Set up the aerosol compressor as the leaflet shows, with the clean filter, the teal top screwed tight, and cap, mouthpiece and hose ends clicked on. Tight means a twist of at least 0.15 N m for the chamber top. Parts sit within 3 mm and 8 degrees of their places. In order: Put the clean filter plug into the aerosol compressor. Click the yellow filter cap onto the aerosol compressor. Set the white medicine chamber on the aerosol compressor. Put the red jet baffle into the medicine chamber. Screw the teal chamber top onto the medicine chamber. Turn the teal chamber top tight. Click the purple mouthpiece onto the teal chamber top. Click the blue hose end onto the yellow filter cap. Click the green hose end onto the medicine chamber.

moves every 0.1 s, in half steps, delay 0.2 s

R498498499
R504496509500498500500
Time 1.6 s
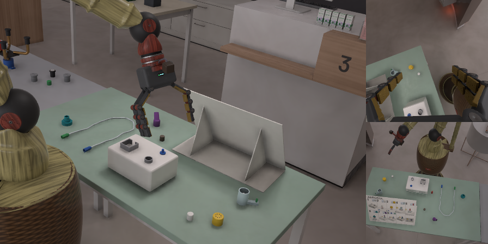C528 R506641504531590470419509443132e390537509

R512496525500494500500
R523494545501490503500
R531494560500484504500
R541492575502478505500
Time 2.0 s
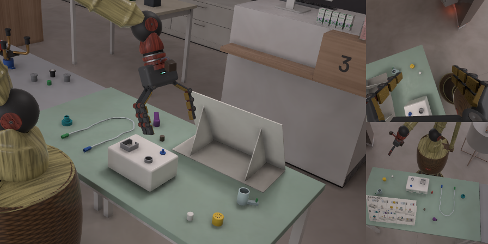C528 R508641508532590471420509441132e391537509

R544492586501476507500
R546490591502474505500
R546492594502474505500
R547492592503474504500
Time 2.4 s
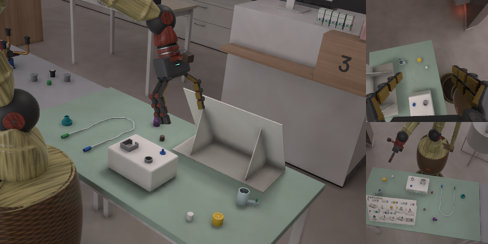C528 R517640525531592475430505429132e401536511

R547490592503472504500
R547490592503472504500
R546490594501472503500
R548490595502472501500
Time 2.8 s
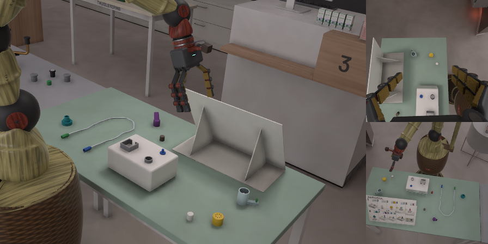C528 R527639545532593481445502417132e414537517

R549490593502474501500
R547492592502474501500
R547490592504472502500
R547490592502472501500
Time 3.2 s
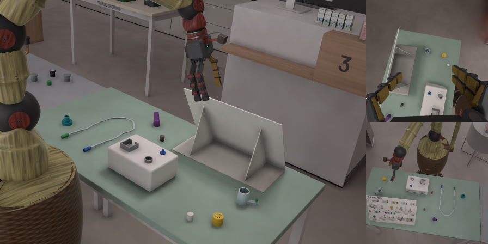C528 R538637565533594487461500408132e426539525

R547490592502472501500
R547492592503472499500
R549490593503472499500
R546490587501476498500
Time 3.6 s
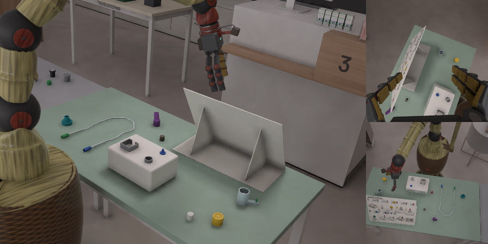C528 R548636585533594493481499402132e437544534

R540490577501478498500
R532492563502482496500
R523492545504486497500
R513494526503490499500
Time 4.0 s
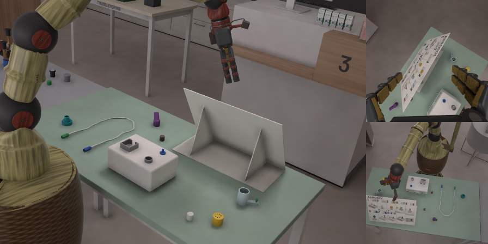C528 R557635604533594498498499400132e448550544

R507494508
hold
R499496497501500498500
hold
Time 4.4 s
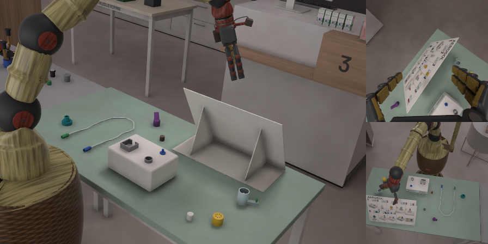C528 R560635609533594501504500400132e452553547

hold
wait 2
R497494496
hold
hold
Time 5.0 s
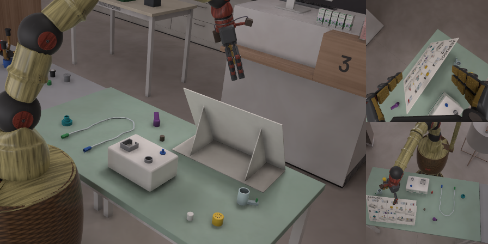C528 R560635609534594501504500400132e451553547

hold
R496498495500500500460
R492506482502502501460
R486512463501504503460
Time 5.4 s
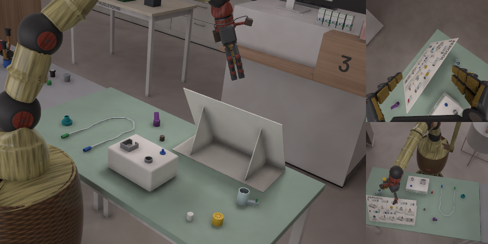C528 R560635608534594501504500400132e451553547

R478518440503506504500
R471520425503508506460
R465528410502510508460
R464532403501512510460
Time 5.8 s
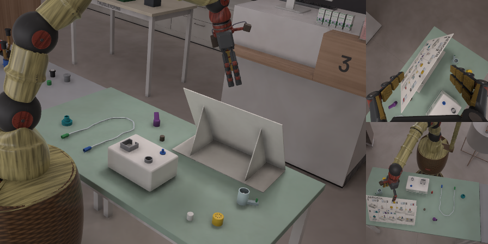C528 R557638600532595501500502400122e449550543

R465540401503512511460
R464544403503512511460
R463550405501512510460
R464550407501514510467
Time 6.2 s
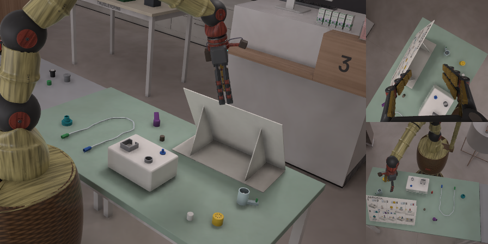C528 R550646579526597502492504400086e443546534

R466554408501514510500
R466558408500512512500
R467562411499512511500
R468562414500512509500
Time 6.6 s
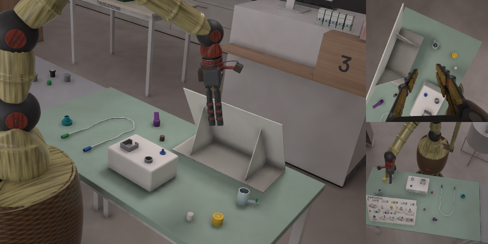C528 R543658560519598502482505402049e440545526

R468564416500514509500
R467568418500514509500
R468572421500512509500
R469574424500512509500
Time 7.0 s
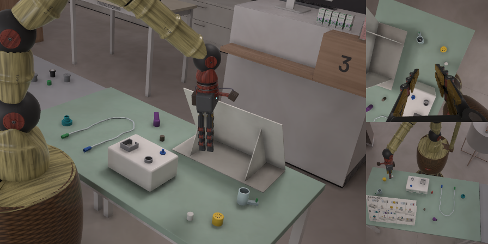C528 R536672542512599501472504404048e442546521

R470578426500512509500
R472580430500514509500
R475576441498512508500
R480568453499510506500
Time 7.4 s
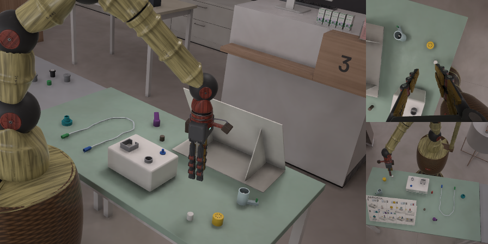C528 R530689525505600501464503407048e447550516

R485554469498508504500
R488540480498506504500
R493522492
hold
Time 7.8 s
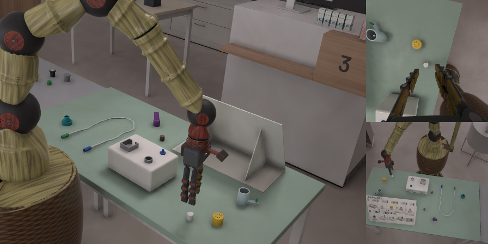C528 R527703516501600500457501410048e455556513

hold
hold
hold
hold
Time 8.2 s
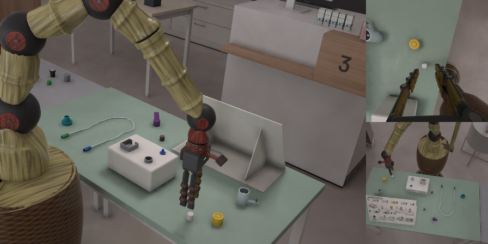C528 R527706516500600500457500410048e457557513

R497496501
R496496503
hold
R497496501
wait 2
R500514504
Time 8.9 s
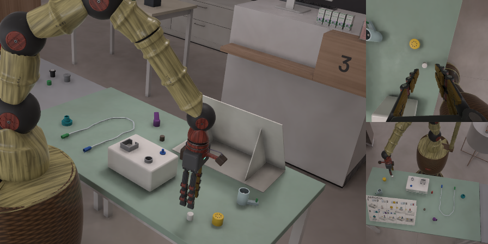C528 R527705516500600500457500410048e457557513

R503534511
R503548511
R502546508
R496542503
R496532500
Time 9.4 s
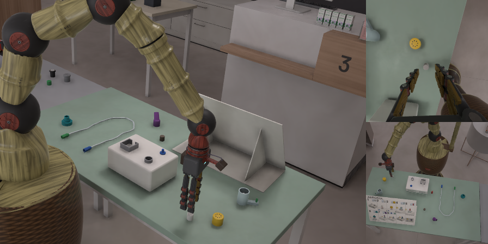C528 R528712518500600500457500410048e462561514

R496520498
R500510500
R499504502
R497500501
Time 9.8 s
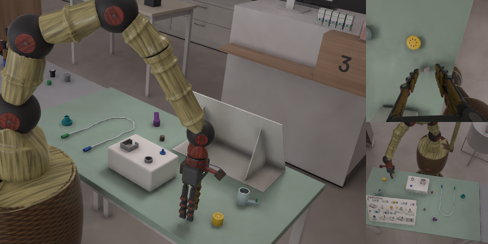C528 R528720518500600500457500410048e466566514

hold
R496496500500500500460
R496496500500500500460
R497496501500500500460
hold
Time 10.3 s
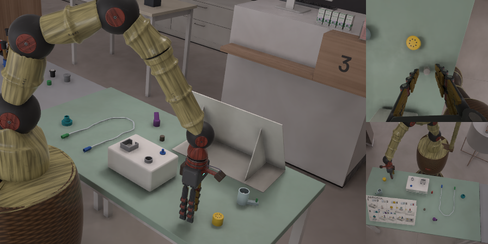C528 R528721518500600500457500410048e466566514

R498498499
R498498499500500500460
R498496499500500500460
R497496501
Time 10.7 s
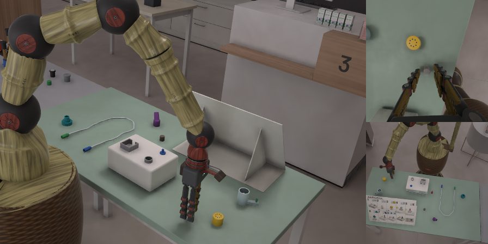C528 R528721518500600500457500410037e466566514

Re495506502
hold
hold
hold
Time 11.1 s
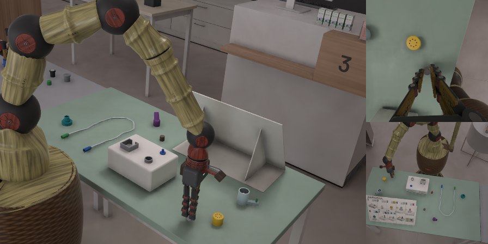C528 R528721518500600500457500410020e466566514

hold
hold
R496480503
R492460507
R480444519
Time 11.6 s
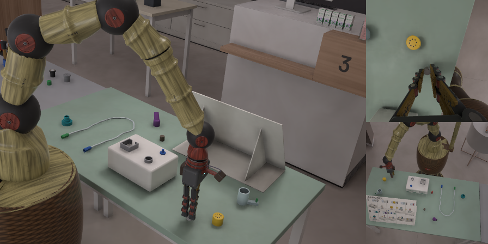C528 R528721518499600500457500410019e466567514

R467440532500502500500
R455436548500504500500
R448438558
R442442564501502503500
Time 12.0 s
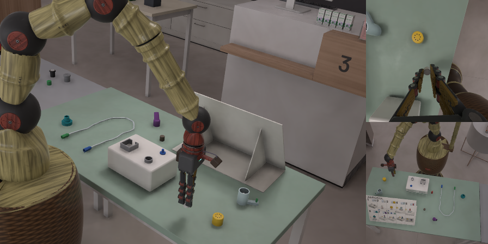C528 R523710523501600500456500410019e458560516

R441446566501504503500
R440448567502504501500
R437450568502504501500
R436454570
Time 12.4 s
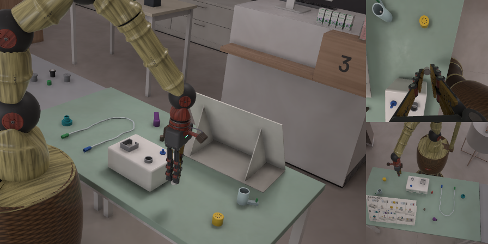C528 R512698537501600499453500412019e445551520

R436456570501502503500
R437464568501504503500
R443472567
R452492554
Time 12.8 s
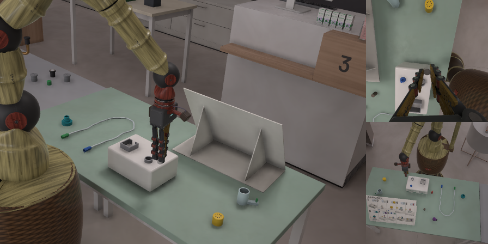C528 R498689551501600499451499413019e431545523

R465508538504502502500
R480518521
R492516507
R498508499
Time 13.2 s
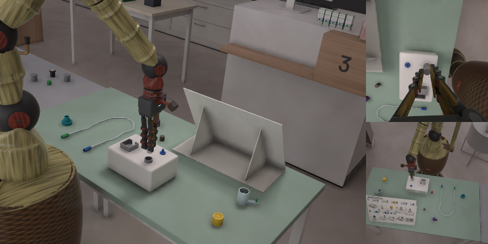C528 R490688562500600500450500414019e426544525

hold
hold
hold
R498498499
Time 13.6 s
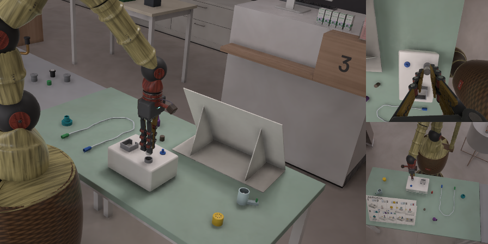C528 R489690562500600500450500414019e427544526

hold
hold
R499498497
hold
R499498497
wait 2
R499504497497500501500
R502510496
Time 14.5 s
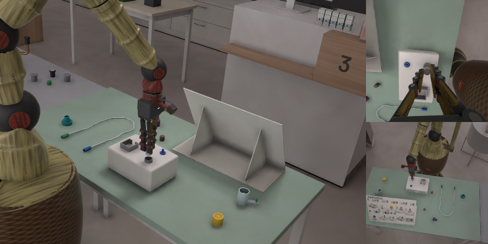C528 R489690562500600500450500414019e427544526

R502514496
R501512498
hold
R498500499
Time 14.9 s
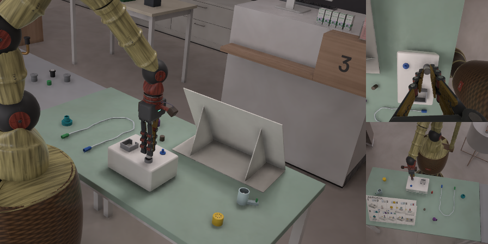C528 R490693562499600499450499414019e429545527

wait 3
R498498499
R496500498
R496502498502500501500
R498504499
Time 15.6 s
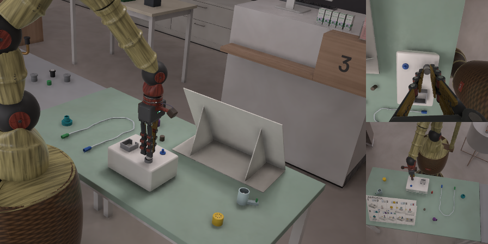C528 R490694562499600499450499414019e430546528

R499506497
R499508497
R499510497
R498510499
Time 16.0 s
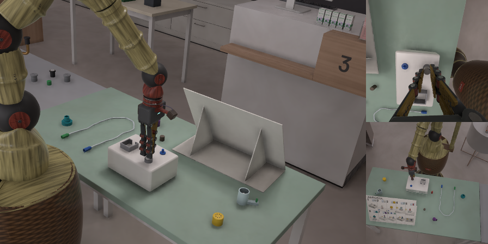C528 R489695562499600500450499414019e430546528

R498504499501500498500
hold
hold
R500500500500500500511
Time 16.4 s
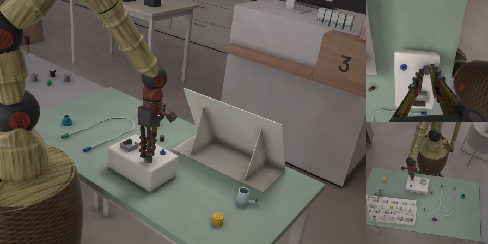C528 R489697562499600500450499414019e431547529

hold
hold
hold
hold
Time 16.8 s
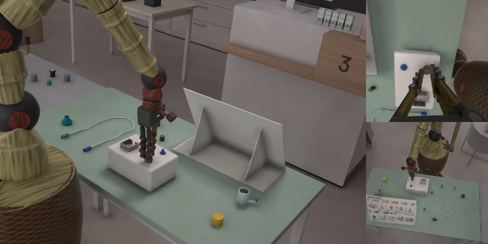C528 R489697562499600500450499414019e432547529

hold
hold
hold
hold
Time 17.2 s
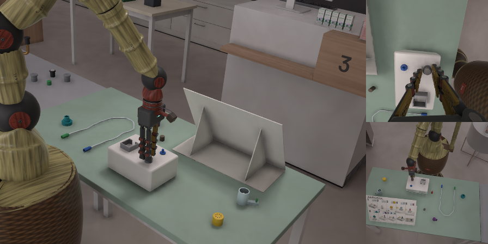C528 R489698562500600500450500414030e432547529

R503480495
R509464487
R530460471498498492500
R549474452494494485534
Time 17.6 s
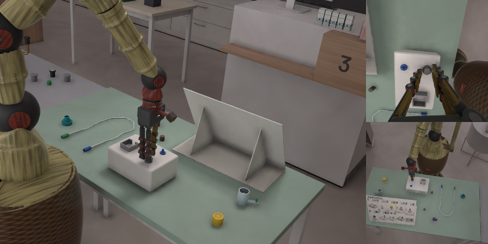C528 R490697562499600500450499414030e431547528

R567492436493492480500
R578508429490490476500
R580518425489488474500
R582524426489488474500
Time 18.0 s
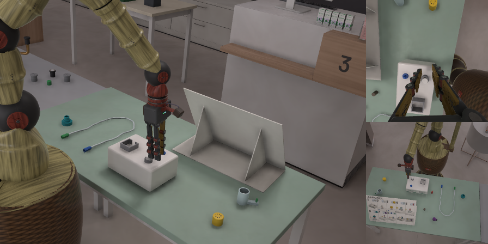C528 R499691553509600497453502412030e429545524

R580526425488490473500
R579528427486490472500
R578528429486490472500
R576530432488490473500
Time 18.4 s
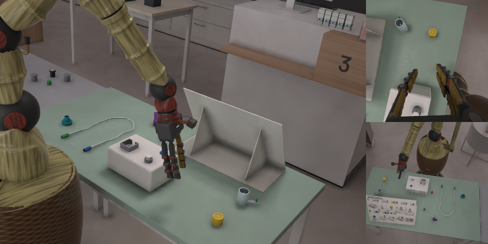C528 R517697538526596492461503408060e435549522

R569530440488490473500
R560530449488492475500
R545526463490494481500
R530522478492496486500
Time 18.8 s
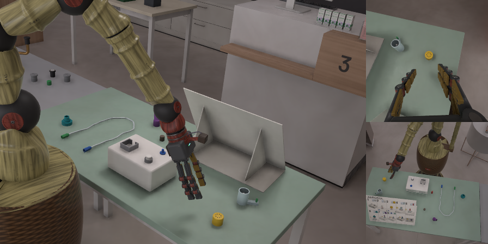C528 R533704524543589487469502405064e438560519

R514512492
R503502499
hold
hold
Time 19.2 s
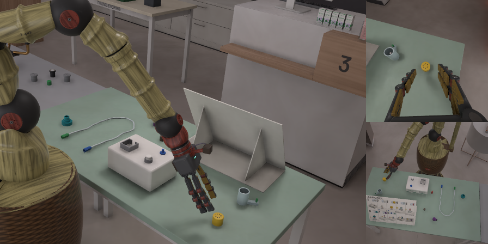C528 R540709518552584484472500404064e437571517

R498496499501500498500
hold
R503506499
R509524500
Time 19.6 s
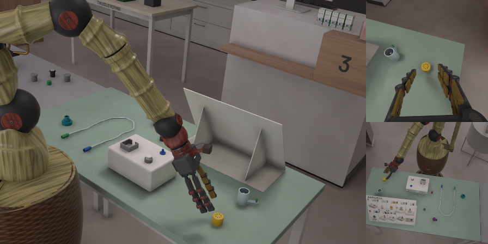C528 R540709518552584484472500404064e436572517

R516538500
R523540496
R522536494e536534501
R517528494e530526503
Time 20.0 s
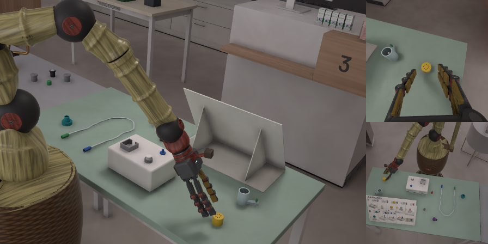C528 R543714518552584484472500404064e440576517

R512520495
R507512495
R504502497
R498500499
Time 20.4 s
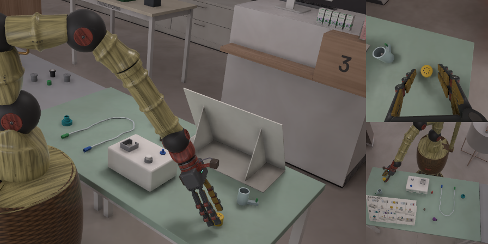C528 R547721517552584485472500404064e445582518

hold
hold
R498496499498500499460
R498496499500500500460
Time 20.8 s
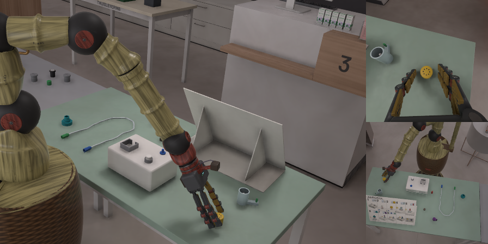C528 R548722517552584485472500404064e446583517

R497496501500500500460
hold
R497496501501500498460
R498496499501500498460
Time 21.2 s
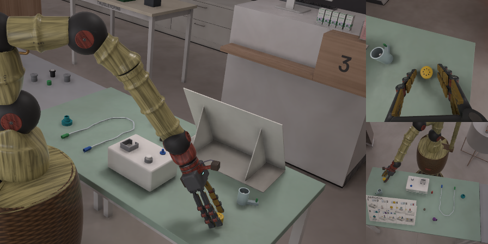C528 R548722517552584484472500404059e446583517

R498496499500500500460
R497496501500500500462
hold
hold
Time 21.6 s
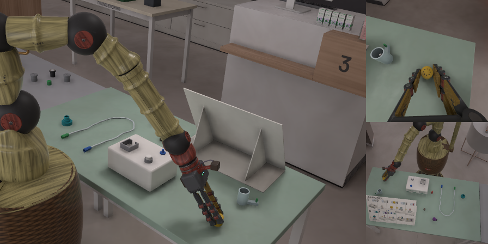C528 R548722517553584485472500404035e446583517

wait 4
R496496500
hold
hold
hold
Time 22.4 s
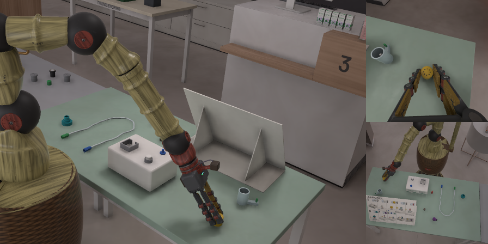C528 R548722517553584485472500404035e446583517

R494478503
R486460508
R472444519500498500500
R454442530
R440440542499496502500
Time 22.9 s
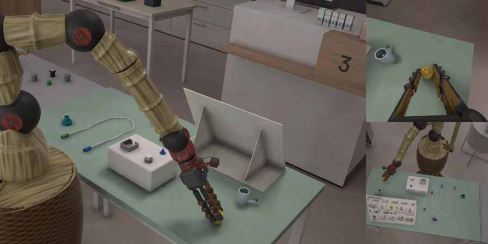C528 R547718518553583485472500404035e444580518

R430442553499496502500
R423446558499496502500
R420450559502496501500
R420454559502496501500
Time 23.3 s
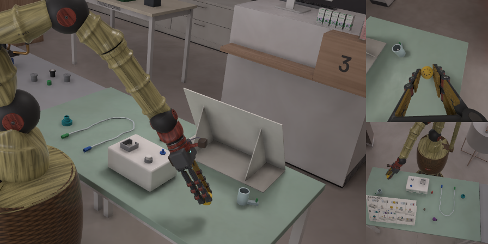C528 R535706526554583485474500403035e432569519

R419456560501496503500
R419458560501494503500
R419460560
R417464559501496503500
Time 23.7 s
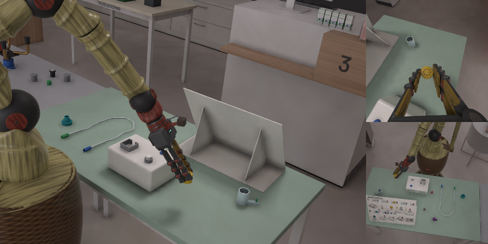C528 R519697538554583487477500403035e418561519

R416466561501496503500
R419472560501494503500
R424480556
R438496546501496503500
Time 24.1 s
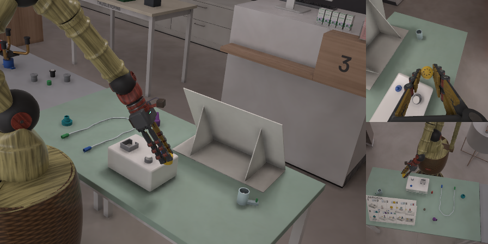C528 R502689551555583488480500402035e406555516

R455510532
R474518518
R490518506502498501500
R498510499
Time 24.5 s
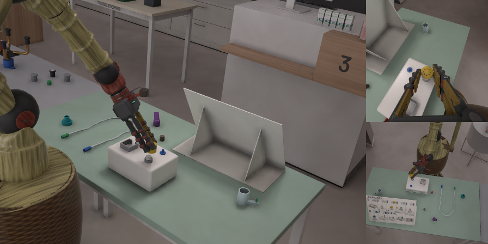C528 R488687561555583490482500402035e403553515

hold
hold
hold
hold
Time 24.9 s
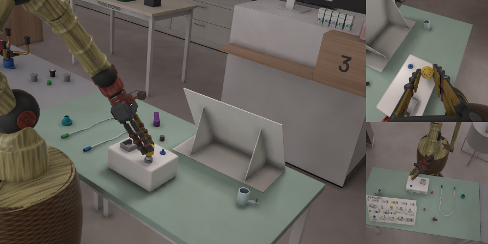C528 R487690562554583491483500401035e403555516

hold
hold
R502498496
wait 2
R499498497
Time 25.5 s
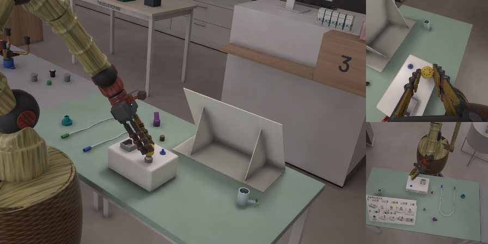C528 R487690562554583491483500401035e403555516

hold
R499500497
R497506496
R497512496
R498512499501500498500
R500512500
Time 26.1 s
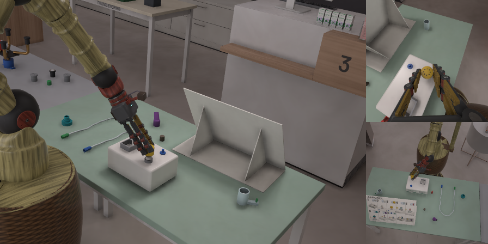C528 R487691562554583490483500401035e404555516

R499512497
R499510497
R500508496
R499506497
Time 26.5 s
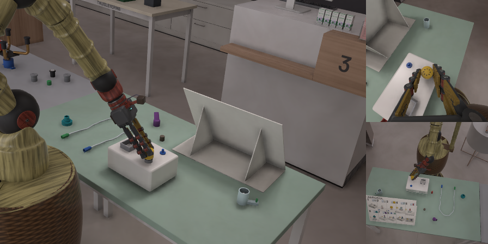C528 R487694562555583491483500402035e405557517

R501508498
R501514498
R501518498
R504520497
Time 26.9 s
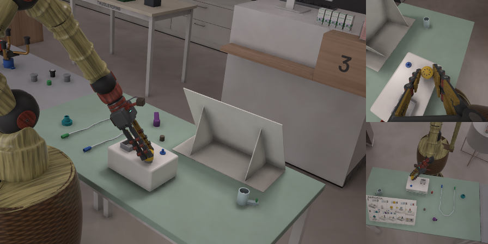C528 R487696562555583491483500402035e405558518

R501514498
R499512497
hold
hold
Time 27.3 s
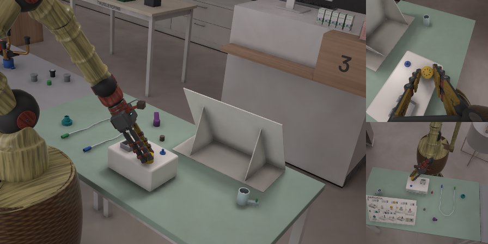C528 R487699562555583490483500402035e406559519

R499506497
R499500497
R497496496
R497492496
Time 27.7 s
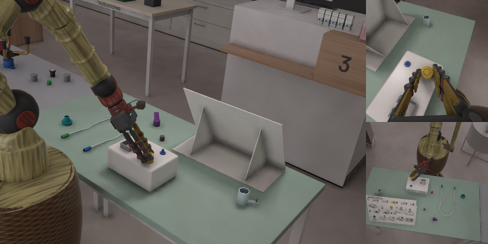C528 R487699562555583490483499402035e407560520

hold
hold
R496496498
R496500498501500498513
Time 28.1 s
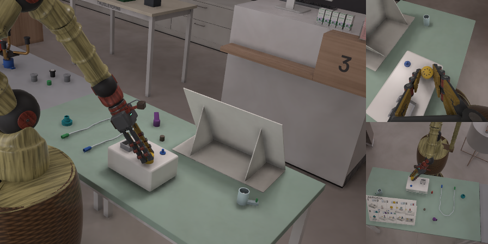C528 R487699562555583490483499401035e406559519

hold
hold
R497500496502500501500
hold
hold
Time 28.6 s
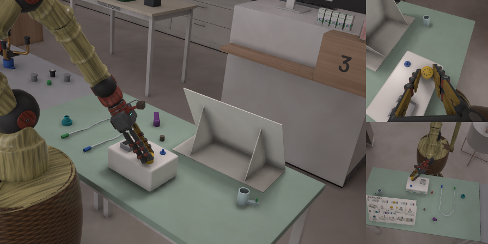C528 R487699562555583490483499401035e406560519

hold
hold
hold
hold
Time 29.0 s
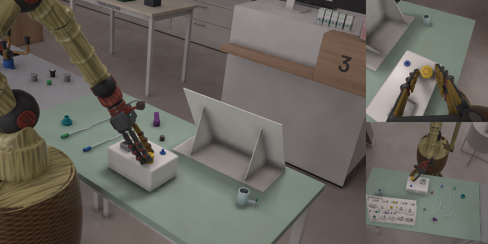C528 R487699562555583490483500401048e406560519

R499480497e491496488
R503464495e485490482
R524458486500506500500
R551464478501512503518
R579476477501518503500
R594486479499522502500
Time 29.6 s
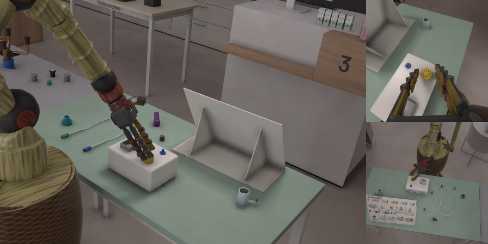C528 R489694561555583490481500402048e404558517

R598494479499524502500
R598496483500524500500
R597500485501524498500
R597502489499522497500
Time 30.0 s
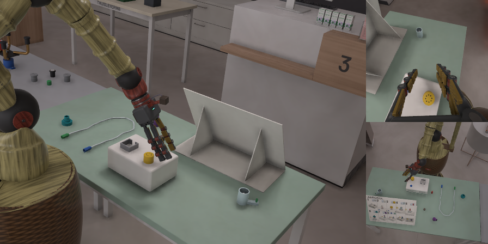C528 R507691557551584482467499406060e416556524

R598504492499522497500
R599506495497524496500
R598510497497524496500
R596512500498522495500
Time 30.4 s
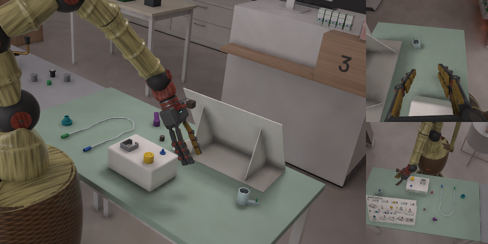C528 R528692555546584474452499412066e432561532

R596516500498522495500
R591522500498522495500
R581528499498520495500
R566532495498518495500
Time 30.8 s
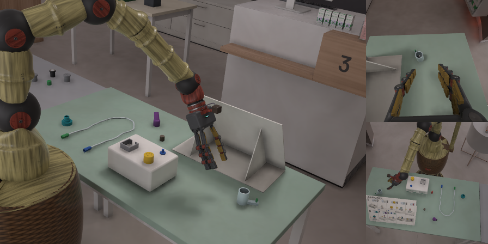C528 R549695554542583464437498422066e450570539

R544530490498514495500
R526524489498508495500
R509512491498504495500
hold
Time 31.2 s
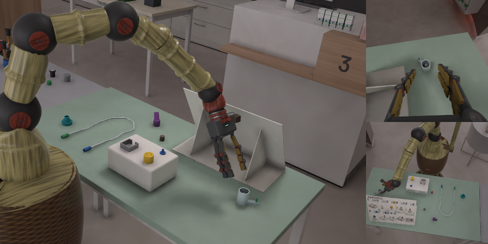C528 R564703553538582458427499432066e464581544

hold
hold
R497498501
hold
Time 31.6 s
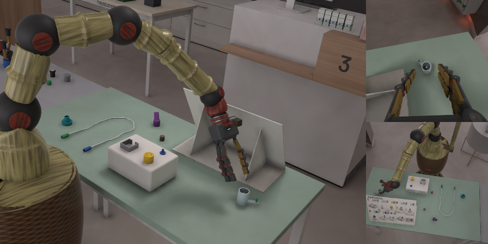C528 R566704552539581456426500433066e465583544

R496498503
Re498512504
hold
R496496500
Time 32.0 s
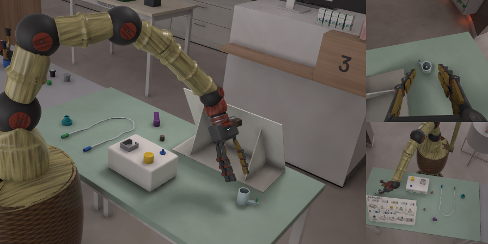C528 R566705553539581456426500433066e465583544

hold
hold
R507510492
R513526484
R516538479
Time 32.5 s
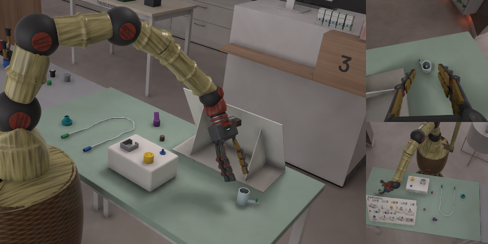C528 R566705553539581456426500433066e465584544

R518536480
R515532481
R511524483
R506516489
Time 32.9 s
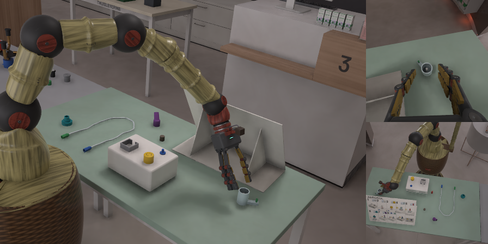C528 R569712549539581456426499433066e469589544

R503508495
R499502497
hold
hold
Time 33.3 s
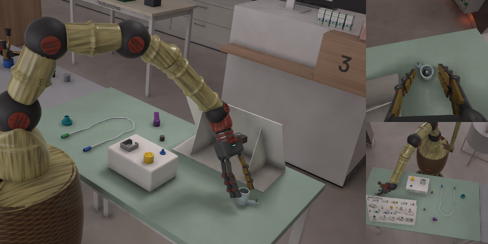C528 R572717547539581456426500433066e472592543

R497496501500500500460
R497496501500500500460
R497496501500500500460
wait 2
R496496498501500498460
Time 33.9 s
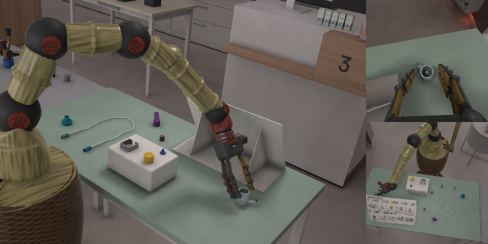C528 R572717547539581456426500433066e472592543

R498496499501500498460
R498496499500500500460
R497496501500500500460
hold
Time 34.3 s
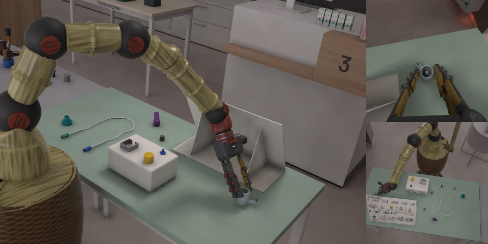C528 R572717547539581457426500433040e472592543

hold
hold
hold
hold
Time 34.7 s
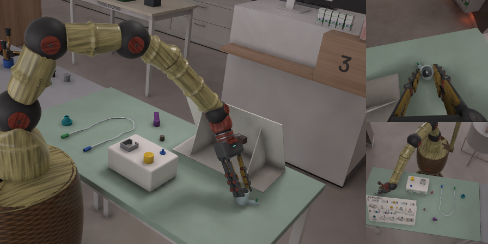C528 R572717547539581457426500433037e472592543

hold
hold
R496494498
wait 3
R492478502
R484460505
R465444510501492503500
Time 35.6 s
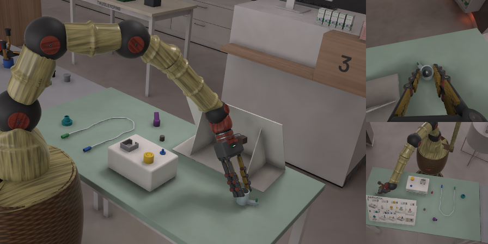C528 R572717546539581457426500433037e471592543

R446440516502484505500e455450491
R428438522502480505500e436444488
R417442527503476506500
R410446530503474506500
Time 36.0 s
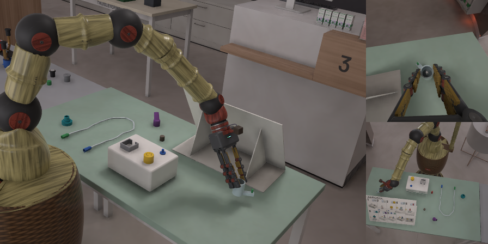C528 R565708549541582460430500429037e464582541

R406452530503474506500
R405458532502474505500
R403460531502474505500
R403462531503472504500
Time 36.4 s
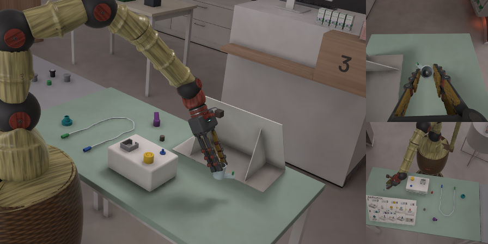C528 R547696555545584470444500417037e447569537

R403464531503472504500
R401468530501474503500
R400470532502474501500
R399472534502472501500
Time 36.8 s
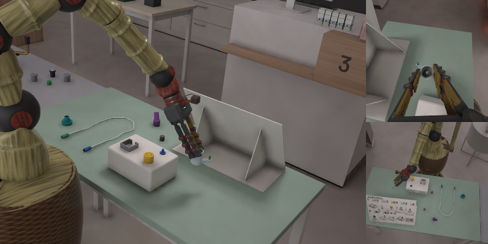C528 R527689561549585480462500407037e429559531

R399474534502472501500
R400478532500472500500e436484458
R400480532500472500500e440490456
R399484531501472498500e446494452
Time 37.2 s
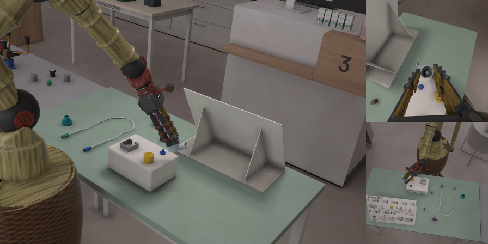C528 R506683569553585491481501402037e412553523

R399488531499474497500
R401496530499474497500
R410504530499476497500
R427516524501480498500
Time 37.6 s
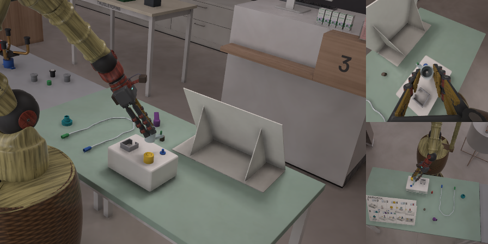C528 R484680575556583501501501400037e400552512

R447526517501484498500
R472524510501488498500
R487518502500492500500
R496508498500496500500
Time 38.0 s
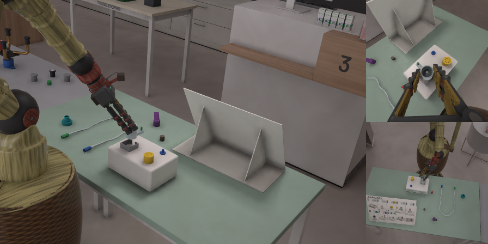C528 R469683581558581509515500401037e397554506

hold
hold
hold
hold
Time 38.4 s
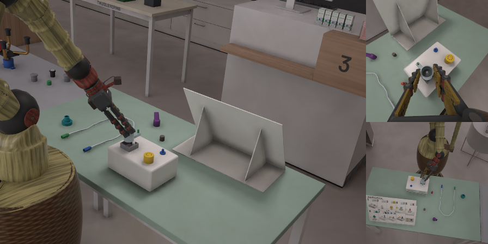C528 R467686581558581511519500402037e397555506

hold
R502498496
hold
R502498496
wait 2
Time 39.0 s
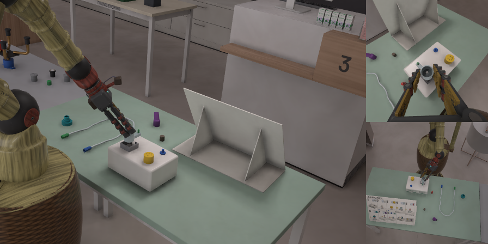C528 R467686581558581511519500402037e397555507

R502502496
R503508495502498501500
R501508494
R500502496
hold
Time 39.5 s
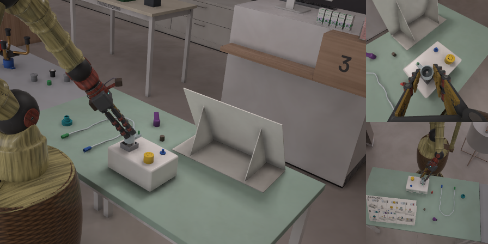C528 R468687581557581512519501402037e397556507

hold
hold
R500500496501502498500
R500502496
R499504497
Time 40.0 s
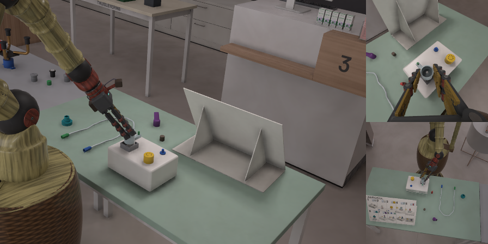C528 R468688581557581512520501402037e397556507

R501504498
R501508498
R499510497
R499512497
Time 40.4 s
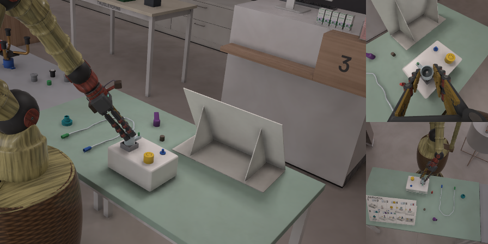C528 R468689581558581512519501402037e397557508

R499512497
R501510498
R499510497
hold
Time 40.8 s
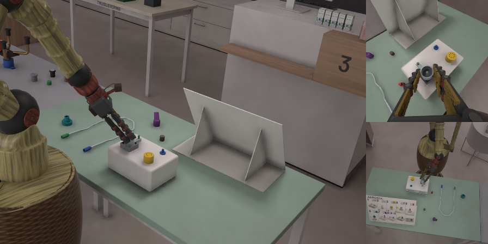C528 R468692581558581512519501402037e398559509

R499500497
hold
hold
R501500498500500500513
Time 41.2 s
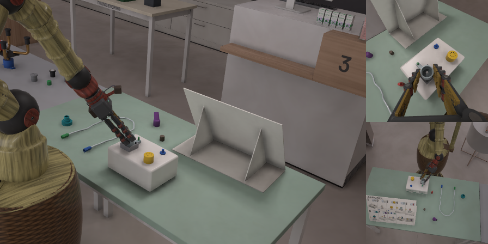C528 R468694581558580512519501402037e398560510

Re496508491
hold
hold
hold
hold
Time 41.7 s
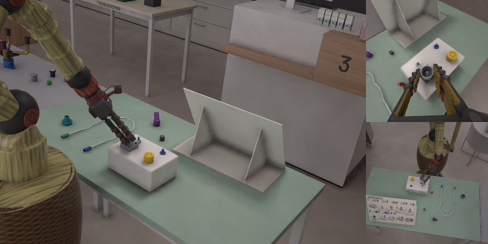C528 R468694581558581511519500402037e398560509

hold
hold
R500496496
hold
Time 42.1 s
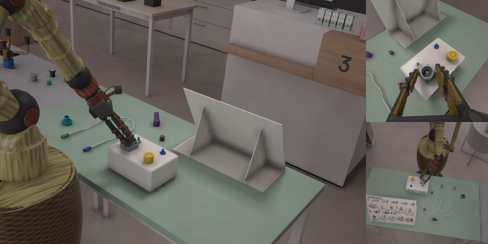C528 R468694581558581512519501402050e398560509

hold
hold
R492482498
R482468499501500503500
R472458505502506508500
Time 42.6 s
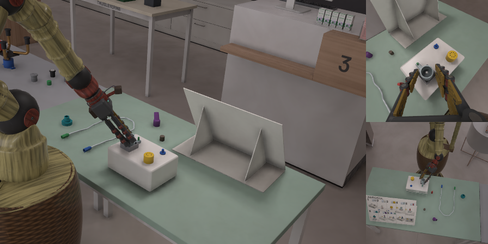C528 R468694581558581511519501402050e398560509

R467462514505512516492
R464472533507516524500
R462486548506520531500
R471502557505524532500
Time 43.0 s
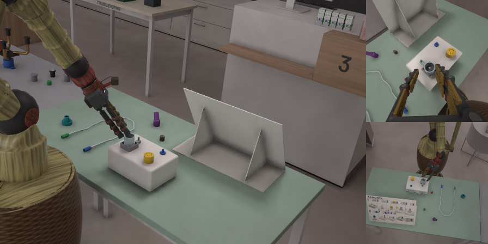C528 R462686583552584511513505401050e397555507

R481516560504524534500e536488579
R491526559504524534500
R497532555505526532500
R504538550503526531500
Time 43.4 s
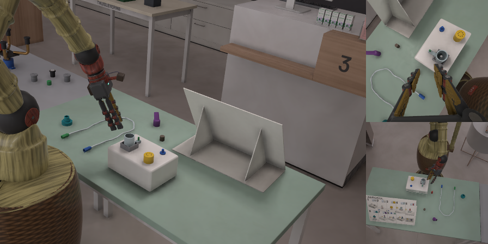C528 R456688596533594506494508401042e403549520

R507542545501526530500
R511542538501524528500
R511540529500520525500
R509534516499516518500
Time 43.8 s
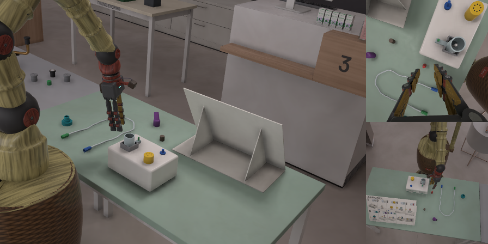C528 R457696606513599502473505404042e413552538

R504526505499512513500
R500512500
hold
R499496497
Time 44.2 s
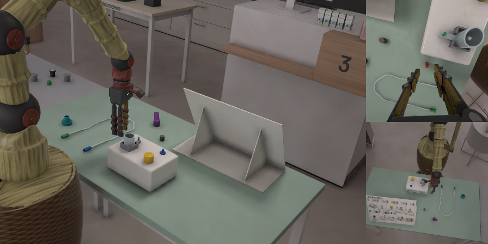C528 R459703610500600499463499407042e421557548

hold
R501500498
R501514498
R500530496
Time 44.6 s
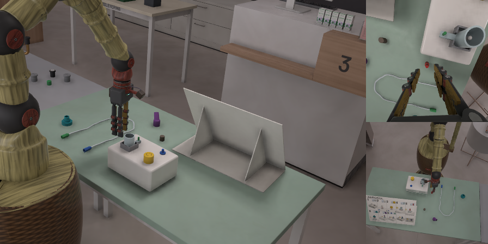C528 R459703610500600500463500407042e422557549

R500540496
R499540497
R499536497
R499528497
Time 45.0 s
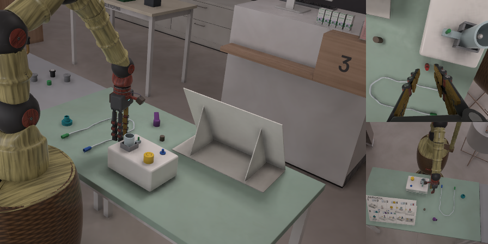C528 R459710610500600500463500407042e424560552

R501518498
R499510497
hold
R499498497
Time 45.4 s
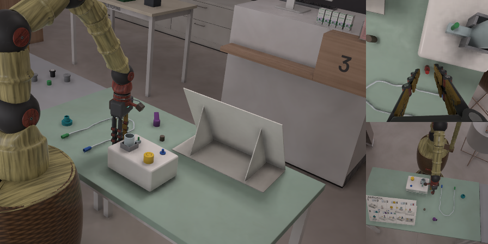C528 R459717610500600500463500407042e426563555

R501498498500502500460
R501498498500502500460
R501496498500500500460
hold
R500496496502500501463
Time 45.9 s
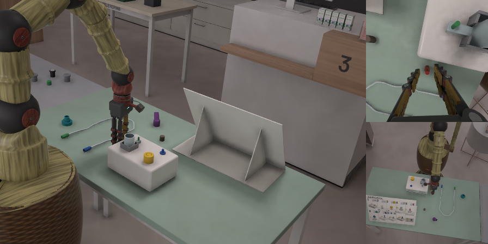C528 R459717610500600500462500408041e426564556

hold
R499496497500500500500
hold
hold
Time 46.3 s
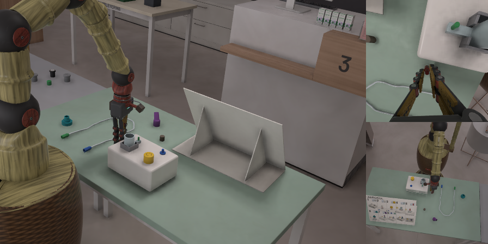C528 R459717610500600500462500407012e426564555

hold
hold
hold
R500480496
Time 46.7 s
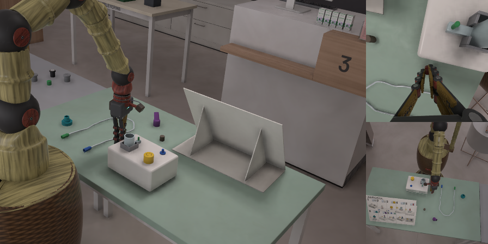C528 R459717610500600500462500407009e426564555

R500460496
R501440494
R501426489500502500500
R507414479
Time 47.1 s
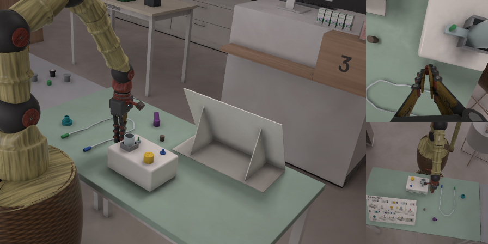C528 R459713610500600500462500407009e425562553

R512408470500502500500
R514412458499504502500
R520416447
R523424437497502501500
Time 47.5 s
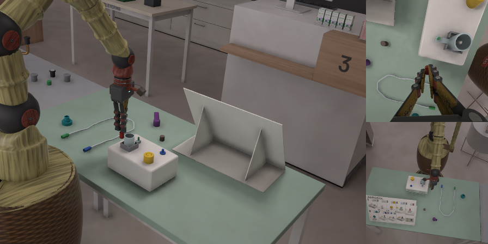C528 R460697606501600501461501408009e420553543

R527430430497502501500
R529440427498504499500
R528452429
R522482439497502501500
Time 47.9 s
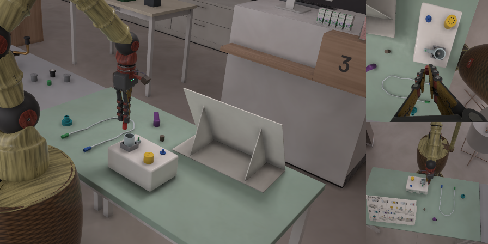C528 R465681594500600501459501409009e414546529

R515506456
R509520475
R506516489
R500508496
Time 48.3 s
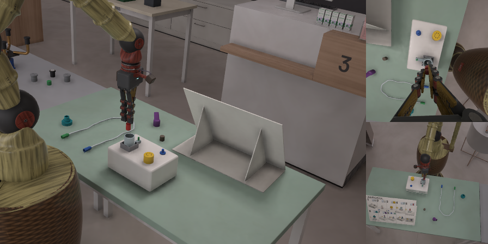C528 R469676582499600501458500409009e411544522

hold
R499496497501502498500
hold
R499498497500500500500
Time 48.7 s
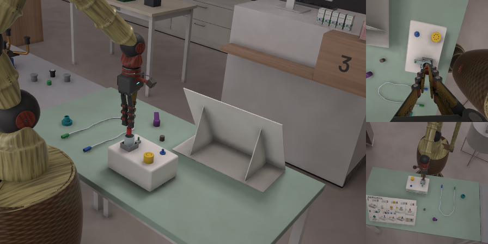C528 R470679581500600500458500409009e411544523

hold
hold
R504502497
R505508498499500502500
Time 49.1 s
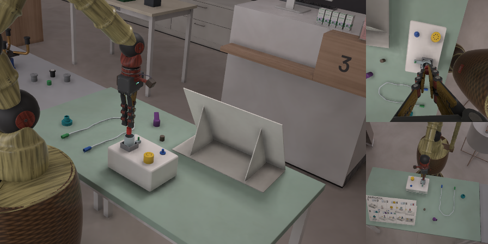C528 R470679581500600500457500410009e411544523

R505510498
R501510498
R499510497
R497510496
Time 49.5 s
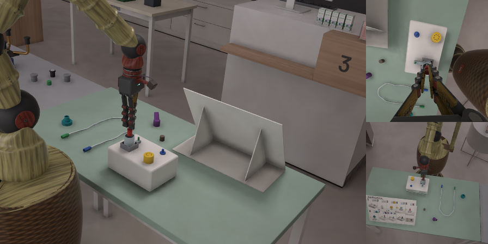C528 R471680582499600499457499410009e413545525

R499508497
R501506498
R501508498
R499512497
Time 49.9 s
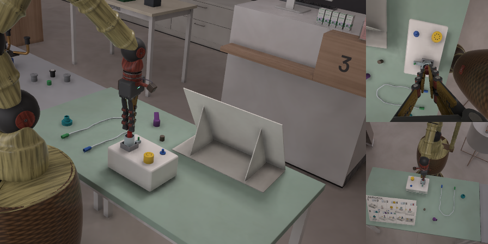C528 R470683581499600499457499410009e414546526

R499514497
R499514497
R500514496
R500512496
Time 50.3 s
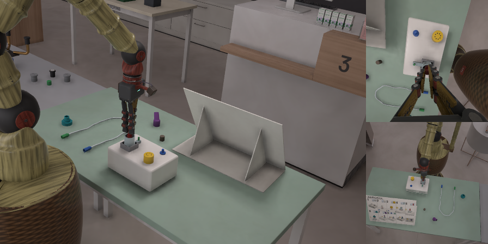C528 R470686582499600499457499410009e415547527

R499506497
hold
hold
hold
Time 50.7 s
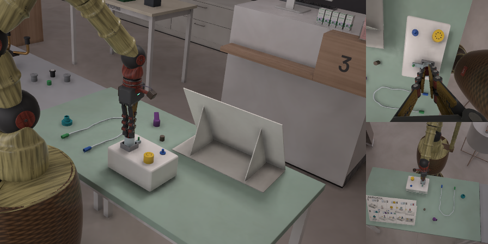C528 R470689581499600499457499410009e417547528

R501498498500500500511
hold
Re499506497
hold
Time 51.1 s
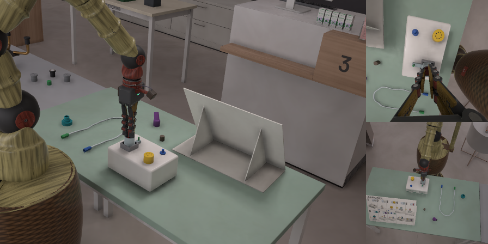C528 R470689582499600499457499410009e417547528

hold
hold
hold
hold
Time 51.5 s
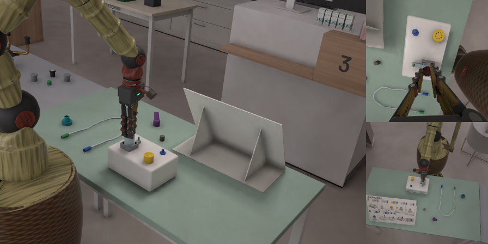C528 R470689582499600499457499410020e417548528

R493480501
R483466506
R462464520500496500500
R441476533500494500540
R426490551502490501540
R419502560502488501540
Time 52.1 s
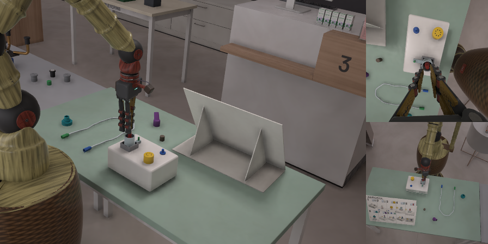C528 R466684584500600499458499409020e413546526

R417510564501488503540
R419514565501488503540
R420516566502488501540
R421518569502488501540
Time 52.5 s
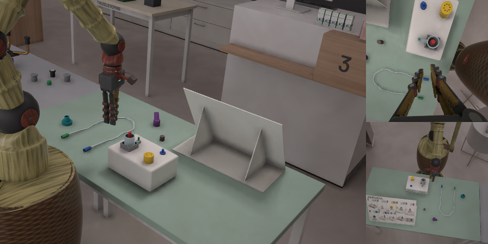C528 R450684596500600499465499406025e410546529

R421520569501486503534
R423520569503486504500
R425522570504488502500
R426522571504488502500
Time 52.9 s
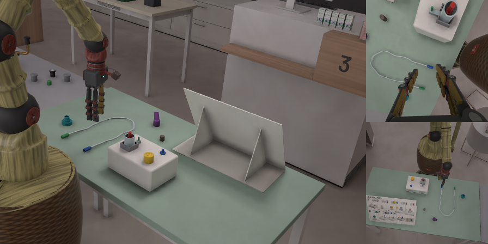C528 R434688611501600498474499404058e408548538

R429522575504488502500
R431524576502488501500
R431526576502488501500
R433526577504486502500
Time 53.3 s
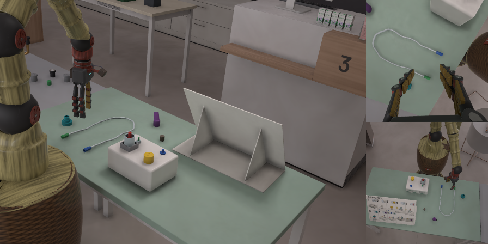C528 R418693626501600499482499402074e405553551

R435526576504486502500
R440528576502488501500
R447530571502490501500
R456532563504490502500
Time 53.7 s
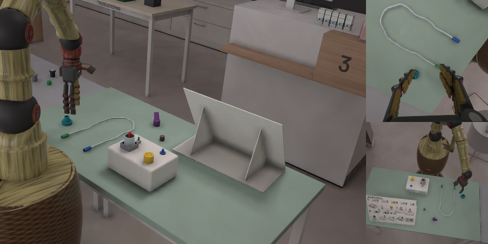C528 R404699643501600499492499400074e401559565

R471530544504492502500
R483526527504494502500
R493514512
Re498522508
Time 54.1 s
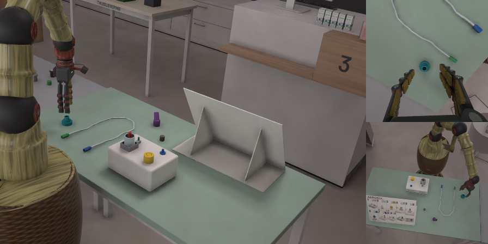C528 R394707656501600499499499400074e397568577

hold
hold
R499516497500500500500
R500536496
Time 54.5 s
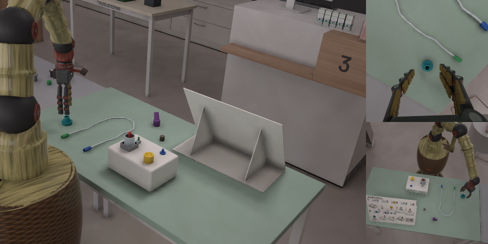C528 R393709658500600500500500400074e396570578

R500548496
R499544497
R500538496
R500532496
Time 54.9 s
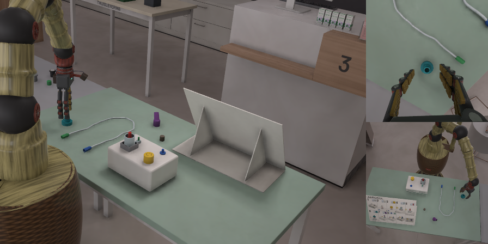C528 R393715658500600500500500400074e396573581

R499520497
R499512497
hold
hold
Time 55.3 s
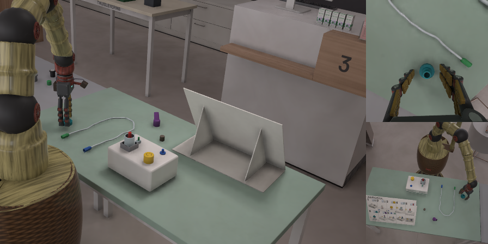C528 R393723658500600500500500400074e396578584

hold
R499496497500500500460
R501496498500500500460
R501496498500500500460
hold
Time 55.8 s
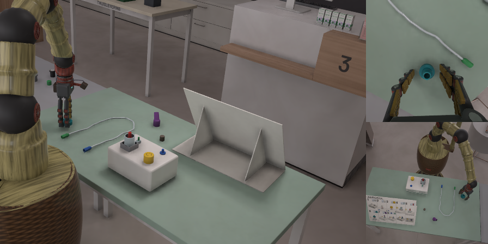C528 R393724658500600500500500400074e396578585

hold
R499496497500500500460
R499496497500500500460
R499496497500500500460
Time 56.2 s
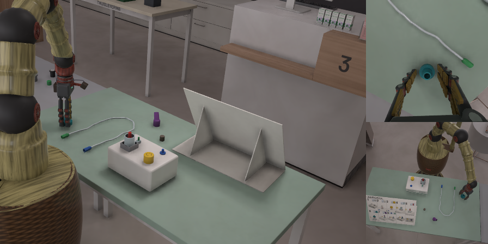C528 R393724658500600500500500400058e396578585

R499496497502500501460
R499496497502500501490
R502496496500500500490
R502498496500500500490
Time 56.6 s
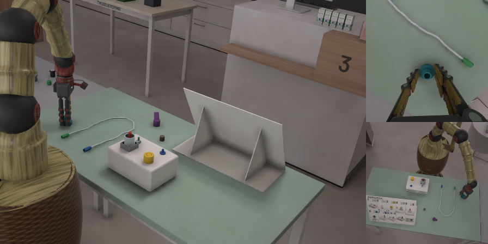C528 R393724658500600500500500400044e396578585

hold
R499496497
hold
hold
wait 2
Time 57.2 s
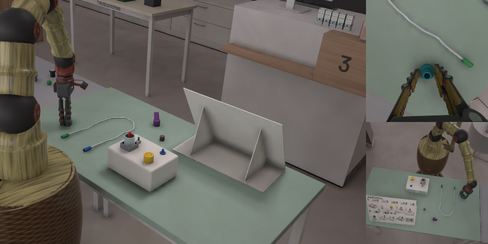C528 R393724658500600500500500400044e396578585

R504480493
R509462487
R526446473500496500500
R539444458500492500500
R553444445500490500500
R562444436498490499500
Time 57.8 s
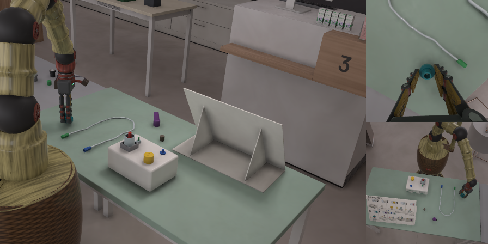C528 R396718655500600500501500400044e398573580

R567448432498490499500
R568452430498488499500
R569454428496488498500
R569454428496490498500
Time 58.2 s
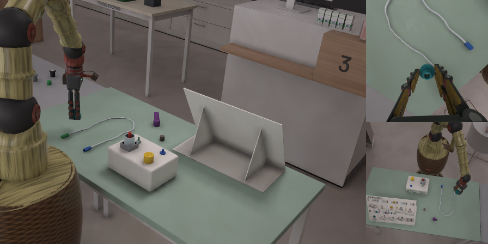C528 R408707643499600501508501400044e403563568

R570458427498490499500
R570458427498488499500
R570458427498488499500
R572460428499488497500
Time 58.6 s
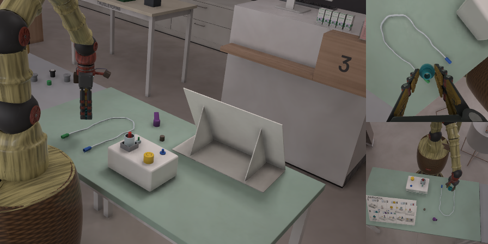C528 R423698628499600501516501401044e408555554

R573462426499488497500
R573462426496488498500
R571462425496490498500
R573464426496490498500
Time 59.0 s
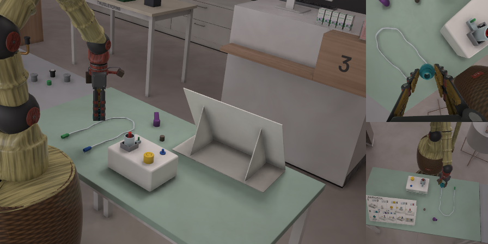C528 R438690613499600501525502403044e410549540

R574466424498488499500
R573468426498488499500
R572472428499488497500
R567478432497490496500
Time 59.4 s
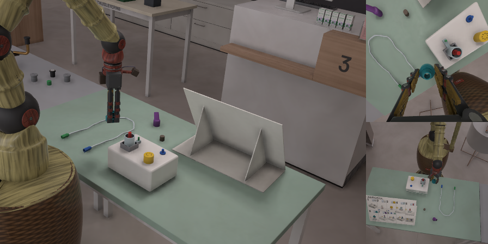C528 R453683598499600501533501405044e411545530

R555494441496492498500
R543506455496494498500
R526514473498494499500
R511514488
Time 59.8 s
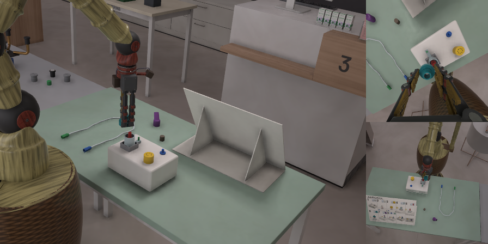C528 R467679585499600501539501408044e412544524

R503508495
hold
hold
R499504497
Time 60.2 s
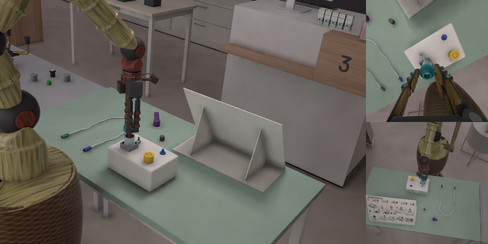C528 R470682581500600500542500409044e414545525

R501512498499500497500
R501516498
R499514497500500500500
R499514497
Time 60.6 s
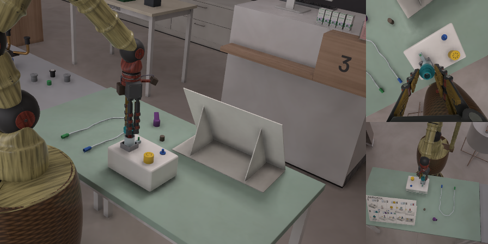C528 R470684582501600499542499409044e414545526

R499514497
R501510498
R499506497
R500504496
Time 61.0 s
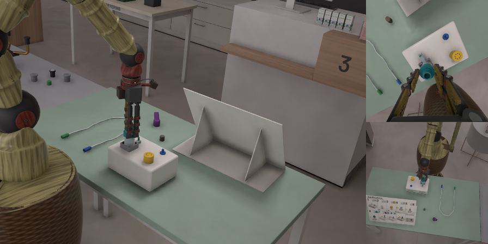C528 R470688582500600499542499409044e416546528

R500508496
R499512497
R499514497
R499512497
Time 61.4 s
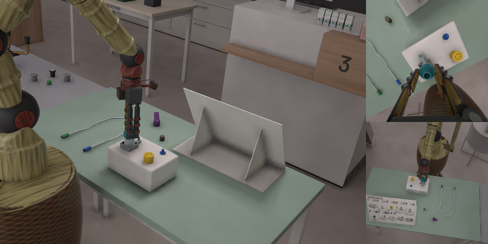C528 R470688582501600499542499409044e416546528

hold
hold
R499504497500546500500
R499504497501592498500
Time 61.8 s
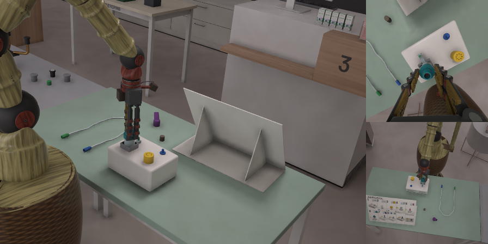C528 R470689582500600500542499409044e417547529

R499504497501610498500
R499504497503612499500
R499504497502612501500
R499504497502612501500
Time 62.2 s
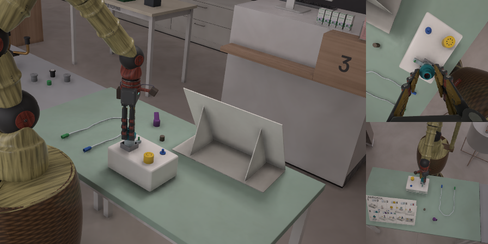C528 R470689582501600499481500402044e417547529

R499504497500612500500
R499504497501614498500
R499504497501614498500
R499502497503612499500
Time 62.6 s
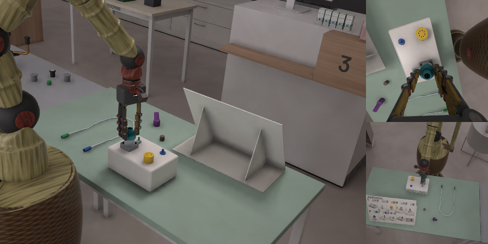C528 R470690582500600499415500447044e417547529

R499502497503612499500
R499502497501614498500
R499502497501614498500
R499502497501612498500
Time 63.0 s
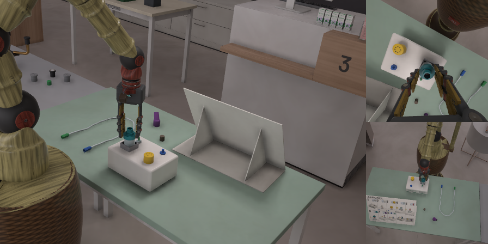C528 R470690582500600500403501525044e417547529

R499502497503612499500
R502502496503612499500
R502502496501612498500
R499502497500614500500
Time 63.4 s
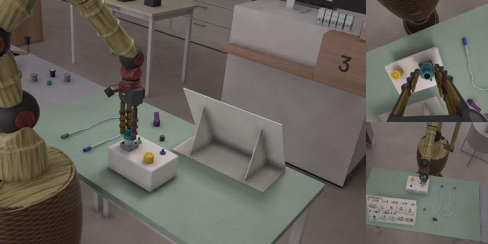C528 R470690582501600500453501588044e417546529

R499502497500614500500
R499502497500612500500
R500500496500612500500
R500500496500612500500
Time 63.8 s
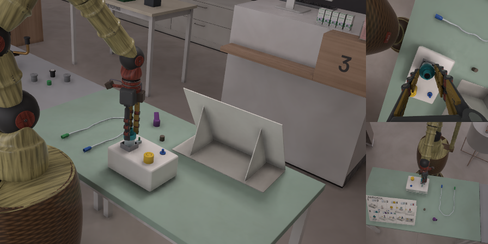C528 R470690582501600500532500595044e418546529

R499500497500614500500
R499500497500614500500
R499500497500612500500
R500500496500604500500
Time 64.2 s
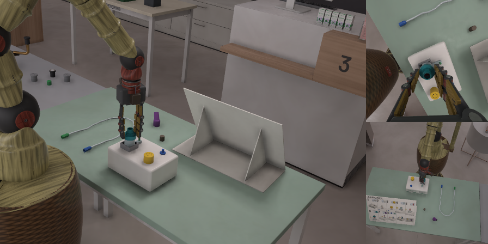C528 R470690582500600500591500541044e418546529

R500500496500568500500
Re486522488
Re485522490
R500500496501502498500
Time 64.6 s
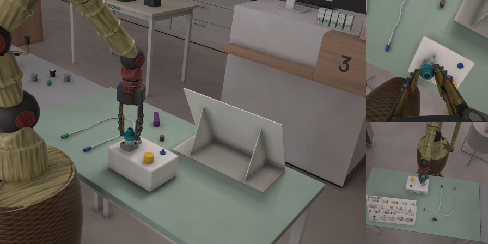C528 R470690582500600500599500483044e418546530

hold
hold
R499500497500500500514
hold
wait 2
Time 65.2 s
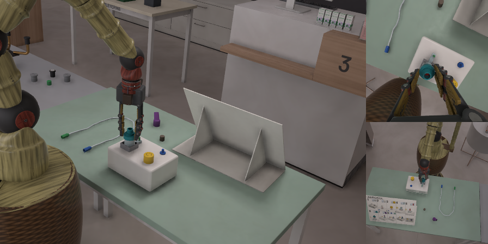C528 R470690582501600500598499482044e417547528

hold
R499496497500500500500
hold
hold
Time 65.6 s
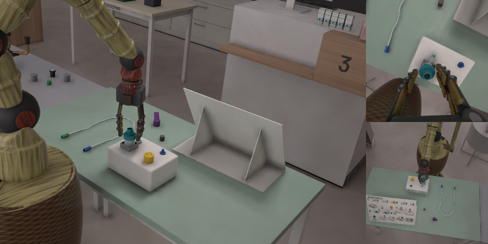C528 R470691582501600500598499482058e417548529

R502496496500492500500
R502496496500456500500
R501498498500416500500
R499498497500396500500
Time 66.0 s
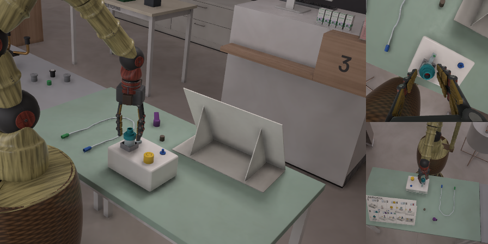C528 R470690581501600500599499488058e417547528

R499498497500392500500
R499498497499390502500
R499498497497390501500
R499496497500392500500
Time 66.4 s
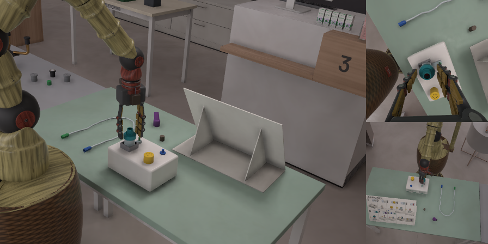C528 R470690582501600500581499559058e417547529

R500496496500392500500
R500496496500392500500
R499498497500392500500
R501498498500392500500
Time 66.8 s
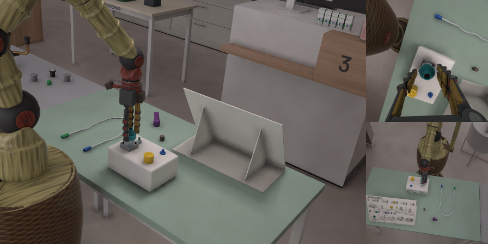C528 R470690581501600500514500599058e417547529

R501498498499392502500
R501496498497392501500
R499496497500392500500
R499498497500390500500
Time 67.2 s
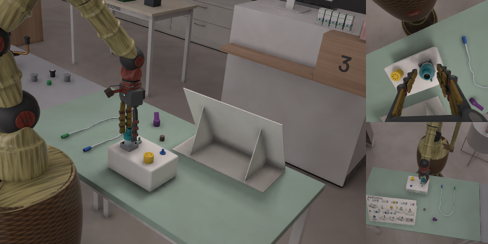C528 R470690582500600499439500579058e417547529

R500498496500390500500
R499498497500392500500
R499496497500392500500
R499496497500392500500
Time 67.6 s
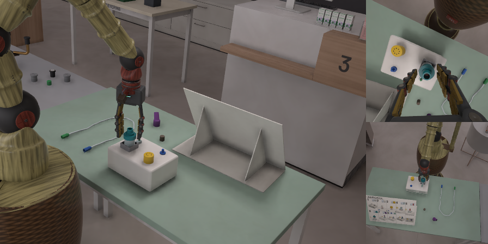C528 R470690582500600500401501511058e418547529

R501496498500392500500
R502498496500392500500
R500498496500398500500
R499498497500436500500
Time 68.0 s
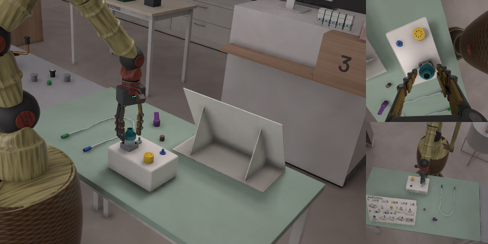C528 R470690582500600500423500436058e418546529

R499496497500476500500
hold
R499498497500500500460
R499498497500502500460
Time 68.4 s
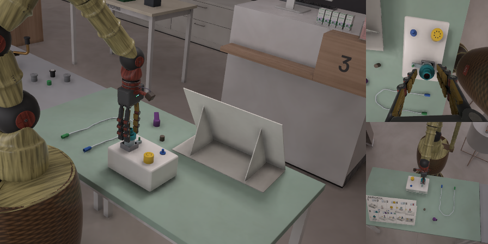C528 R470690581500600500453500412058e418546529

R499498497500502500460
hold
hold
R499496497500500500460
R499496497500500500460
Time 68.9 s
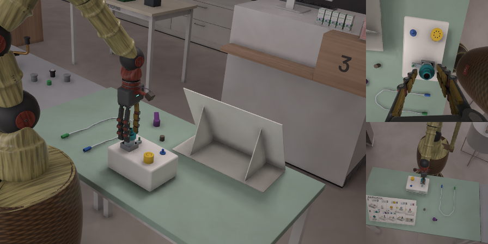C528 R470690582500600500452500412056e418546529

R501498498500500500490
R501498498500500500490
R499498497500500500490
hold
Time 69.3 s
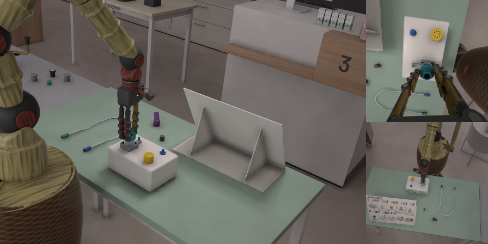C528 R470690582500600499452500412044e418546530

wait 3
R500500496
R500502496500506500500
R500502496500544500500
R499502497500584500500
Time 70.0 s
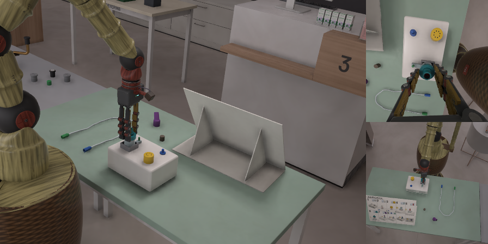C528 R470690582500600500452500412044e418546530

R499502497500606500500
R499502497500610500500
R499502497501610498500
R500502496501610498500
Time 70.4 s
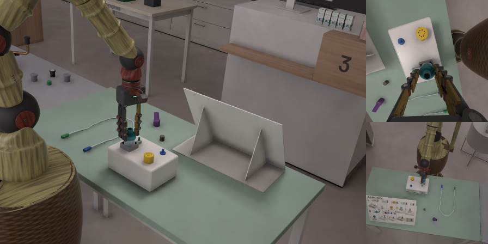C528 R470690582500600499416500446044e418546530

R500500496503610499500
R500500496502610501500
R499500497500610500500
R499500497500610500500
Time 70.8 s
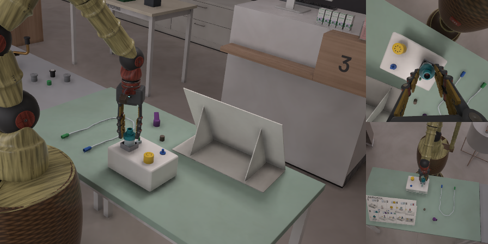C528 R470690582501600500403501523044e418546530

R499500497501610498500
R500500496501610498500
R500500496501610498500
R500500496501610498500
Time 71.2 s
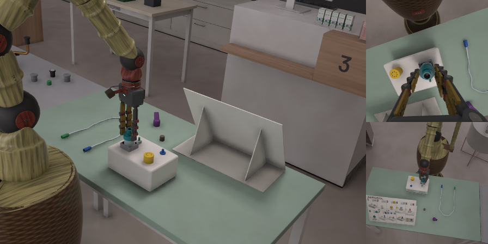C528 R470691582500600499448501586044e418546530

R501500498501610498500
R501500498500610500500
R501500498500610500500
R500500496501610498500
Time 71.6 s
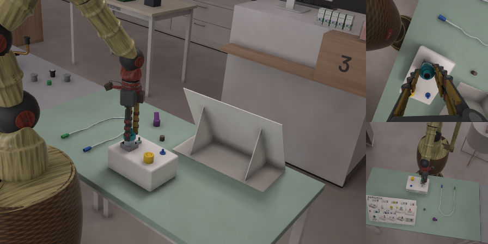C528 R470691582500600500525500597044e418546530

R500500496501610498500
R500498496501610498500
R499498497500610500500
R502498496500604500500
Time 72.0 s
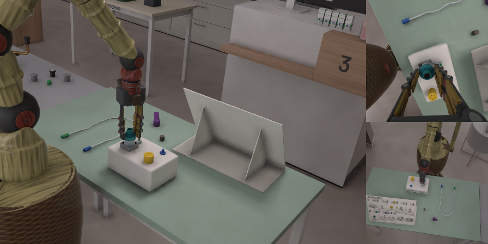C528 R470691582500600500587500549044e418546530

R502498496501566498500
R501498498499526497500
hold
R502498496500504500500
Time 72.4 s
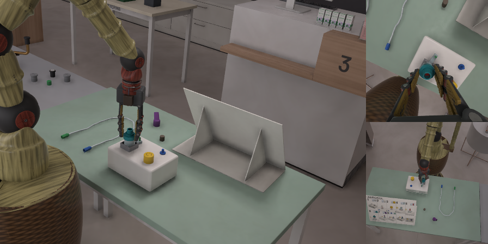C528 R470691581500600500599500485044e419546530

hold
hold
R501498498500488500500
R501498498500476500516
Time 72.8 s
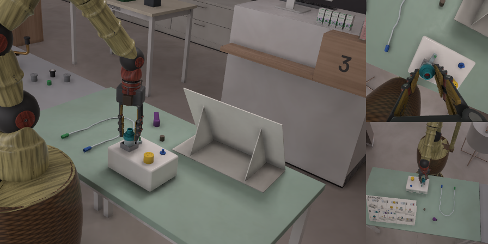C528 R470691582500600500599500484044e419546530

R499500497500480500500
hold
R499498497
hold
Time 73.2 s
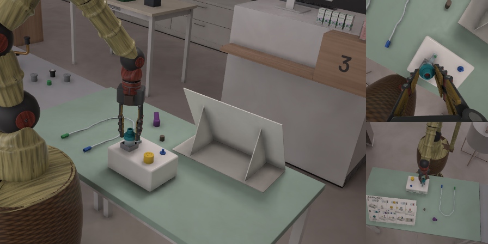C528 R470691582500600499600500495044e419546530

hold
hold
hold
hold
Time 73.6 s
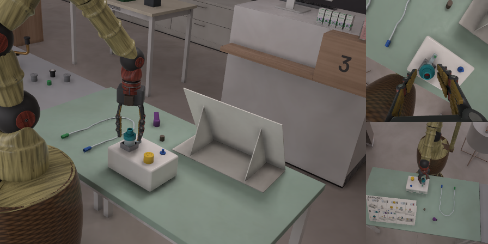C528 R470691582500600499600500495060e419546530

hold
R501482503
R505466512
R512464536504498500500
R516476562509496500496
R521494582511494501500
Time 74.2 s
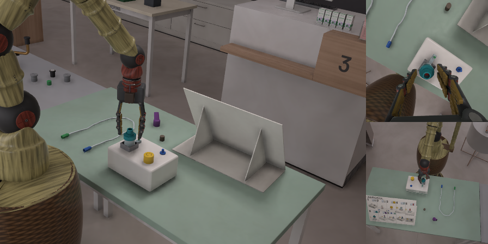C528 R471688583500600500600500495060e418545530

R524506593512492502500
R527516597516492504500
R527518597517492502500
R526520594518492501500
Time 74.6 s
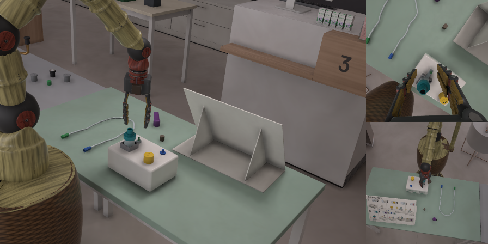C528 R475686599499600506600501499060e423547537

R526522594518492501500
R524526593518494501500
R526526594518494501500
R526528594519492499500
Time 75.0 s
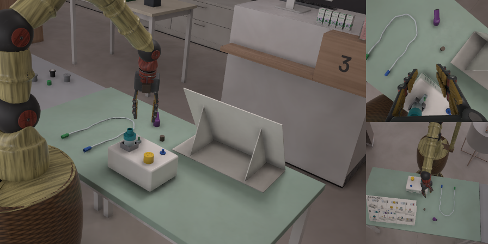C528 R481691620497599516600502506056e431554548

R526528594519492499500
R525530591518494501500
R523530590518494501500
R519532581516494500500
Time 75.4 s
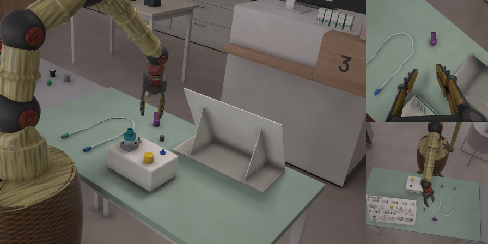C528 R486697641495596527599502511056e439563559

R517530569516494500500
R511528550514496499500
R506524531510498499500
R501512514
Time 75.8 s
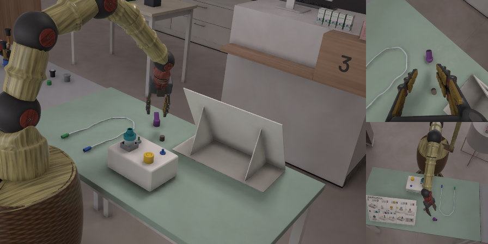C528 R490705659493593536599502516056e445573569

hold
R502496496503500499500
hold
hold
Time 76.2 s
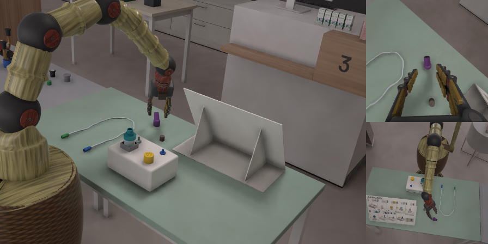C528 R491709664493592539599501517056e446577572

R500512509
R499530518
R497542521
R497542519
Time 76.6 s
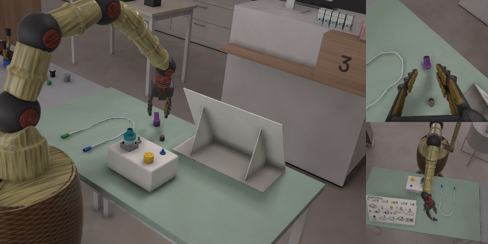C528 R491709664493591540599500517056e447578572

R496536516
R496530511
R498518508
R499510502
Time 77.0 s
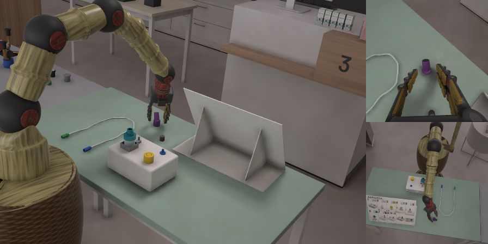C528 R491719669493592539599501517056e449585578

R500502500
R499498497
hold
R499496497500500500460
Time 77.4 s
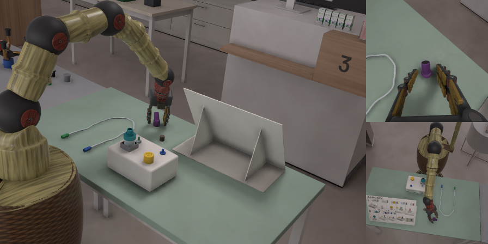C528 R491722670493592540599500517056e449588579

R499496497500500500460
R499496497501500498460
hold
hold
R501496498502500501460
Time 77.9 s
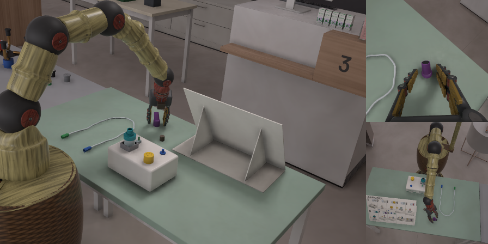C528 R490723670493592540599500517054e449588579

R501496498502500501460
R500496496500500500464
hold
hold
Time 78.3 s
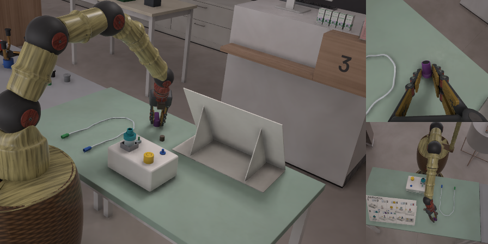C528 R490723670493591540599500517030e449588579

hold
hold
R499480493
R497460485500502500500
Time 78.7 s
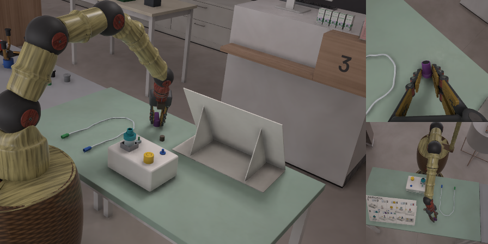C528 R490723670493591540599500517030e449588579

R492444468499508502500
R487440449497514501500
R483438431496520500500
R483438420496524500500e469438449
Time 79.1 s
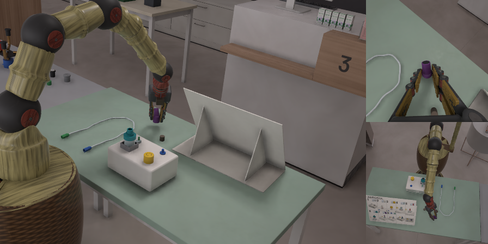C528 R489715666495591540599500513030e447582576

R480442412495526502500e466442442
R478446411495526502500
R478448411497526501500
R478450408497526501500
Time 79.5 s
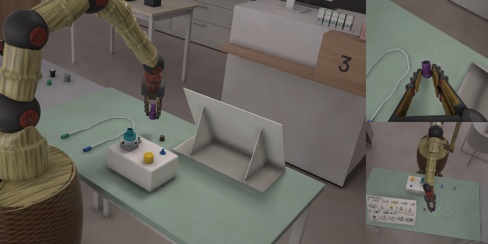C528 R486702649502592539600500495030e439568563

R479450406497526501500
R479452406497526501500
R479454406497526501500
R480454404497526501500
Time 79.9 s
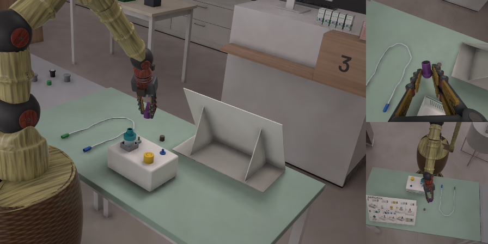C528 R481692630509592537597500476030e429555548

R480454404497526501500
R478456403498526499500
R478458403500526500500
R478460403500526500500
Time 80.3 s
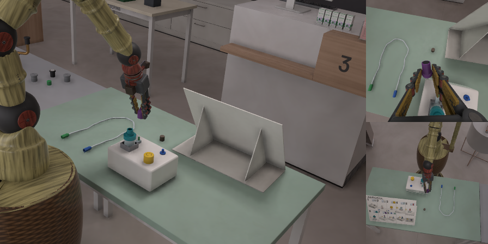C528 R476683611516592535591500458030e418545533

R480466404500526500500
R481474410501524498500
R485490423500520500500
R489504441500516500500
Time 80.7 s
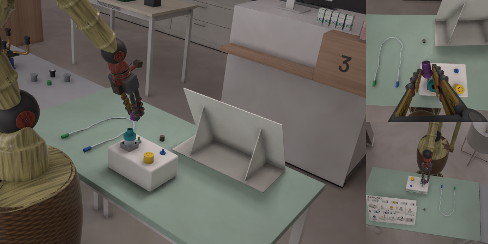C528 R472675591523592533582500442030e405539517

R494512465498510499500
R497514485498506499500
R500508496
R500502496
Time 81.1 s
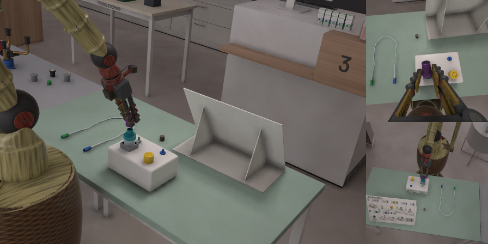C528 R469676581527591531576500435030e398538510

hold
hold
hold
hold
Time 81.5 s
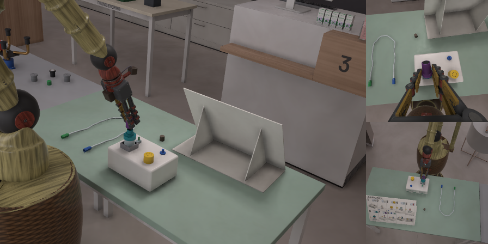C528 R470677581527591530575499434030e398538510

R501502498502500501500
R501506498
R501506498
R501506498
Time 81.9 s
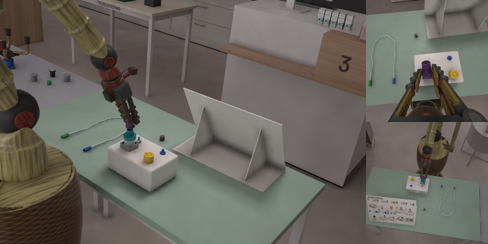C528 R470678581527591531575500434030e399538511

R499506497
R499506497
R500508496
R500512496
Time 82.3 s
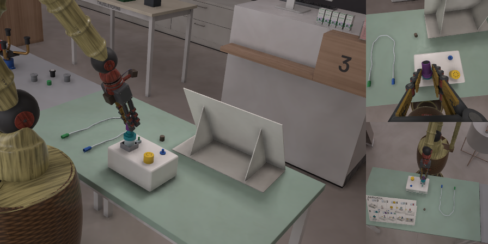C528 R470680581527591531575500434030e400539512

R499514497
R499518497
R499520497
R499522497
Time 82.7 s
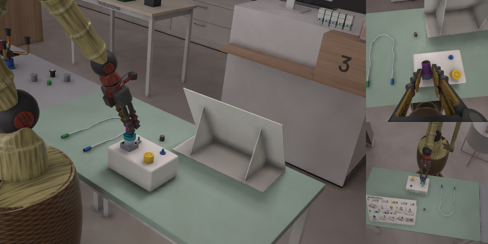C528 R470682581527591531575500434030e401539513

R499518497500500500500
R499514497
hold
hold
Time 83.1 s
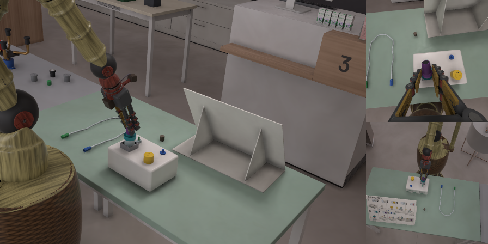C528 R470684581528591532575500434030e402540514

R499508497e504502505
R499502497e500502500
R499496497
R499492497
hold
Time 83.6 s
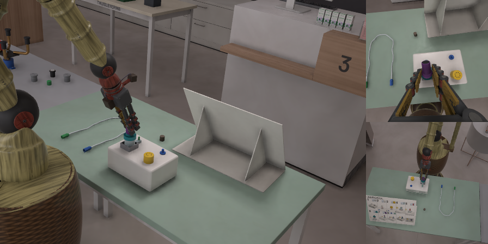C528 R470684581528591531575500434030e402540513

hold
hold
hold
R497500496500502500500
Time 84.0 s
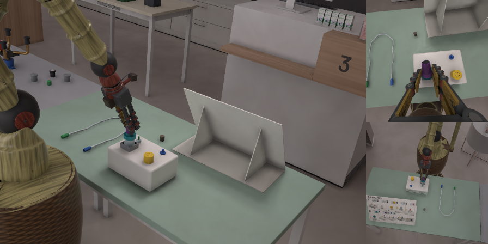C528 R470683581527591531575500434030e401540513

R497502494500502500515
R497502494
hold
hold
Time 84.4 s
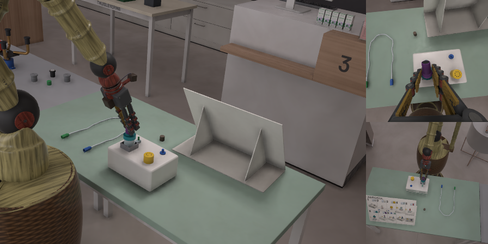C528 R469683581528591531575500433030e402540513

hold
hold
hold
hold
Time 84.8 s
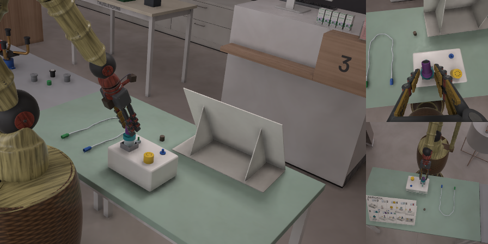C528 R469684581528591531574500433045e402540513

R495480493
R491462491500498500500
R488456489496484495500
R490462490489468492500
R490468490482454488500
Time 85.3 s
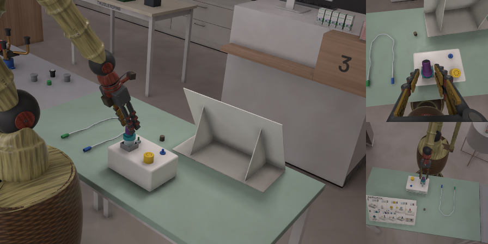C528 R468680580528591531575500434045e399539510

R489472492480446487497
R484474491480442487500
R482474490480440487500
R480474491480440487500
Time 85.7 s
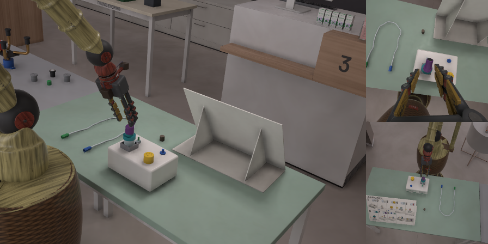C528 R466673578526592529591487460045e393538505

R477476492480440487500
R474480493482440488500
R473484494482440488500
R471488498482440488500
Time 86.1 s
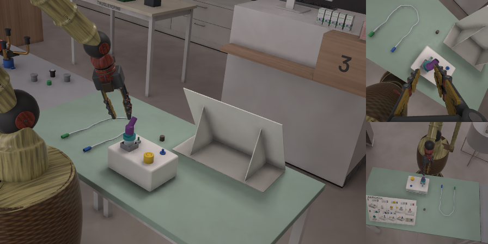C528 R462669577524594526596474506042e389538501

R470492500482438490500
R470496501482438490500
R470500504484440491500
R471504507484440491500
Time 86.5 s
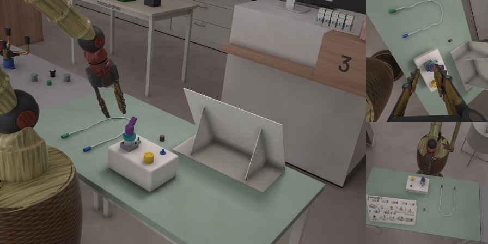C528 R456666577521595523581470550042e387538497

R473506508484438491500
R475508509484438491500
R475510509486438492500
R476512510486438492500
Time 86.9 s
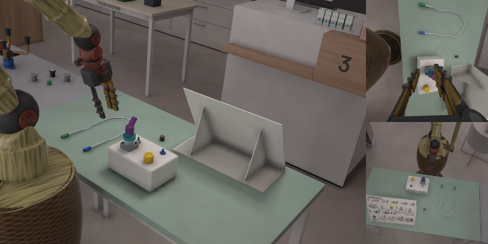C528 R450668579518596520548473584042e389537497

R476512510488438493500
R477514513488438493500
R479514513488438493500
R481514514488438493500
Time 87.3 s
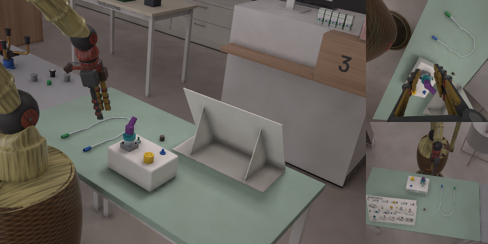C528 R444670581516597517503482598042e392537500

R482516513489438496500
R483516514489438496500
R486516513489442494500
R491508509495462497500
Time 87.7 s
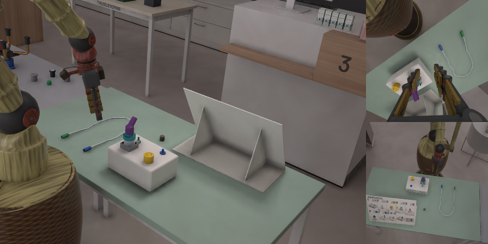C528 R440674585513598515458492591042e396537505

hold
hold
hold
R494506503496474498500
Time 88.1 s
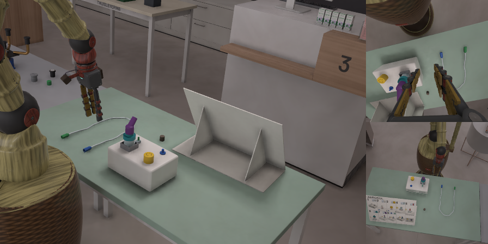C528 R438677587511599513434497575042e398537509

R488514514491448495500
R486518517489438496500
R488518518490436497500
R487518516492436498500
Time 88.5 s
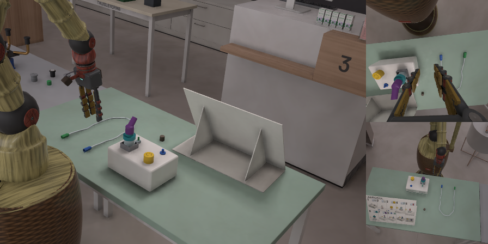C528 R437678588510599512422501562042e399537512

R488518514492436498500
R490518515492436498500
R490518518494436499500
R490520518494436499500
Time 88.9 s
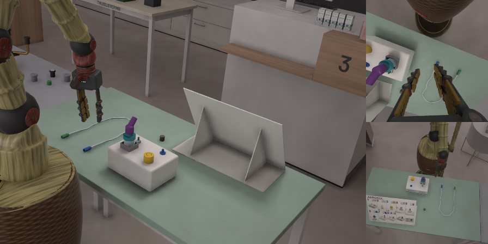C528 R434683593508599509402506520042e402537520

R491520516494436499500
R491518516494436499500
R491518516495436502500
R491520516495436502500
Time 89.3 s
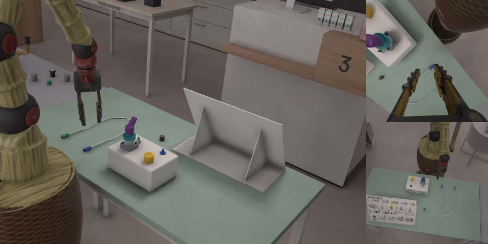C528 R432688597505600506404506473042e405539528

R494520515495436502500
R496520516497436501500
R494520515496436503500
R494520515498436504500
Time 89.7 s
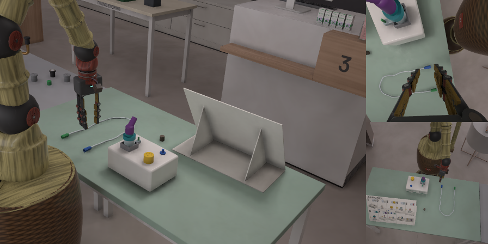C528 R431692601502600503427503432042e408541537

R494522515498436504500
R497522514498436504500
R497522514498436504500
R498524512498436504500
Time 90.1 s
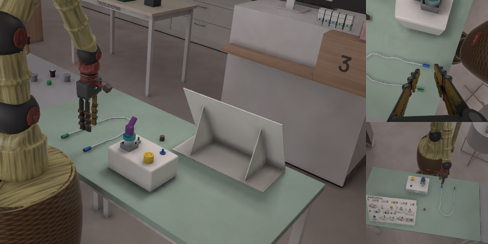C528 R430698605499600500466500406042e410544544

R499524511500436504500
R498524508500436504500
R499524506502438505500
R499522506501442507500
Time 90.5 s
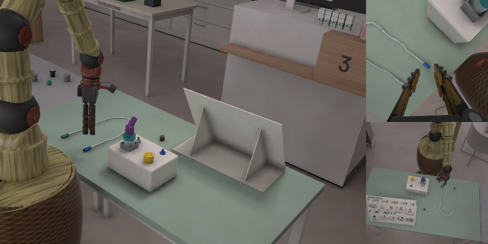C528 R429703608497600497513498401042e413548552

R499520502500450504500
R498516499501460503500
R497510496501470503500
R499502497501484503500
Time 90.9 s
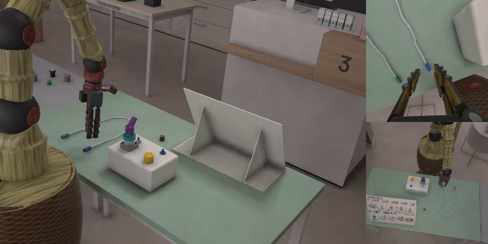C528 R429709610494600495553499415042e415552558

hold
hold
hold
R500516496
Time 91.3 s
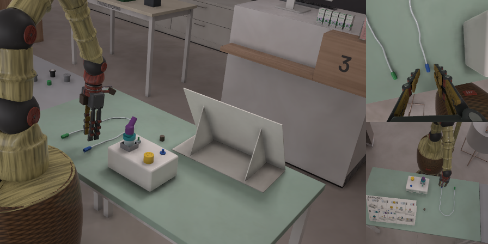C528 R429710609493600494564500424042e415553560

R498534495
R498544495
R497542496
R497536496
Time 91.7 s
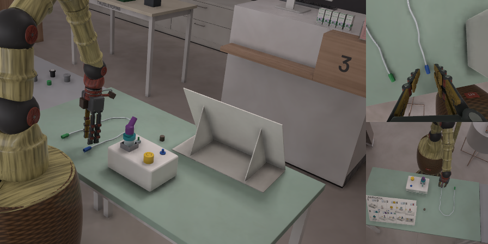C528 R428715609493600494564500423042e416555562

R497528494
R497518494
R498512495
R501504498
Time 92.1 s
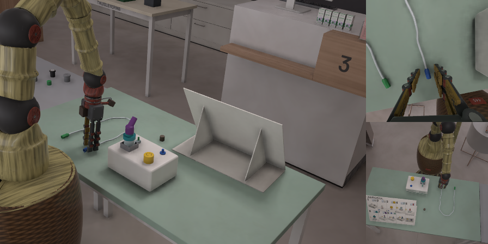C528 R428723609493600494564500423042e418560567

hold
R501498498500500500460
hold
hold
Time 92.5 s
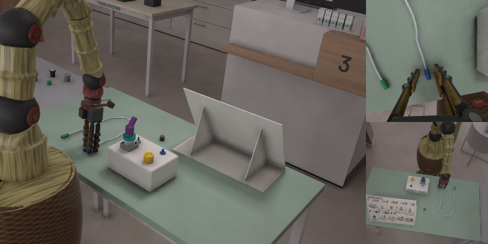C528 R428724608493600494564500423042e418561568

hold
hold
hold
hold
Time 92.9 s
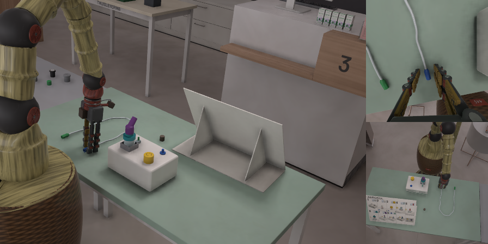C528 R428724608494600494564499423039e418561569

R498498499
hold
hold
hold
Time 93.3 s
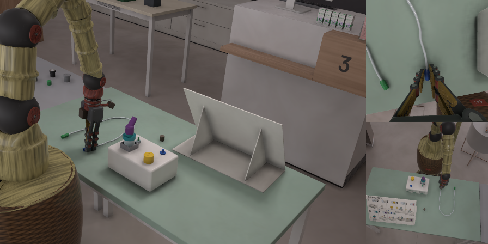C528 R428725609493600494564499423015e418561569

hold
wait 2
R506478501
R513460505503500499500
R524446511508492493500
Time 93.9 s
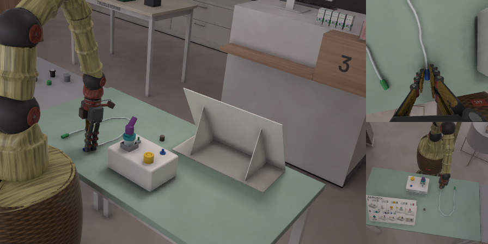C528 R428725609493600494564500423014e418561569

R533442511513484484500
R545434518519478478500
R555432521522474476500
R563432519527472476500
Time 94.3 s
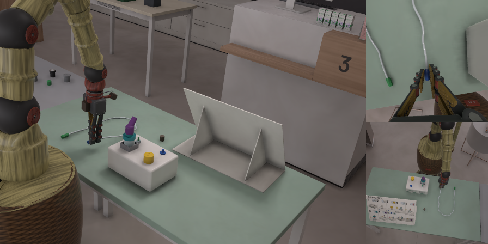C528 R433715611498600499568501427014e416555561

R563436514526474478500
R549450506520480484500
R535468503515488490500
R526478503511490492500
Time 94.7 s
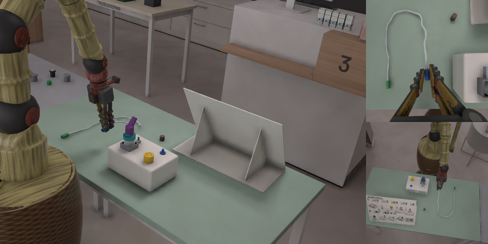C528 R445702615513597519581501442014e414547547

R524478502508490493500
R523476499510490494500
R524476497510492494500
R526476498508494493500
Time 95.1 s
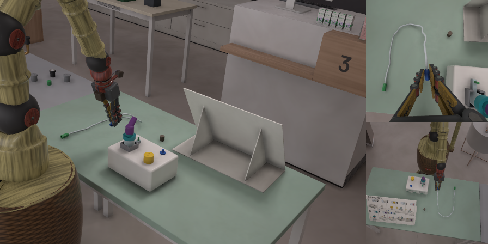C528 R451696617517594528586500449014e414545542

R523482499506496494500
R515492497506494497500
R512496495507494499500
R512492495507494499500
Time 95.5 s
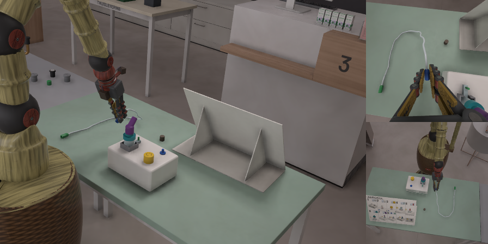C528 R456692617520592534588499453014e414542540

R515488497507492499500
R516486495509492500500
R515488494507494499500
R516486495505496498500
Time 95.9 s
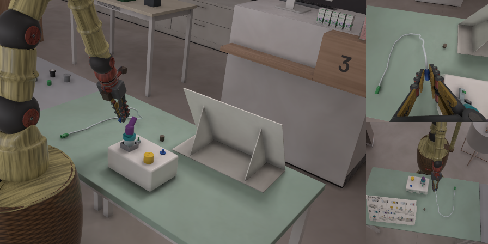C528 R458691617520590539590498457014e419537545

R524480493509492496500
R547468489520484493500
R569460483528476490500
R576460473531474490500
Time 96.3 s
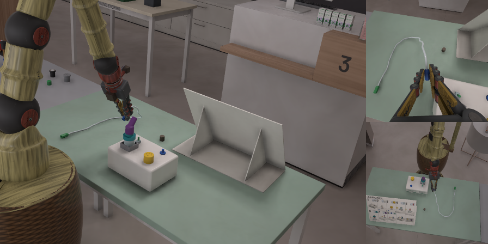C528 R462688616519587545592500462014e421536543

R575464468533474491500
R569470462532476492500
R565476456531476494500
R562484450532474495500
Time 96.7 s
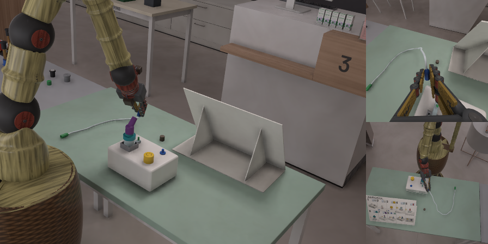C528 R477681612514574566598501479014e431536536

R560492444531474497500
R554500439532476499500
R548508437531476501500
R540514435531476501500
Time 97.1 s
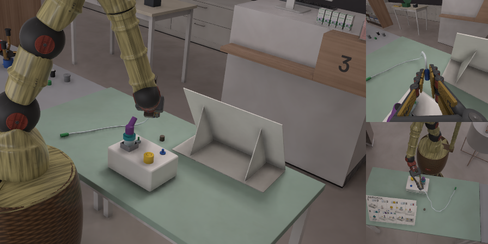C528 R490677602502556583600500498014e449543529

R534520434530474503500
R527528435529474505500
R520534438529476505500
R513540443528478506500
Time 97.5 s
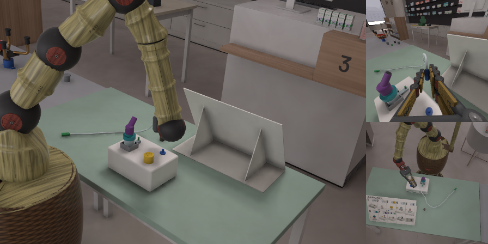C528 R499680588485536592599501516014e472557519

R506540451526480507500
R501538464521484507500
R498530478515488506500
R496522491510492503500
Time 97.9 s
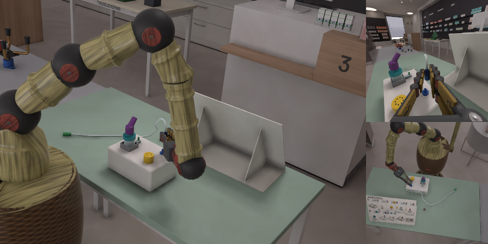C528 R503688575468515593595500532014e491577510

R496512498504494500500
Re498522504
hold
Re491512504
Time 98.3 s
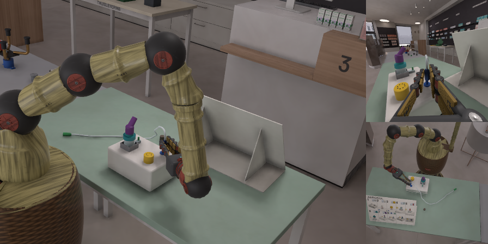C528 R503693572461507592592500539014e497588509

hold
hold
hold
R495498504
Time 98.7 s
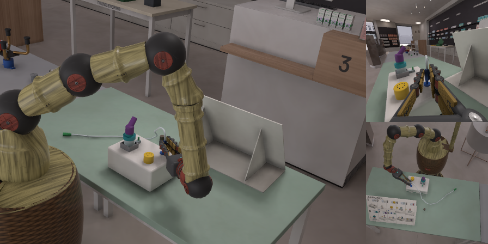C528 R503693572461507592592500539014e497588509

hold
hold
hold
R494498499
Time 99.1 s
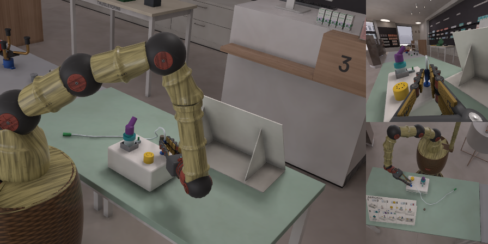C528 R503693573461507592592500539014e497588509

R492500502502500501500
hold
hold
hold
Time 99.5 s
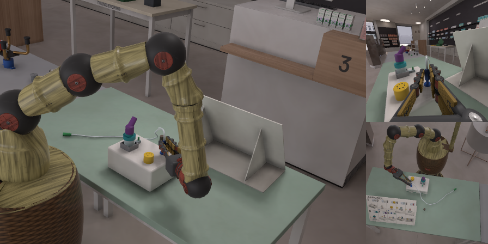C528 R502694573461506592592500539014e498589509

R496496498
hold
hold
hold
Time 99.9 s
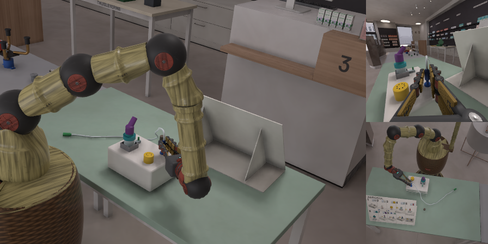C528 R502694573461506592592501539014e498589509

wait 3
R497500501
R497502501
R497504501
R497506501
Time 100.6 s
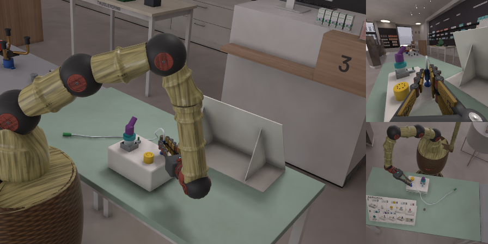C528 R502694573461506592592501539014e498589509

R496506500
hold
R496500498498500499500
hold
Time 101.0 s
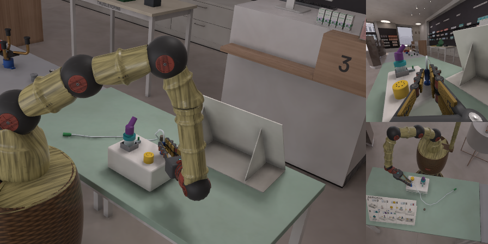C528 R502696573461506592592500539014e499591509

hold
R496504498
R496508498
R496512498
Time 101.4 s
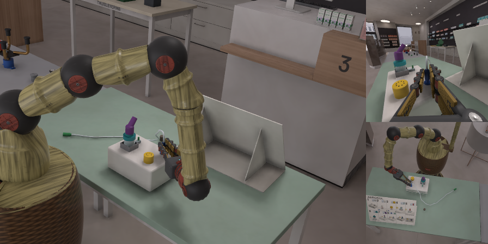C528 R502696573461506592592500539014e499591509

R496512498
R496516498
R496518498
hold
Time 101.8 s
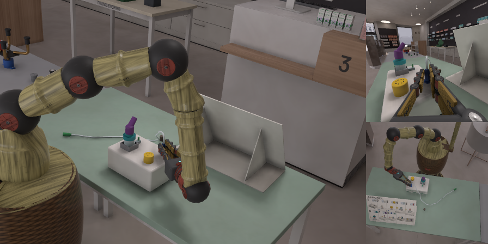C528 R502697573461505592592500539014e500593509

hold
R496504498
R496500498
R496496498
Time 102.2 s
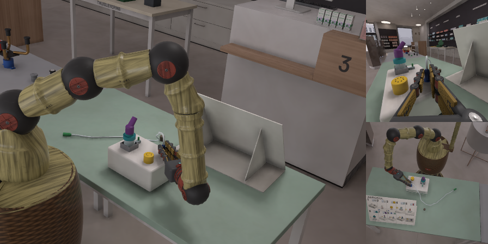C528 R502698573461504592592500539014e500595509

R496494498
hold
R496494498
hold
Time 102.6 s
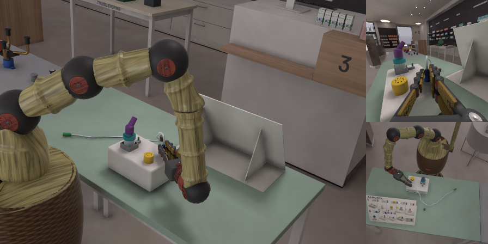C528 R502698573461506592592501539014e499593509

hold
R496496498
R496500498500500500513
hold
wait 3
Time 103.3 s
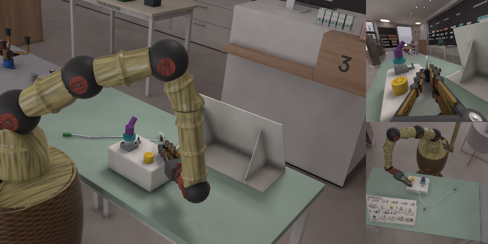C528 R502698573461506592592500539014e499593509

hold
hold
hold
hold
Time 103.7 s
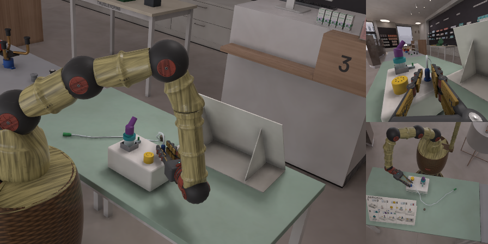C528 R502699573461506592592501539027e500593509

hold
R504490484
R511478467498502499500
R511456463490504501500
R505432471479510505515
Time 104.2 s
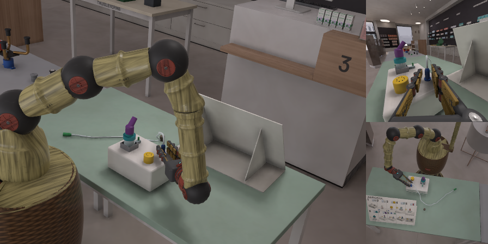C528 R503698571461507592592501539027e499593508

R489412494472514505500
R472404517467518507500
R459408537464522508500
R452416549467524507500
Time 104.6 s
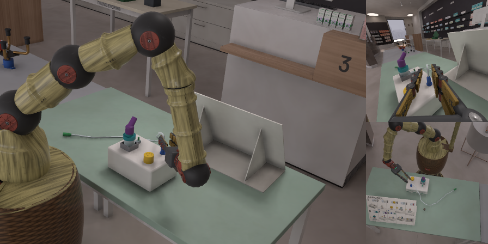C528 R503683567469520593595509530028e489575504

R444426556469526506500
R439434560471528507500
R431444563474530506500
R428454565475532504500
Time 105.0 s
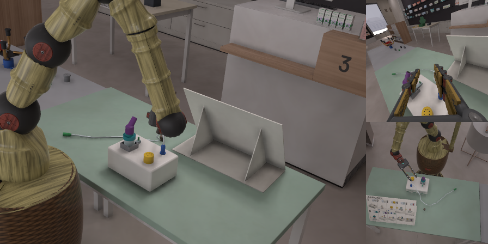C528 R492667578484542589598519508042e460547512

R427466562478532502500
R429474559483530502500
R432484556485528503500
R436490554487528502500
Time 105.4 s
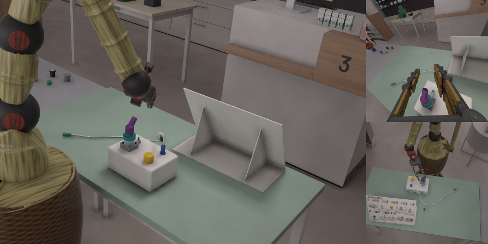C528 R477659592503557582596521482042e425532518

R436496549488528500500e418502471
R437502543491526500500
R442506539493524501500
R448508536492522502500
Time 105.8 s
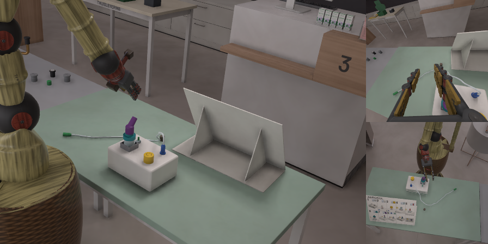C528 R464659603519565573590519460042e403530514

R457510529493516505500
R466510520494512506500
R476508514497510505500
R477506513497508505500
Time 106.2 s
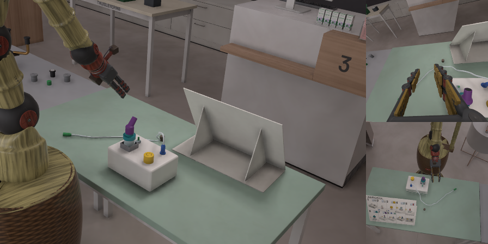C528 R454661610529570565582517446042e397532509

R475506512497506505500
R473506512497508505500
R473508512496508507500
R467512518494512511500
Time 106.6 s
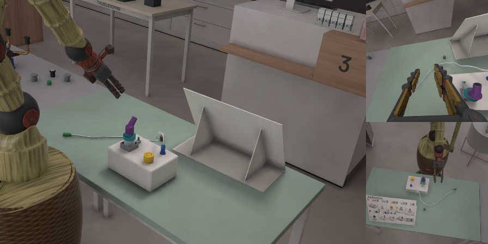C528 R450663613530573562578518440042e397535507

R449528531488518521500e530470583
R432544540482522529500e496572498
R428552536476524530500
R428542522471530532500
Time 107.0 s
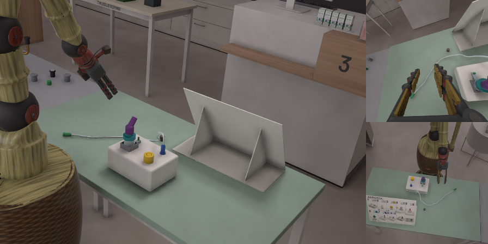C528 R442668618525579556570525433042e402529519

R431544526466538534500
R437562532467534535500
R446564532474526536500
R452556521479522534500
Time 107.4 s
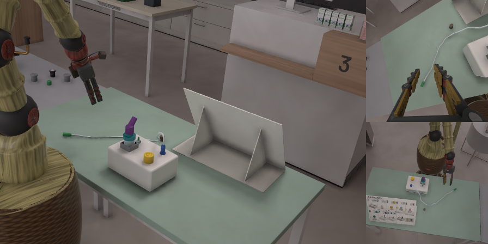C528 R427678624513592537551526418042e402540523

R450554511480522532500
R450554507478522531500
R454558509475522529500
R459560512474522527500
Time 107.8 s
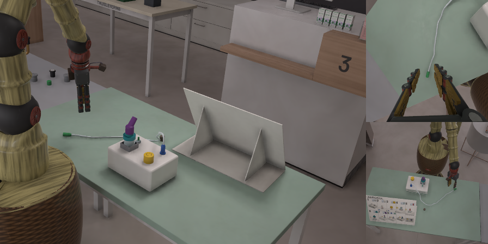C528 R417691629496598520531520407042e405544543

R466558509475520525500
R474548502479518521500
R483536498485514515500
R491522495492510511500
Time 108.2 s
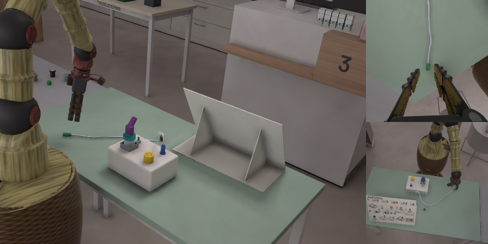C528 R408704632480598503513505401042e409553562

R496510495
hold
hold
hold
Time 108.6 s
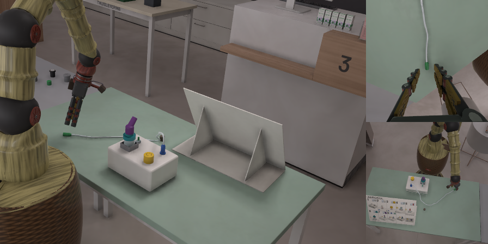C528 R406708631474597498507500400042e411558569

hold
hold
R505498496
hold
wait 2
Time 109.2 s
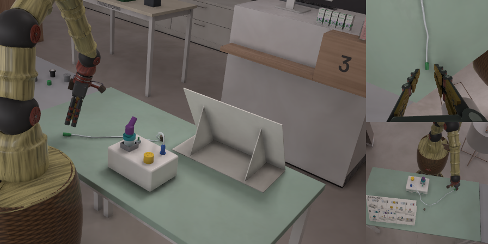C528 R406709631474597498507500400042e411558569

R498514499
R496532500
R494544499
R492544498
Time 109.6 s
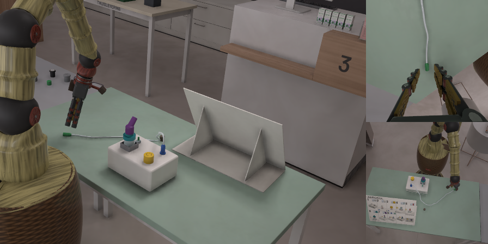C528 R407711631474597498507500400042e412559570

R490538497500502500500
R491530495
R493518496
R496510495
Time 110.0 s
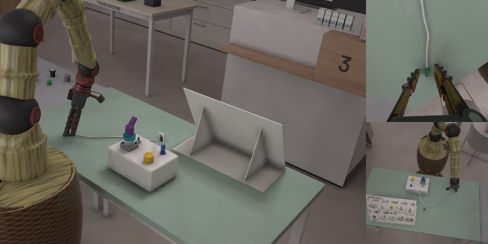C528 R405720632474597498507499400042e412565576

R497502496
hold
R501498498
R501498498500500500460
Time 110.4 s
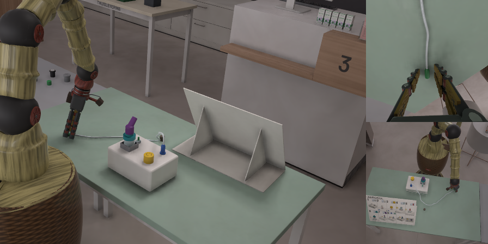C528 R404723631474597498507500400042e412567577

R501496498500500500460
R499496497500500500460
R499496497
hold
R501496498500500500460
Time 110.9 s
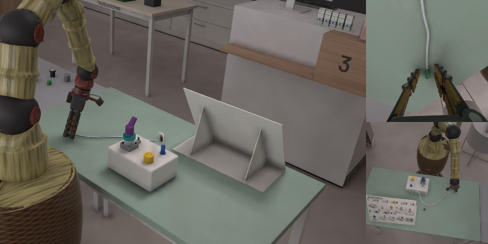C528 R404723632474597498507500400042e412567577

hold
hold
hold
hold
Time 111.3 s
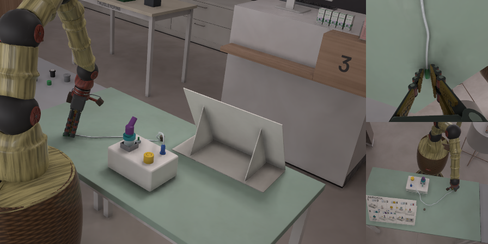C528 R404723632474597498507499400016e412567577

hold
hold
hold
hold
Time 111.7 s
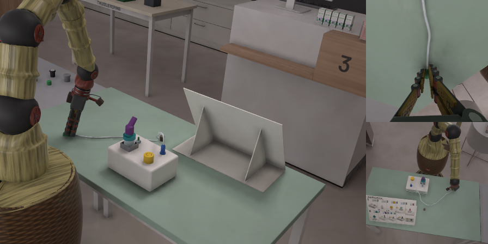C528 R404723631474597498507499400010e412567577

hold
hold
hold
hold
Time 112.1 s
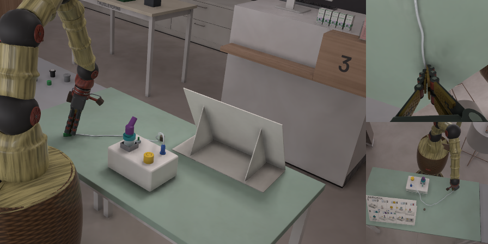C528 R404722632474597498507499400000e412567577

R499496497
hold
hold
hold
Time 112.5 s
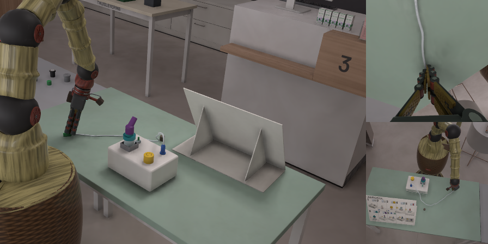C528 R404722632474597498507499400000e412567577

hold
hold
hold
R505480498500500500540
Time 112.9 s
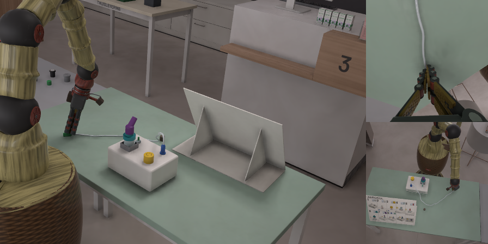C528 R404722632474597498507499400000e412567577

R510462499500500500540
R513452498500500500540
R512454495500500500540
R512454500500500500539
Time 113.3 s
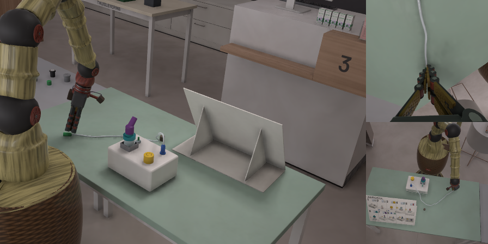C528 R405719632474597498506499400000e412565575

R510458499
R507472499
hold
hold
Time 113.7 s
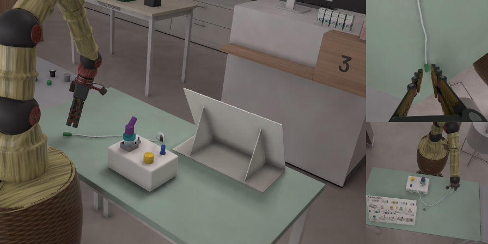C528 R408710632474597498506499400028e412560570

hold
R494514499
R487534499502498501500
R483548498
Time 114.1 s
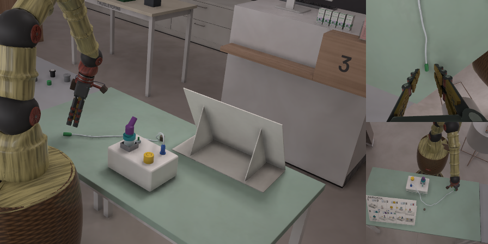C528 R408709632474597497507499400043e412559570

R485546499503498499500
R487540495501498498500
R490530497
R495522497
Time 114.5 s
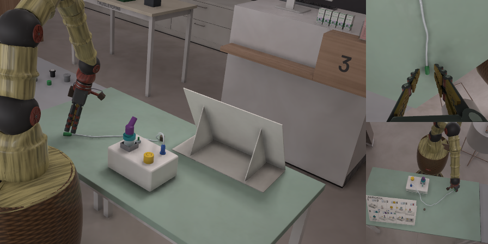C528 R405718632474596497508499400042e412564575

R497514496
hold
R499500497502500501460
R499500497502500501460
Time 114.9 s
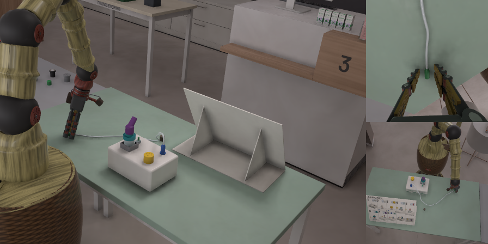C528 R404724632474597497508499400043e411568578

R499500497500500500460
hold
hold
hold
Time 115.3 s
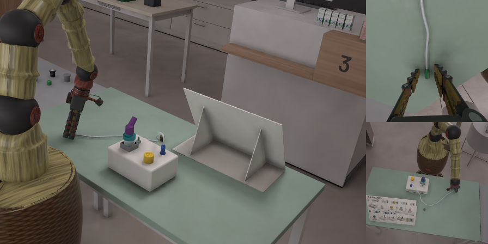C528 R404724632475597497508500400043e411568578

R498500499504500502464
hold
R499498497502500501500
hold
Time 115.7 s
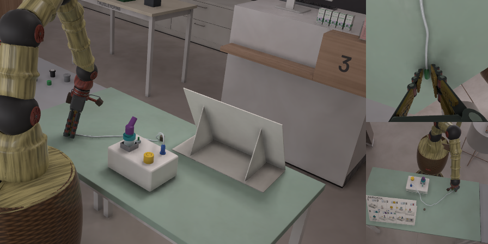C528 R404724632474597497508499400019e411568578

hold
hold
hold
hold
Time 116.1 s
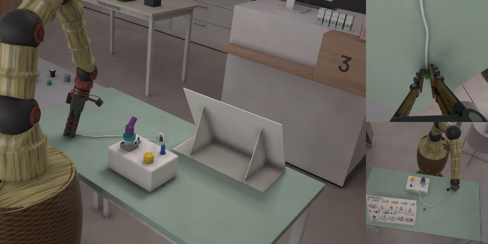C528 R404724632474597497508500400015e411568578

R503478499
R506458501498500499500
R513436501491508495500
R522424498480514491500
R530410500471520486500
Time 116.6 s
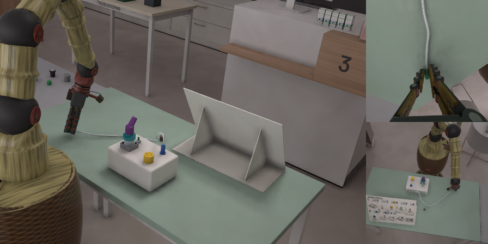C528 R404719632475597497508499400015e411566576

R537404500467524482500
R544402499466526479500
R549402495464526478500
R551402494465526476500
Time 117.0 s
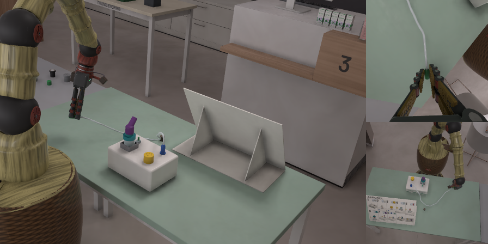C528 R411700633483597482491480402015e410559573

R555404491466524475500
R557408488468524475500
R562412486469524474500
R567416482468524471500
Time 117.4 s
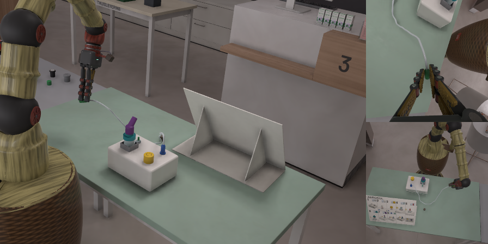C528 R422681632493592461469461413015e411556573

R572420478469522469500
R579428473470522467500
R585438467471522466500
R589454458471520466500
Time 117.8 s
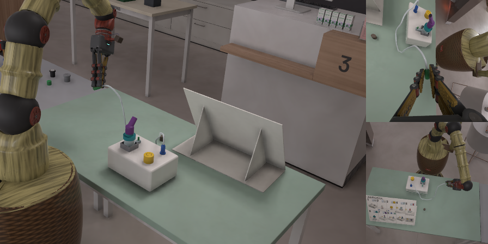C528 R436664629503582444447453429015e413557576

R591470452472518464500
R589492446473516462500
R585514442474516460500
R577538439476514461500
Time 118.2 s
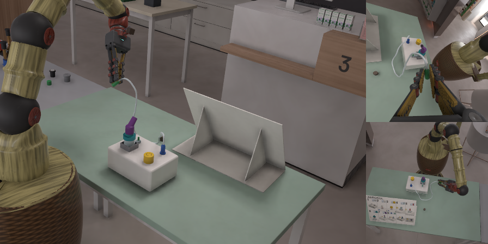C528 R455656621511568428426457448015e419560580

R567554441476512461500
R552568442477510460500
R542576443477510458500
R531580448478508461500
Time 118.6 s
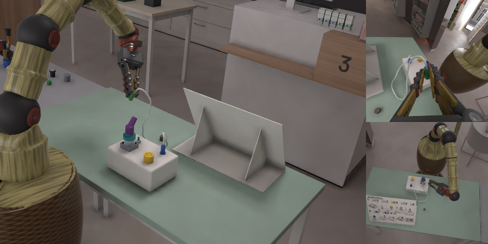C528 R470665609519550416412471463015e426568585

R522578453479506463500
R511568460483504468500
R504552468488502475500
R498534478494500483500
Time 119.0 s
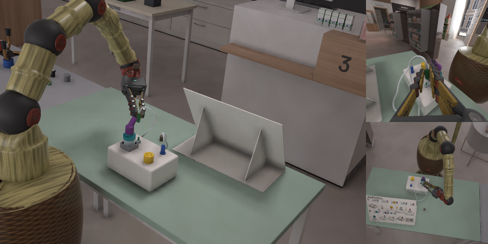C528 R476682599525530408405492471015e432583594

R497518485497500489500
R498506492
R498500495
hold
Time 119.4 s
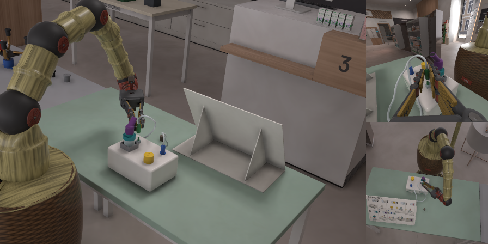C528 R476689595528522406404501472015e433591598

hold
hold
R502504496498500499500
R503510495499500497500
R501512494
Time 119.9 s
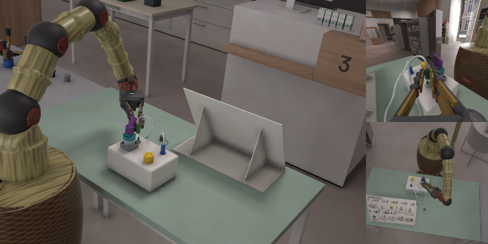C528 R476689595527522406404501472015e433591598

R500510496
R500506496
hold
R501498498
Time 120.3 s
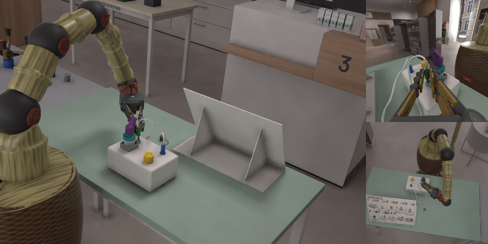C528 R476692595528522406404502472015e433594599

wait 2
R500498496
R500500496
R500502496
R499504497
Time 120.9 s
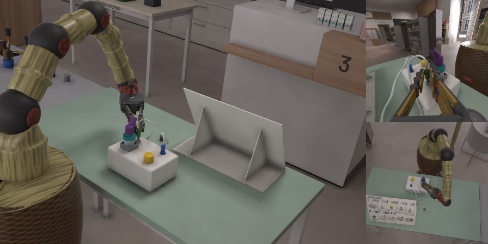C528 R476692595528522406404502472015e434594599

R499506497
R499506497
R499506497500500500500
hold
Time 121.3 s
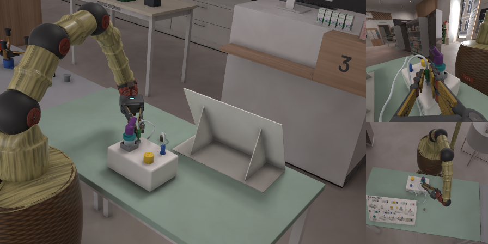C528 R476694595528521406404502472015e434595599

hold
hold
R500504496
R500510496
R499514497
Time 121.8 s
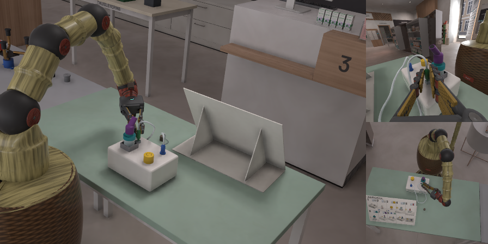C528 R476694595528521406404502472015e434596600

R499514497
R500516496
R500518496
hold
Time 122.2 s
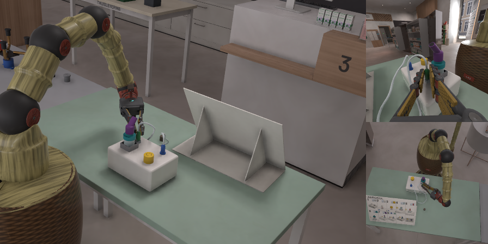C528 R476697595528520406404502472015e434598601

R500512496
hold
hold
R500506496
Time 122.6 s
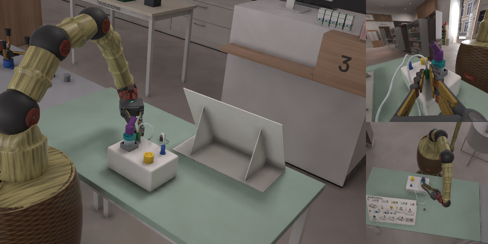C528 R476697595528519406404502472015e434599601

R500500496
R500496496
R500494496
R500492496
hold
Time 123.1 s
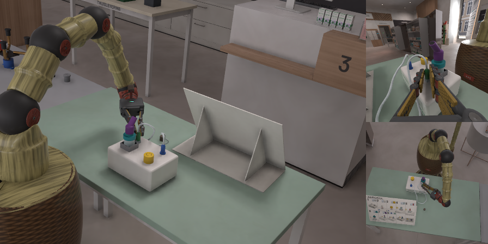C528 R476697595528521406404502472015e434598601

hold
hold
hold
hold
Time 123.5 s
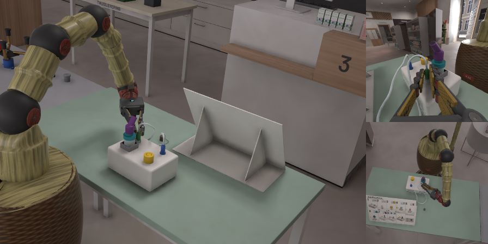C528 R476696595528521406404502472015e434597600

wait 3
R501496494503506504500
R502498492503510506500
R504500493504508505500
R501500494501502503510
R497498496500500500506
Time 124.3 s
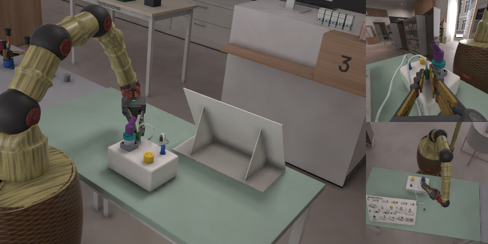C528 R477696594523524406403500477015e436596599

R497498496
hold
hold
hold
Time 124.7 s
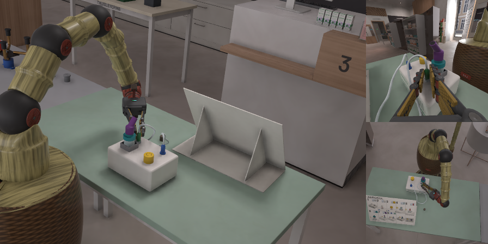C528 R477697594522524406403500477018e436597599

hold
hold
R494488511
R489474524502500501500
R481456531510500503500
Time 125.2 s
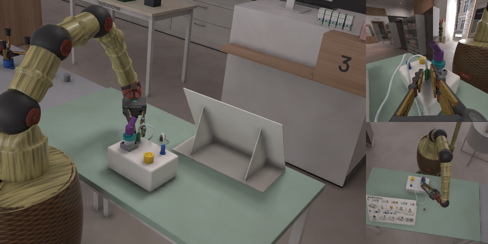C528 R477697594522524405403500477021e436597599

R475442525519500503540
R470424518527500506540
R466414511532500508540
R466408511535500508540
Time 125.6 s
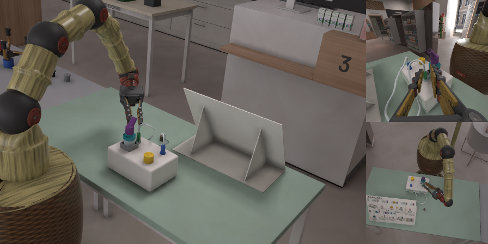C528 R472687601522533408403500477021e432589597

R469414515535502508540
R476438535530502507540
R484464550526500507538
R486482550519500506500
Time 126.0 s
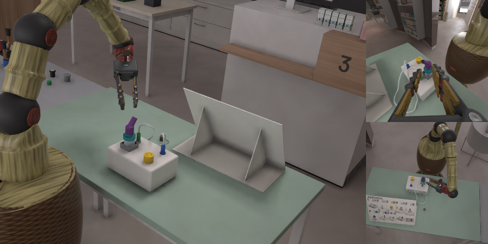C528 R465670604520555419403501477037e425567583

R487486536516502504500
R490490515
R496492500504500502500
hold
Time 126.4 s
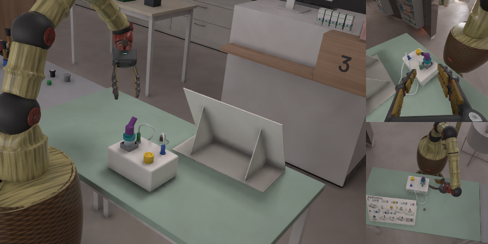C528 R462666614517566427403500477066e422563580

hold
hold
hold
hold
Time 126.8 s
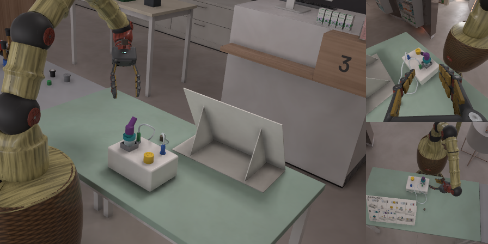C528 R462666614517567428403500477071e422562579

hold
hold
hold
hold
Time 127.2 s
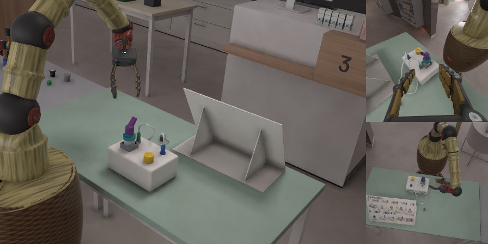C528 R462666614517567428403500477071e422562579

hold
hold
hold
hold
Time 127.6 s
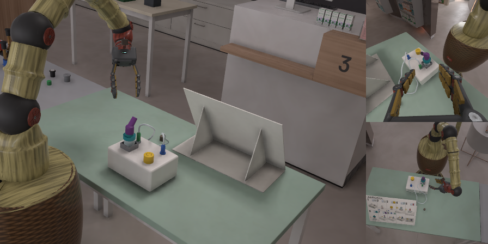C528 R462666614517567428403500477071e422562579

done
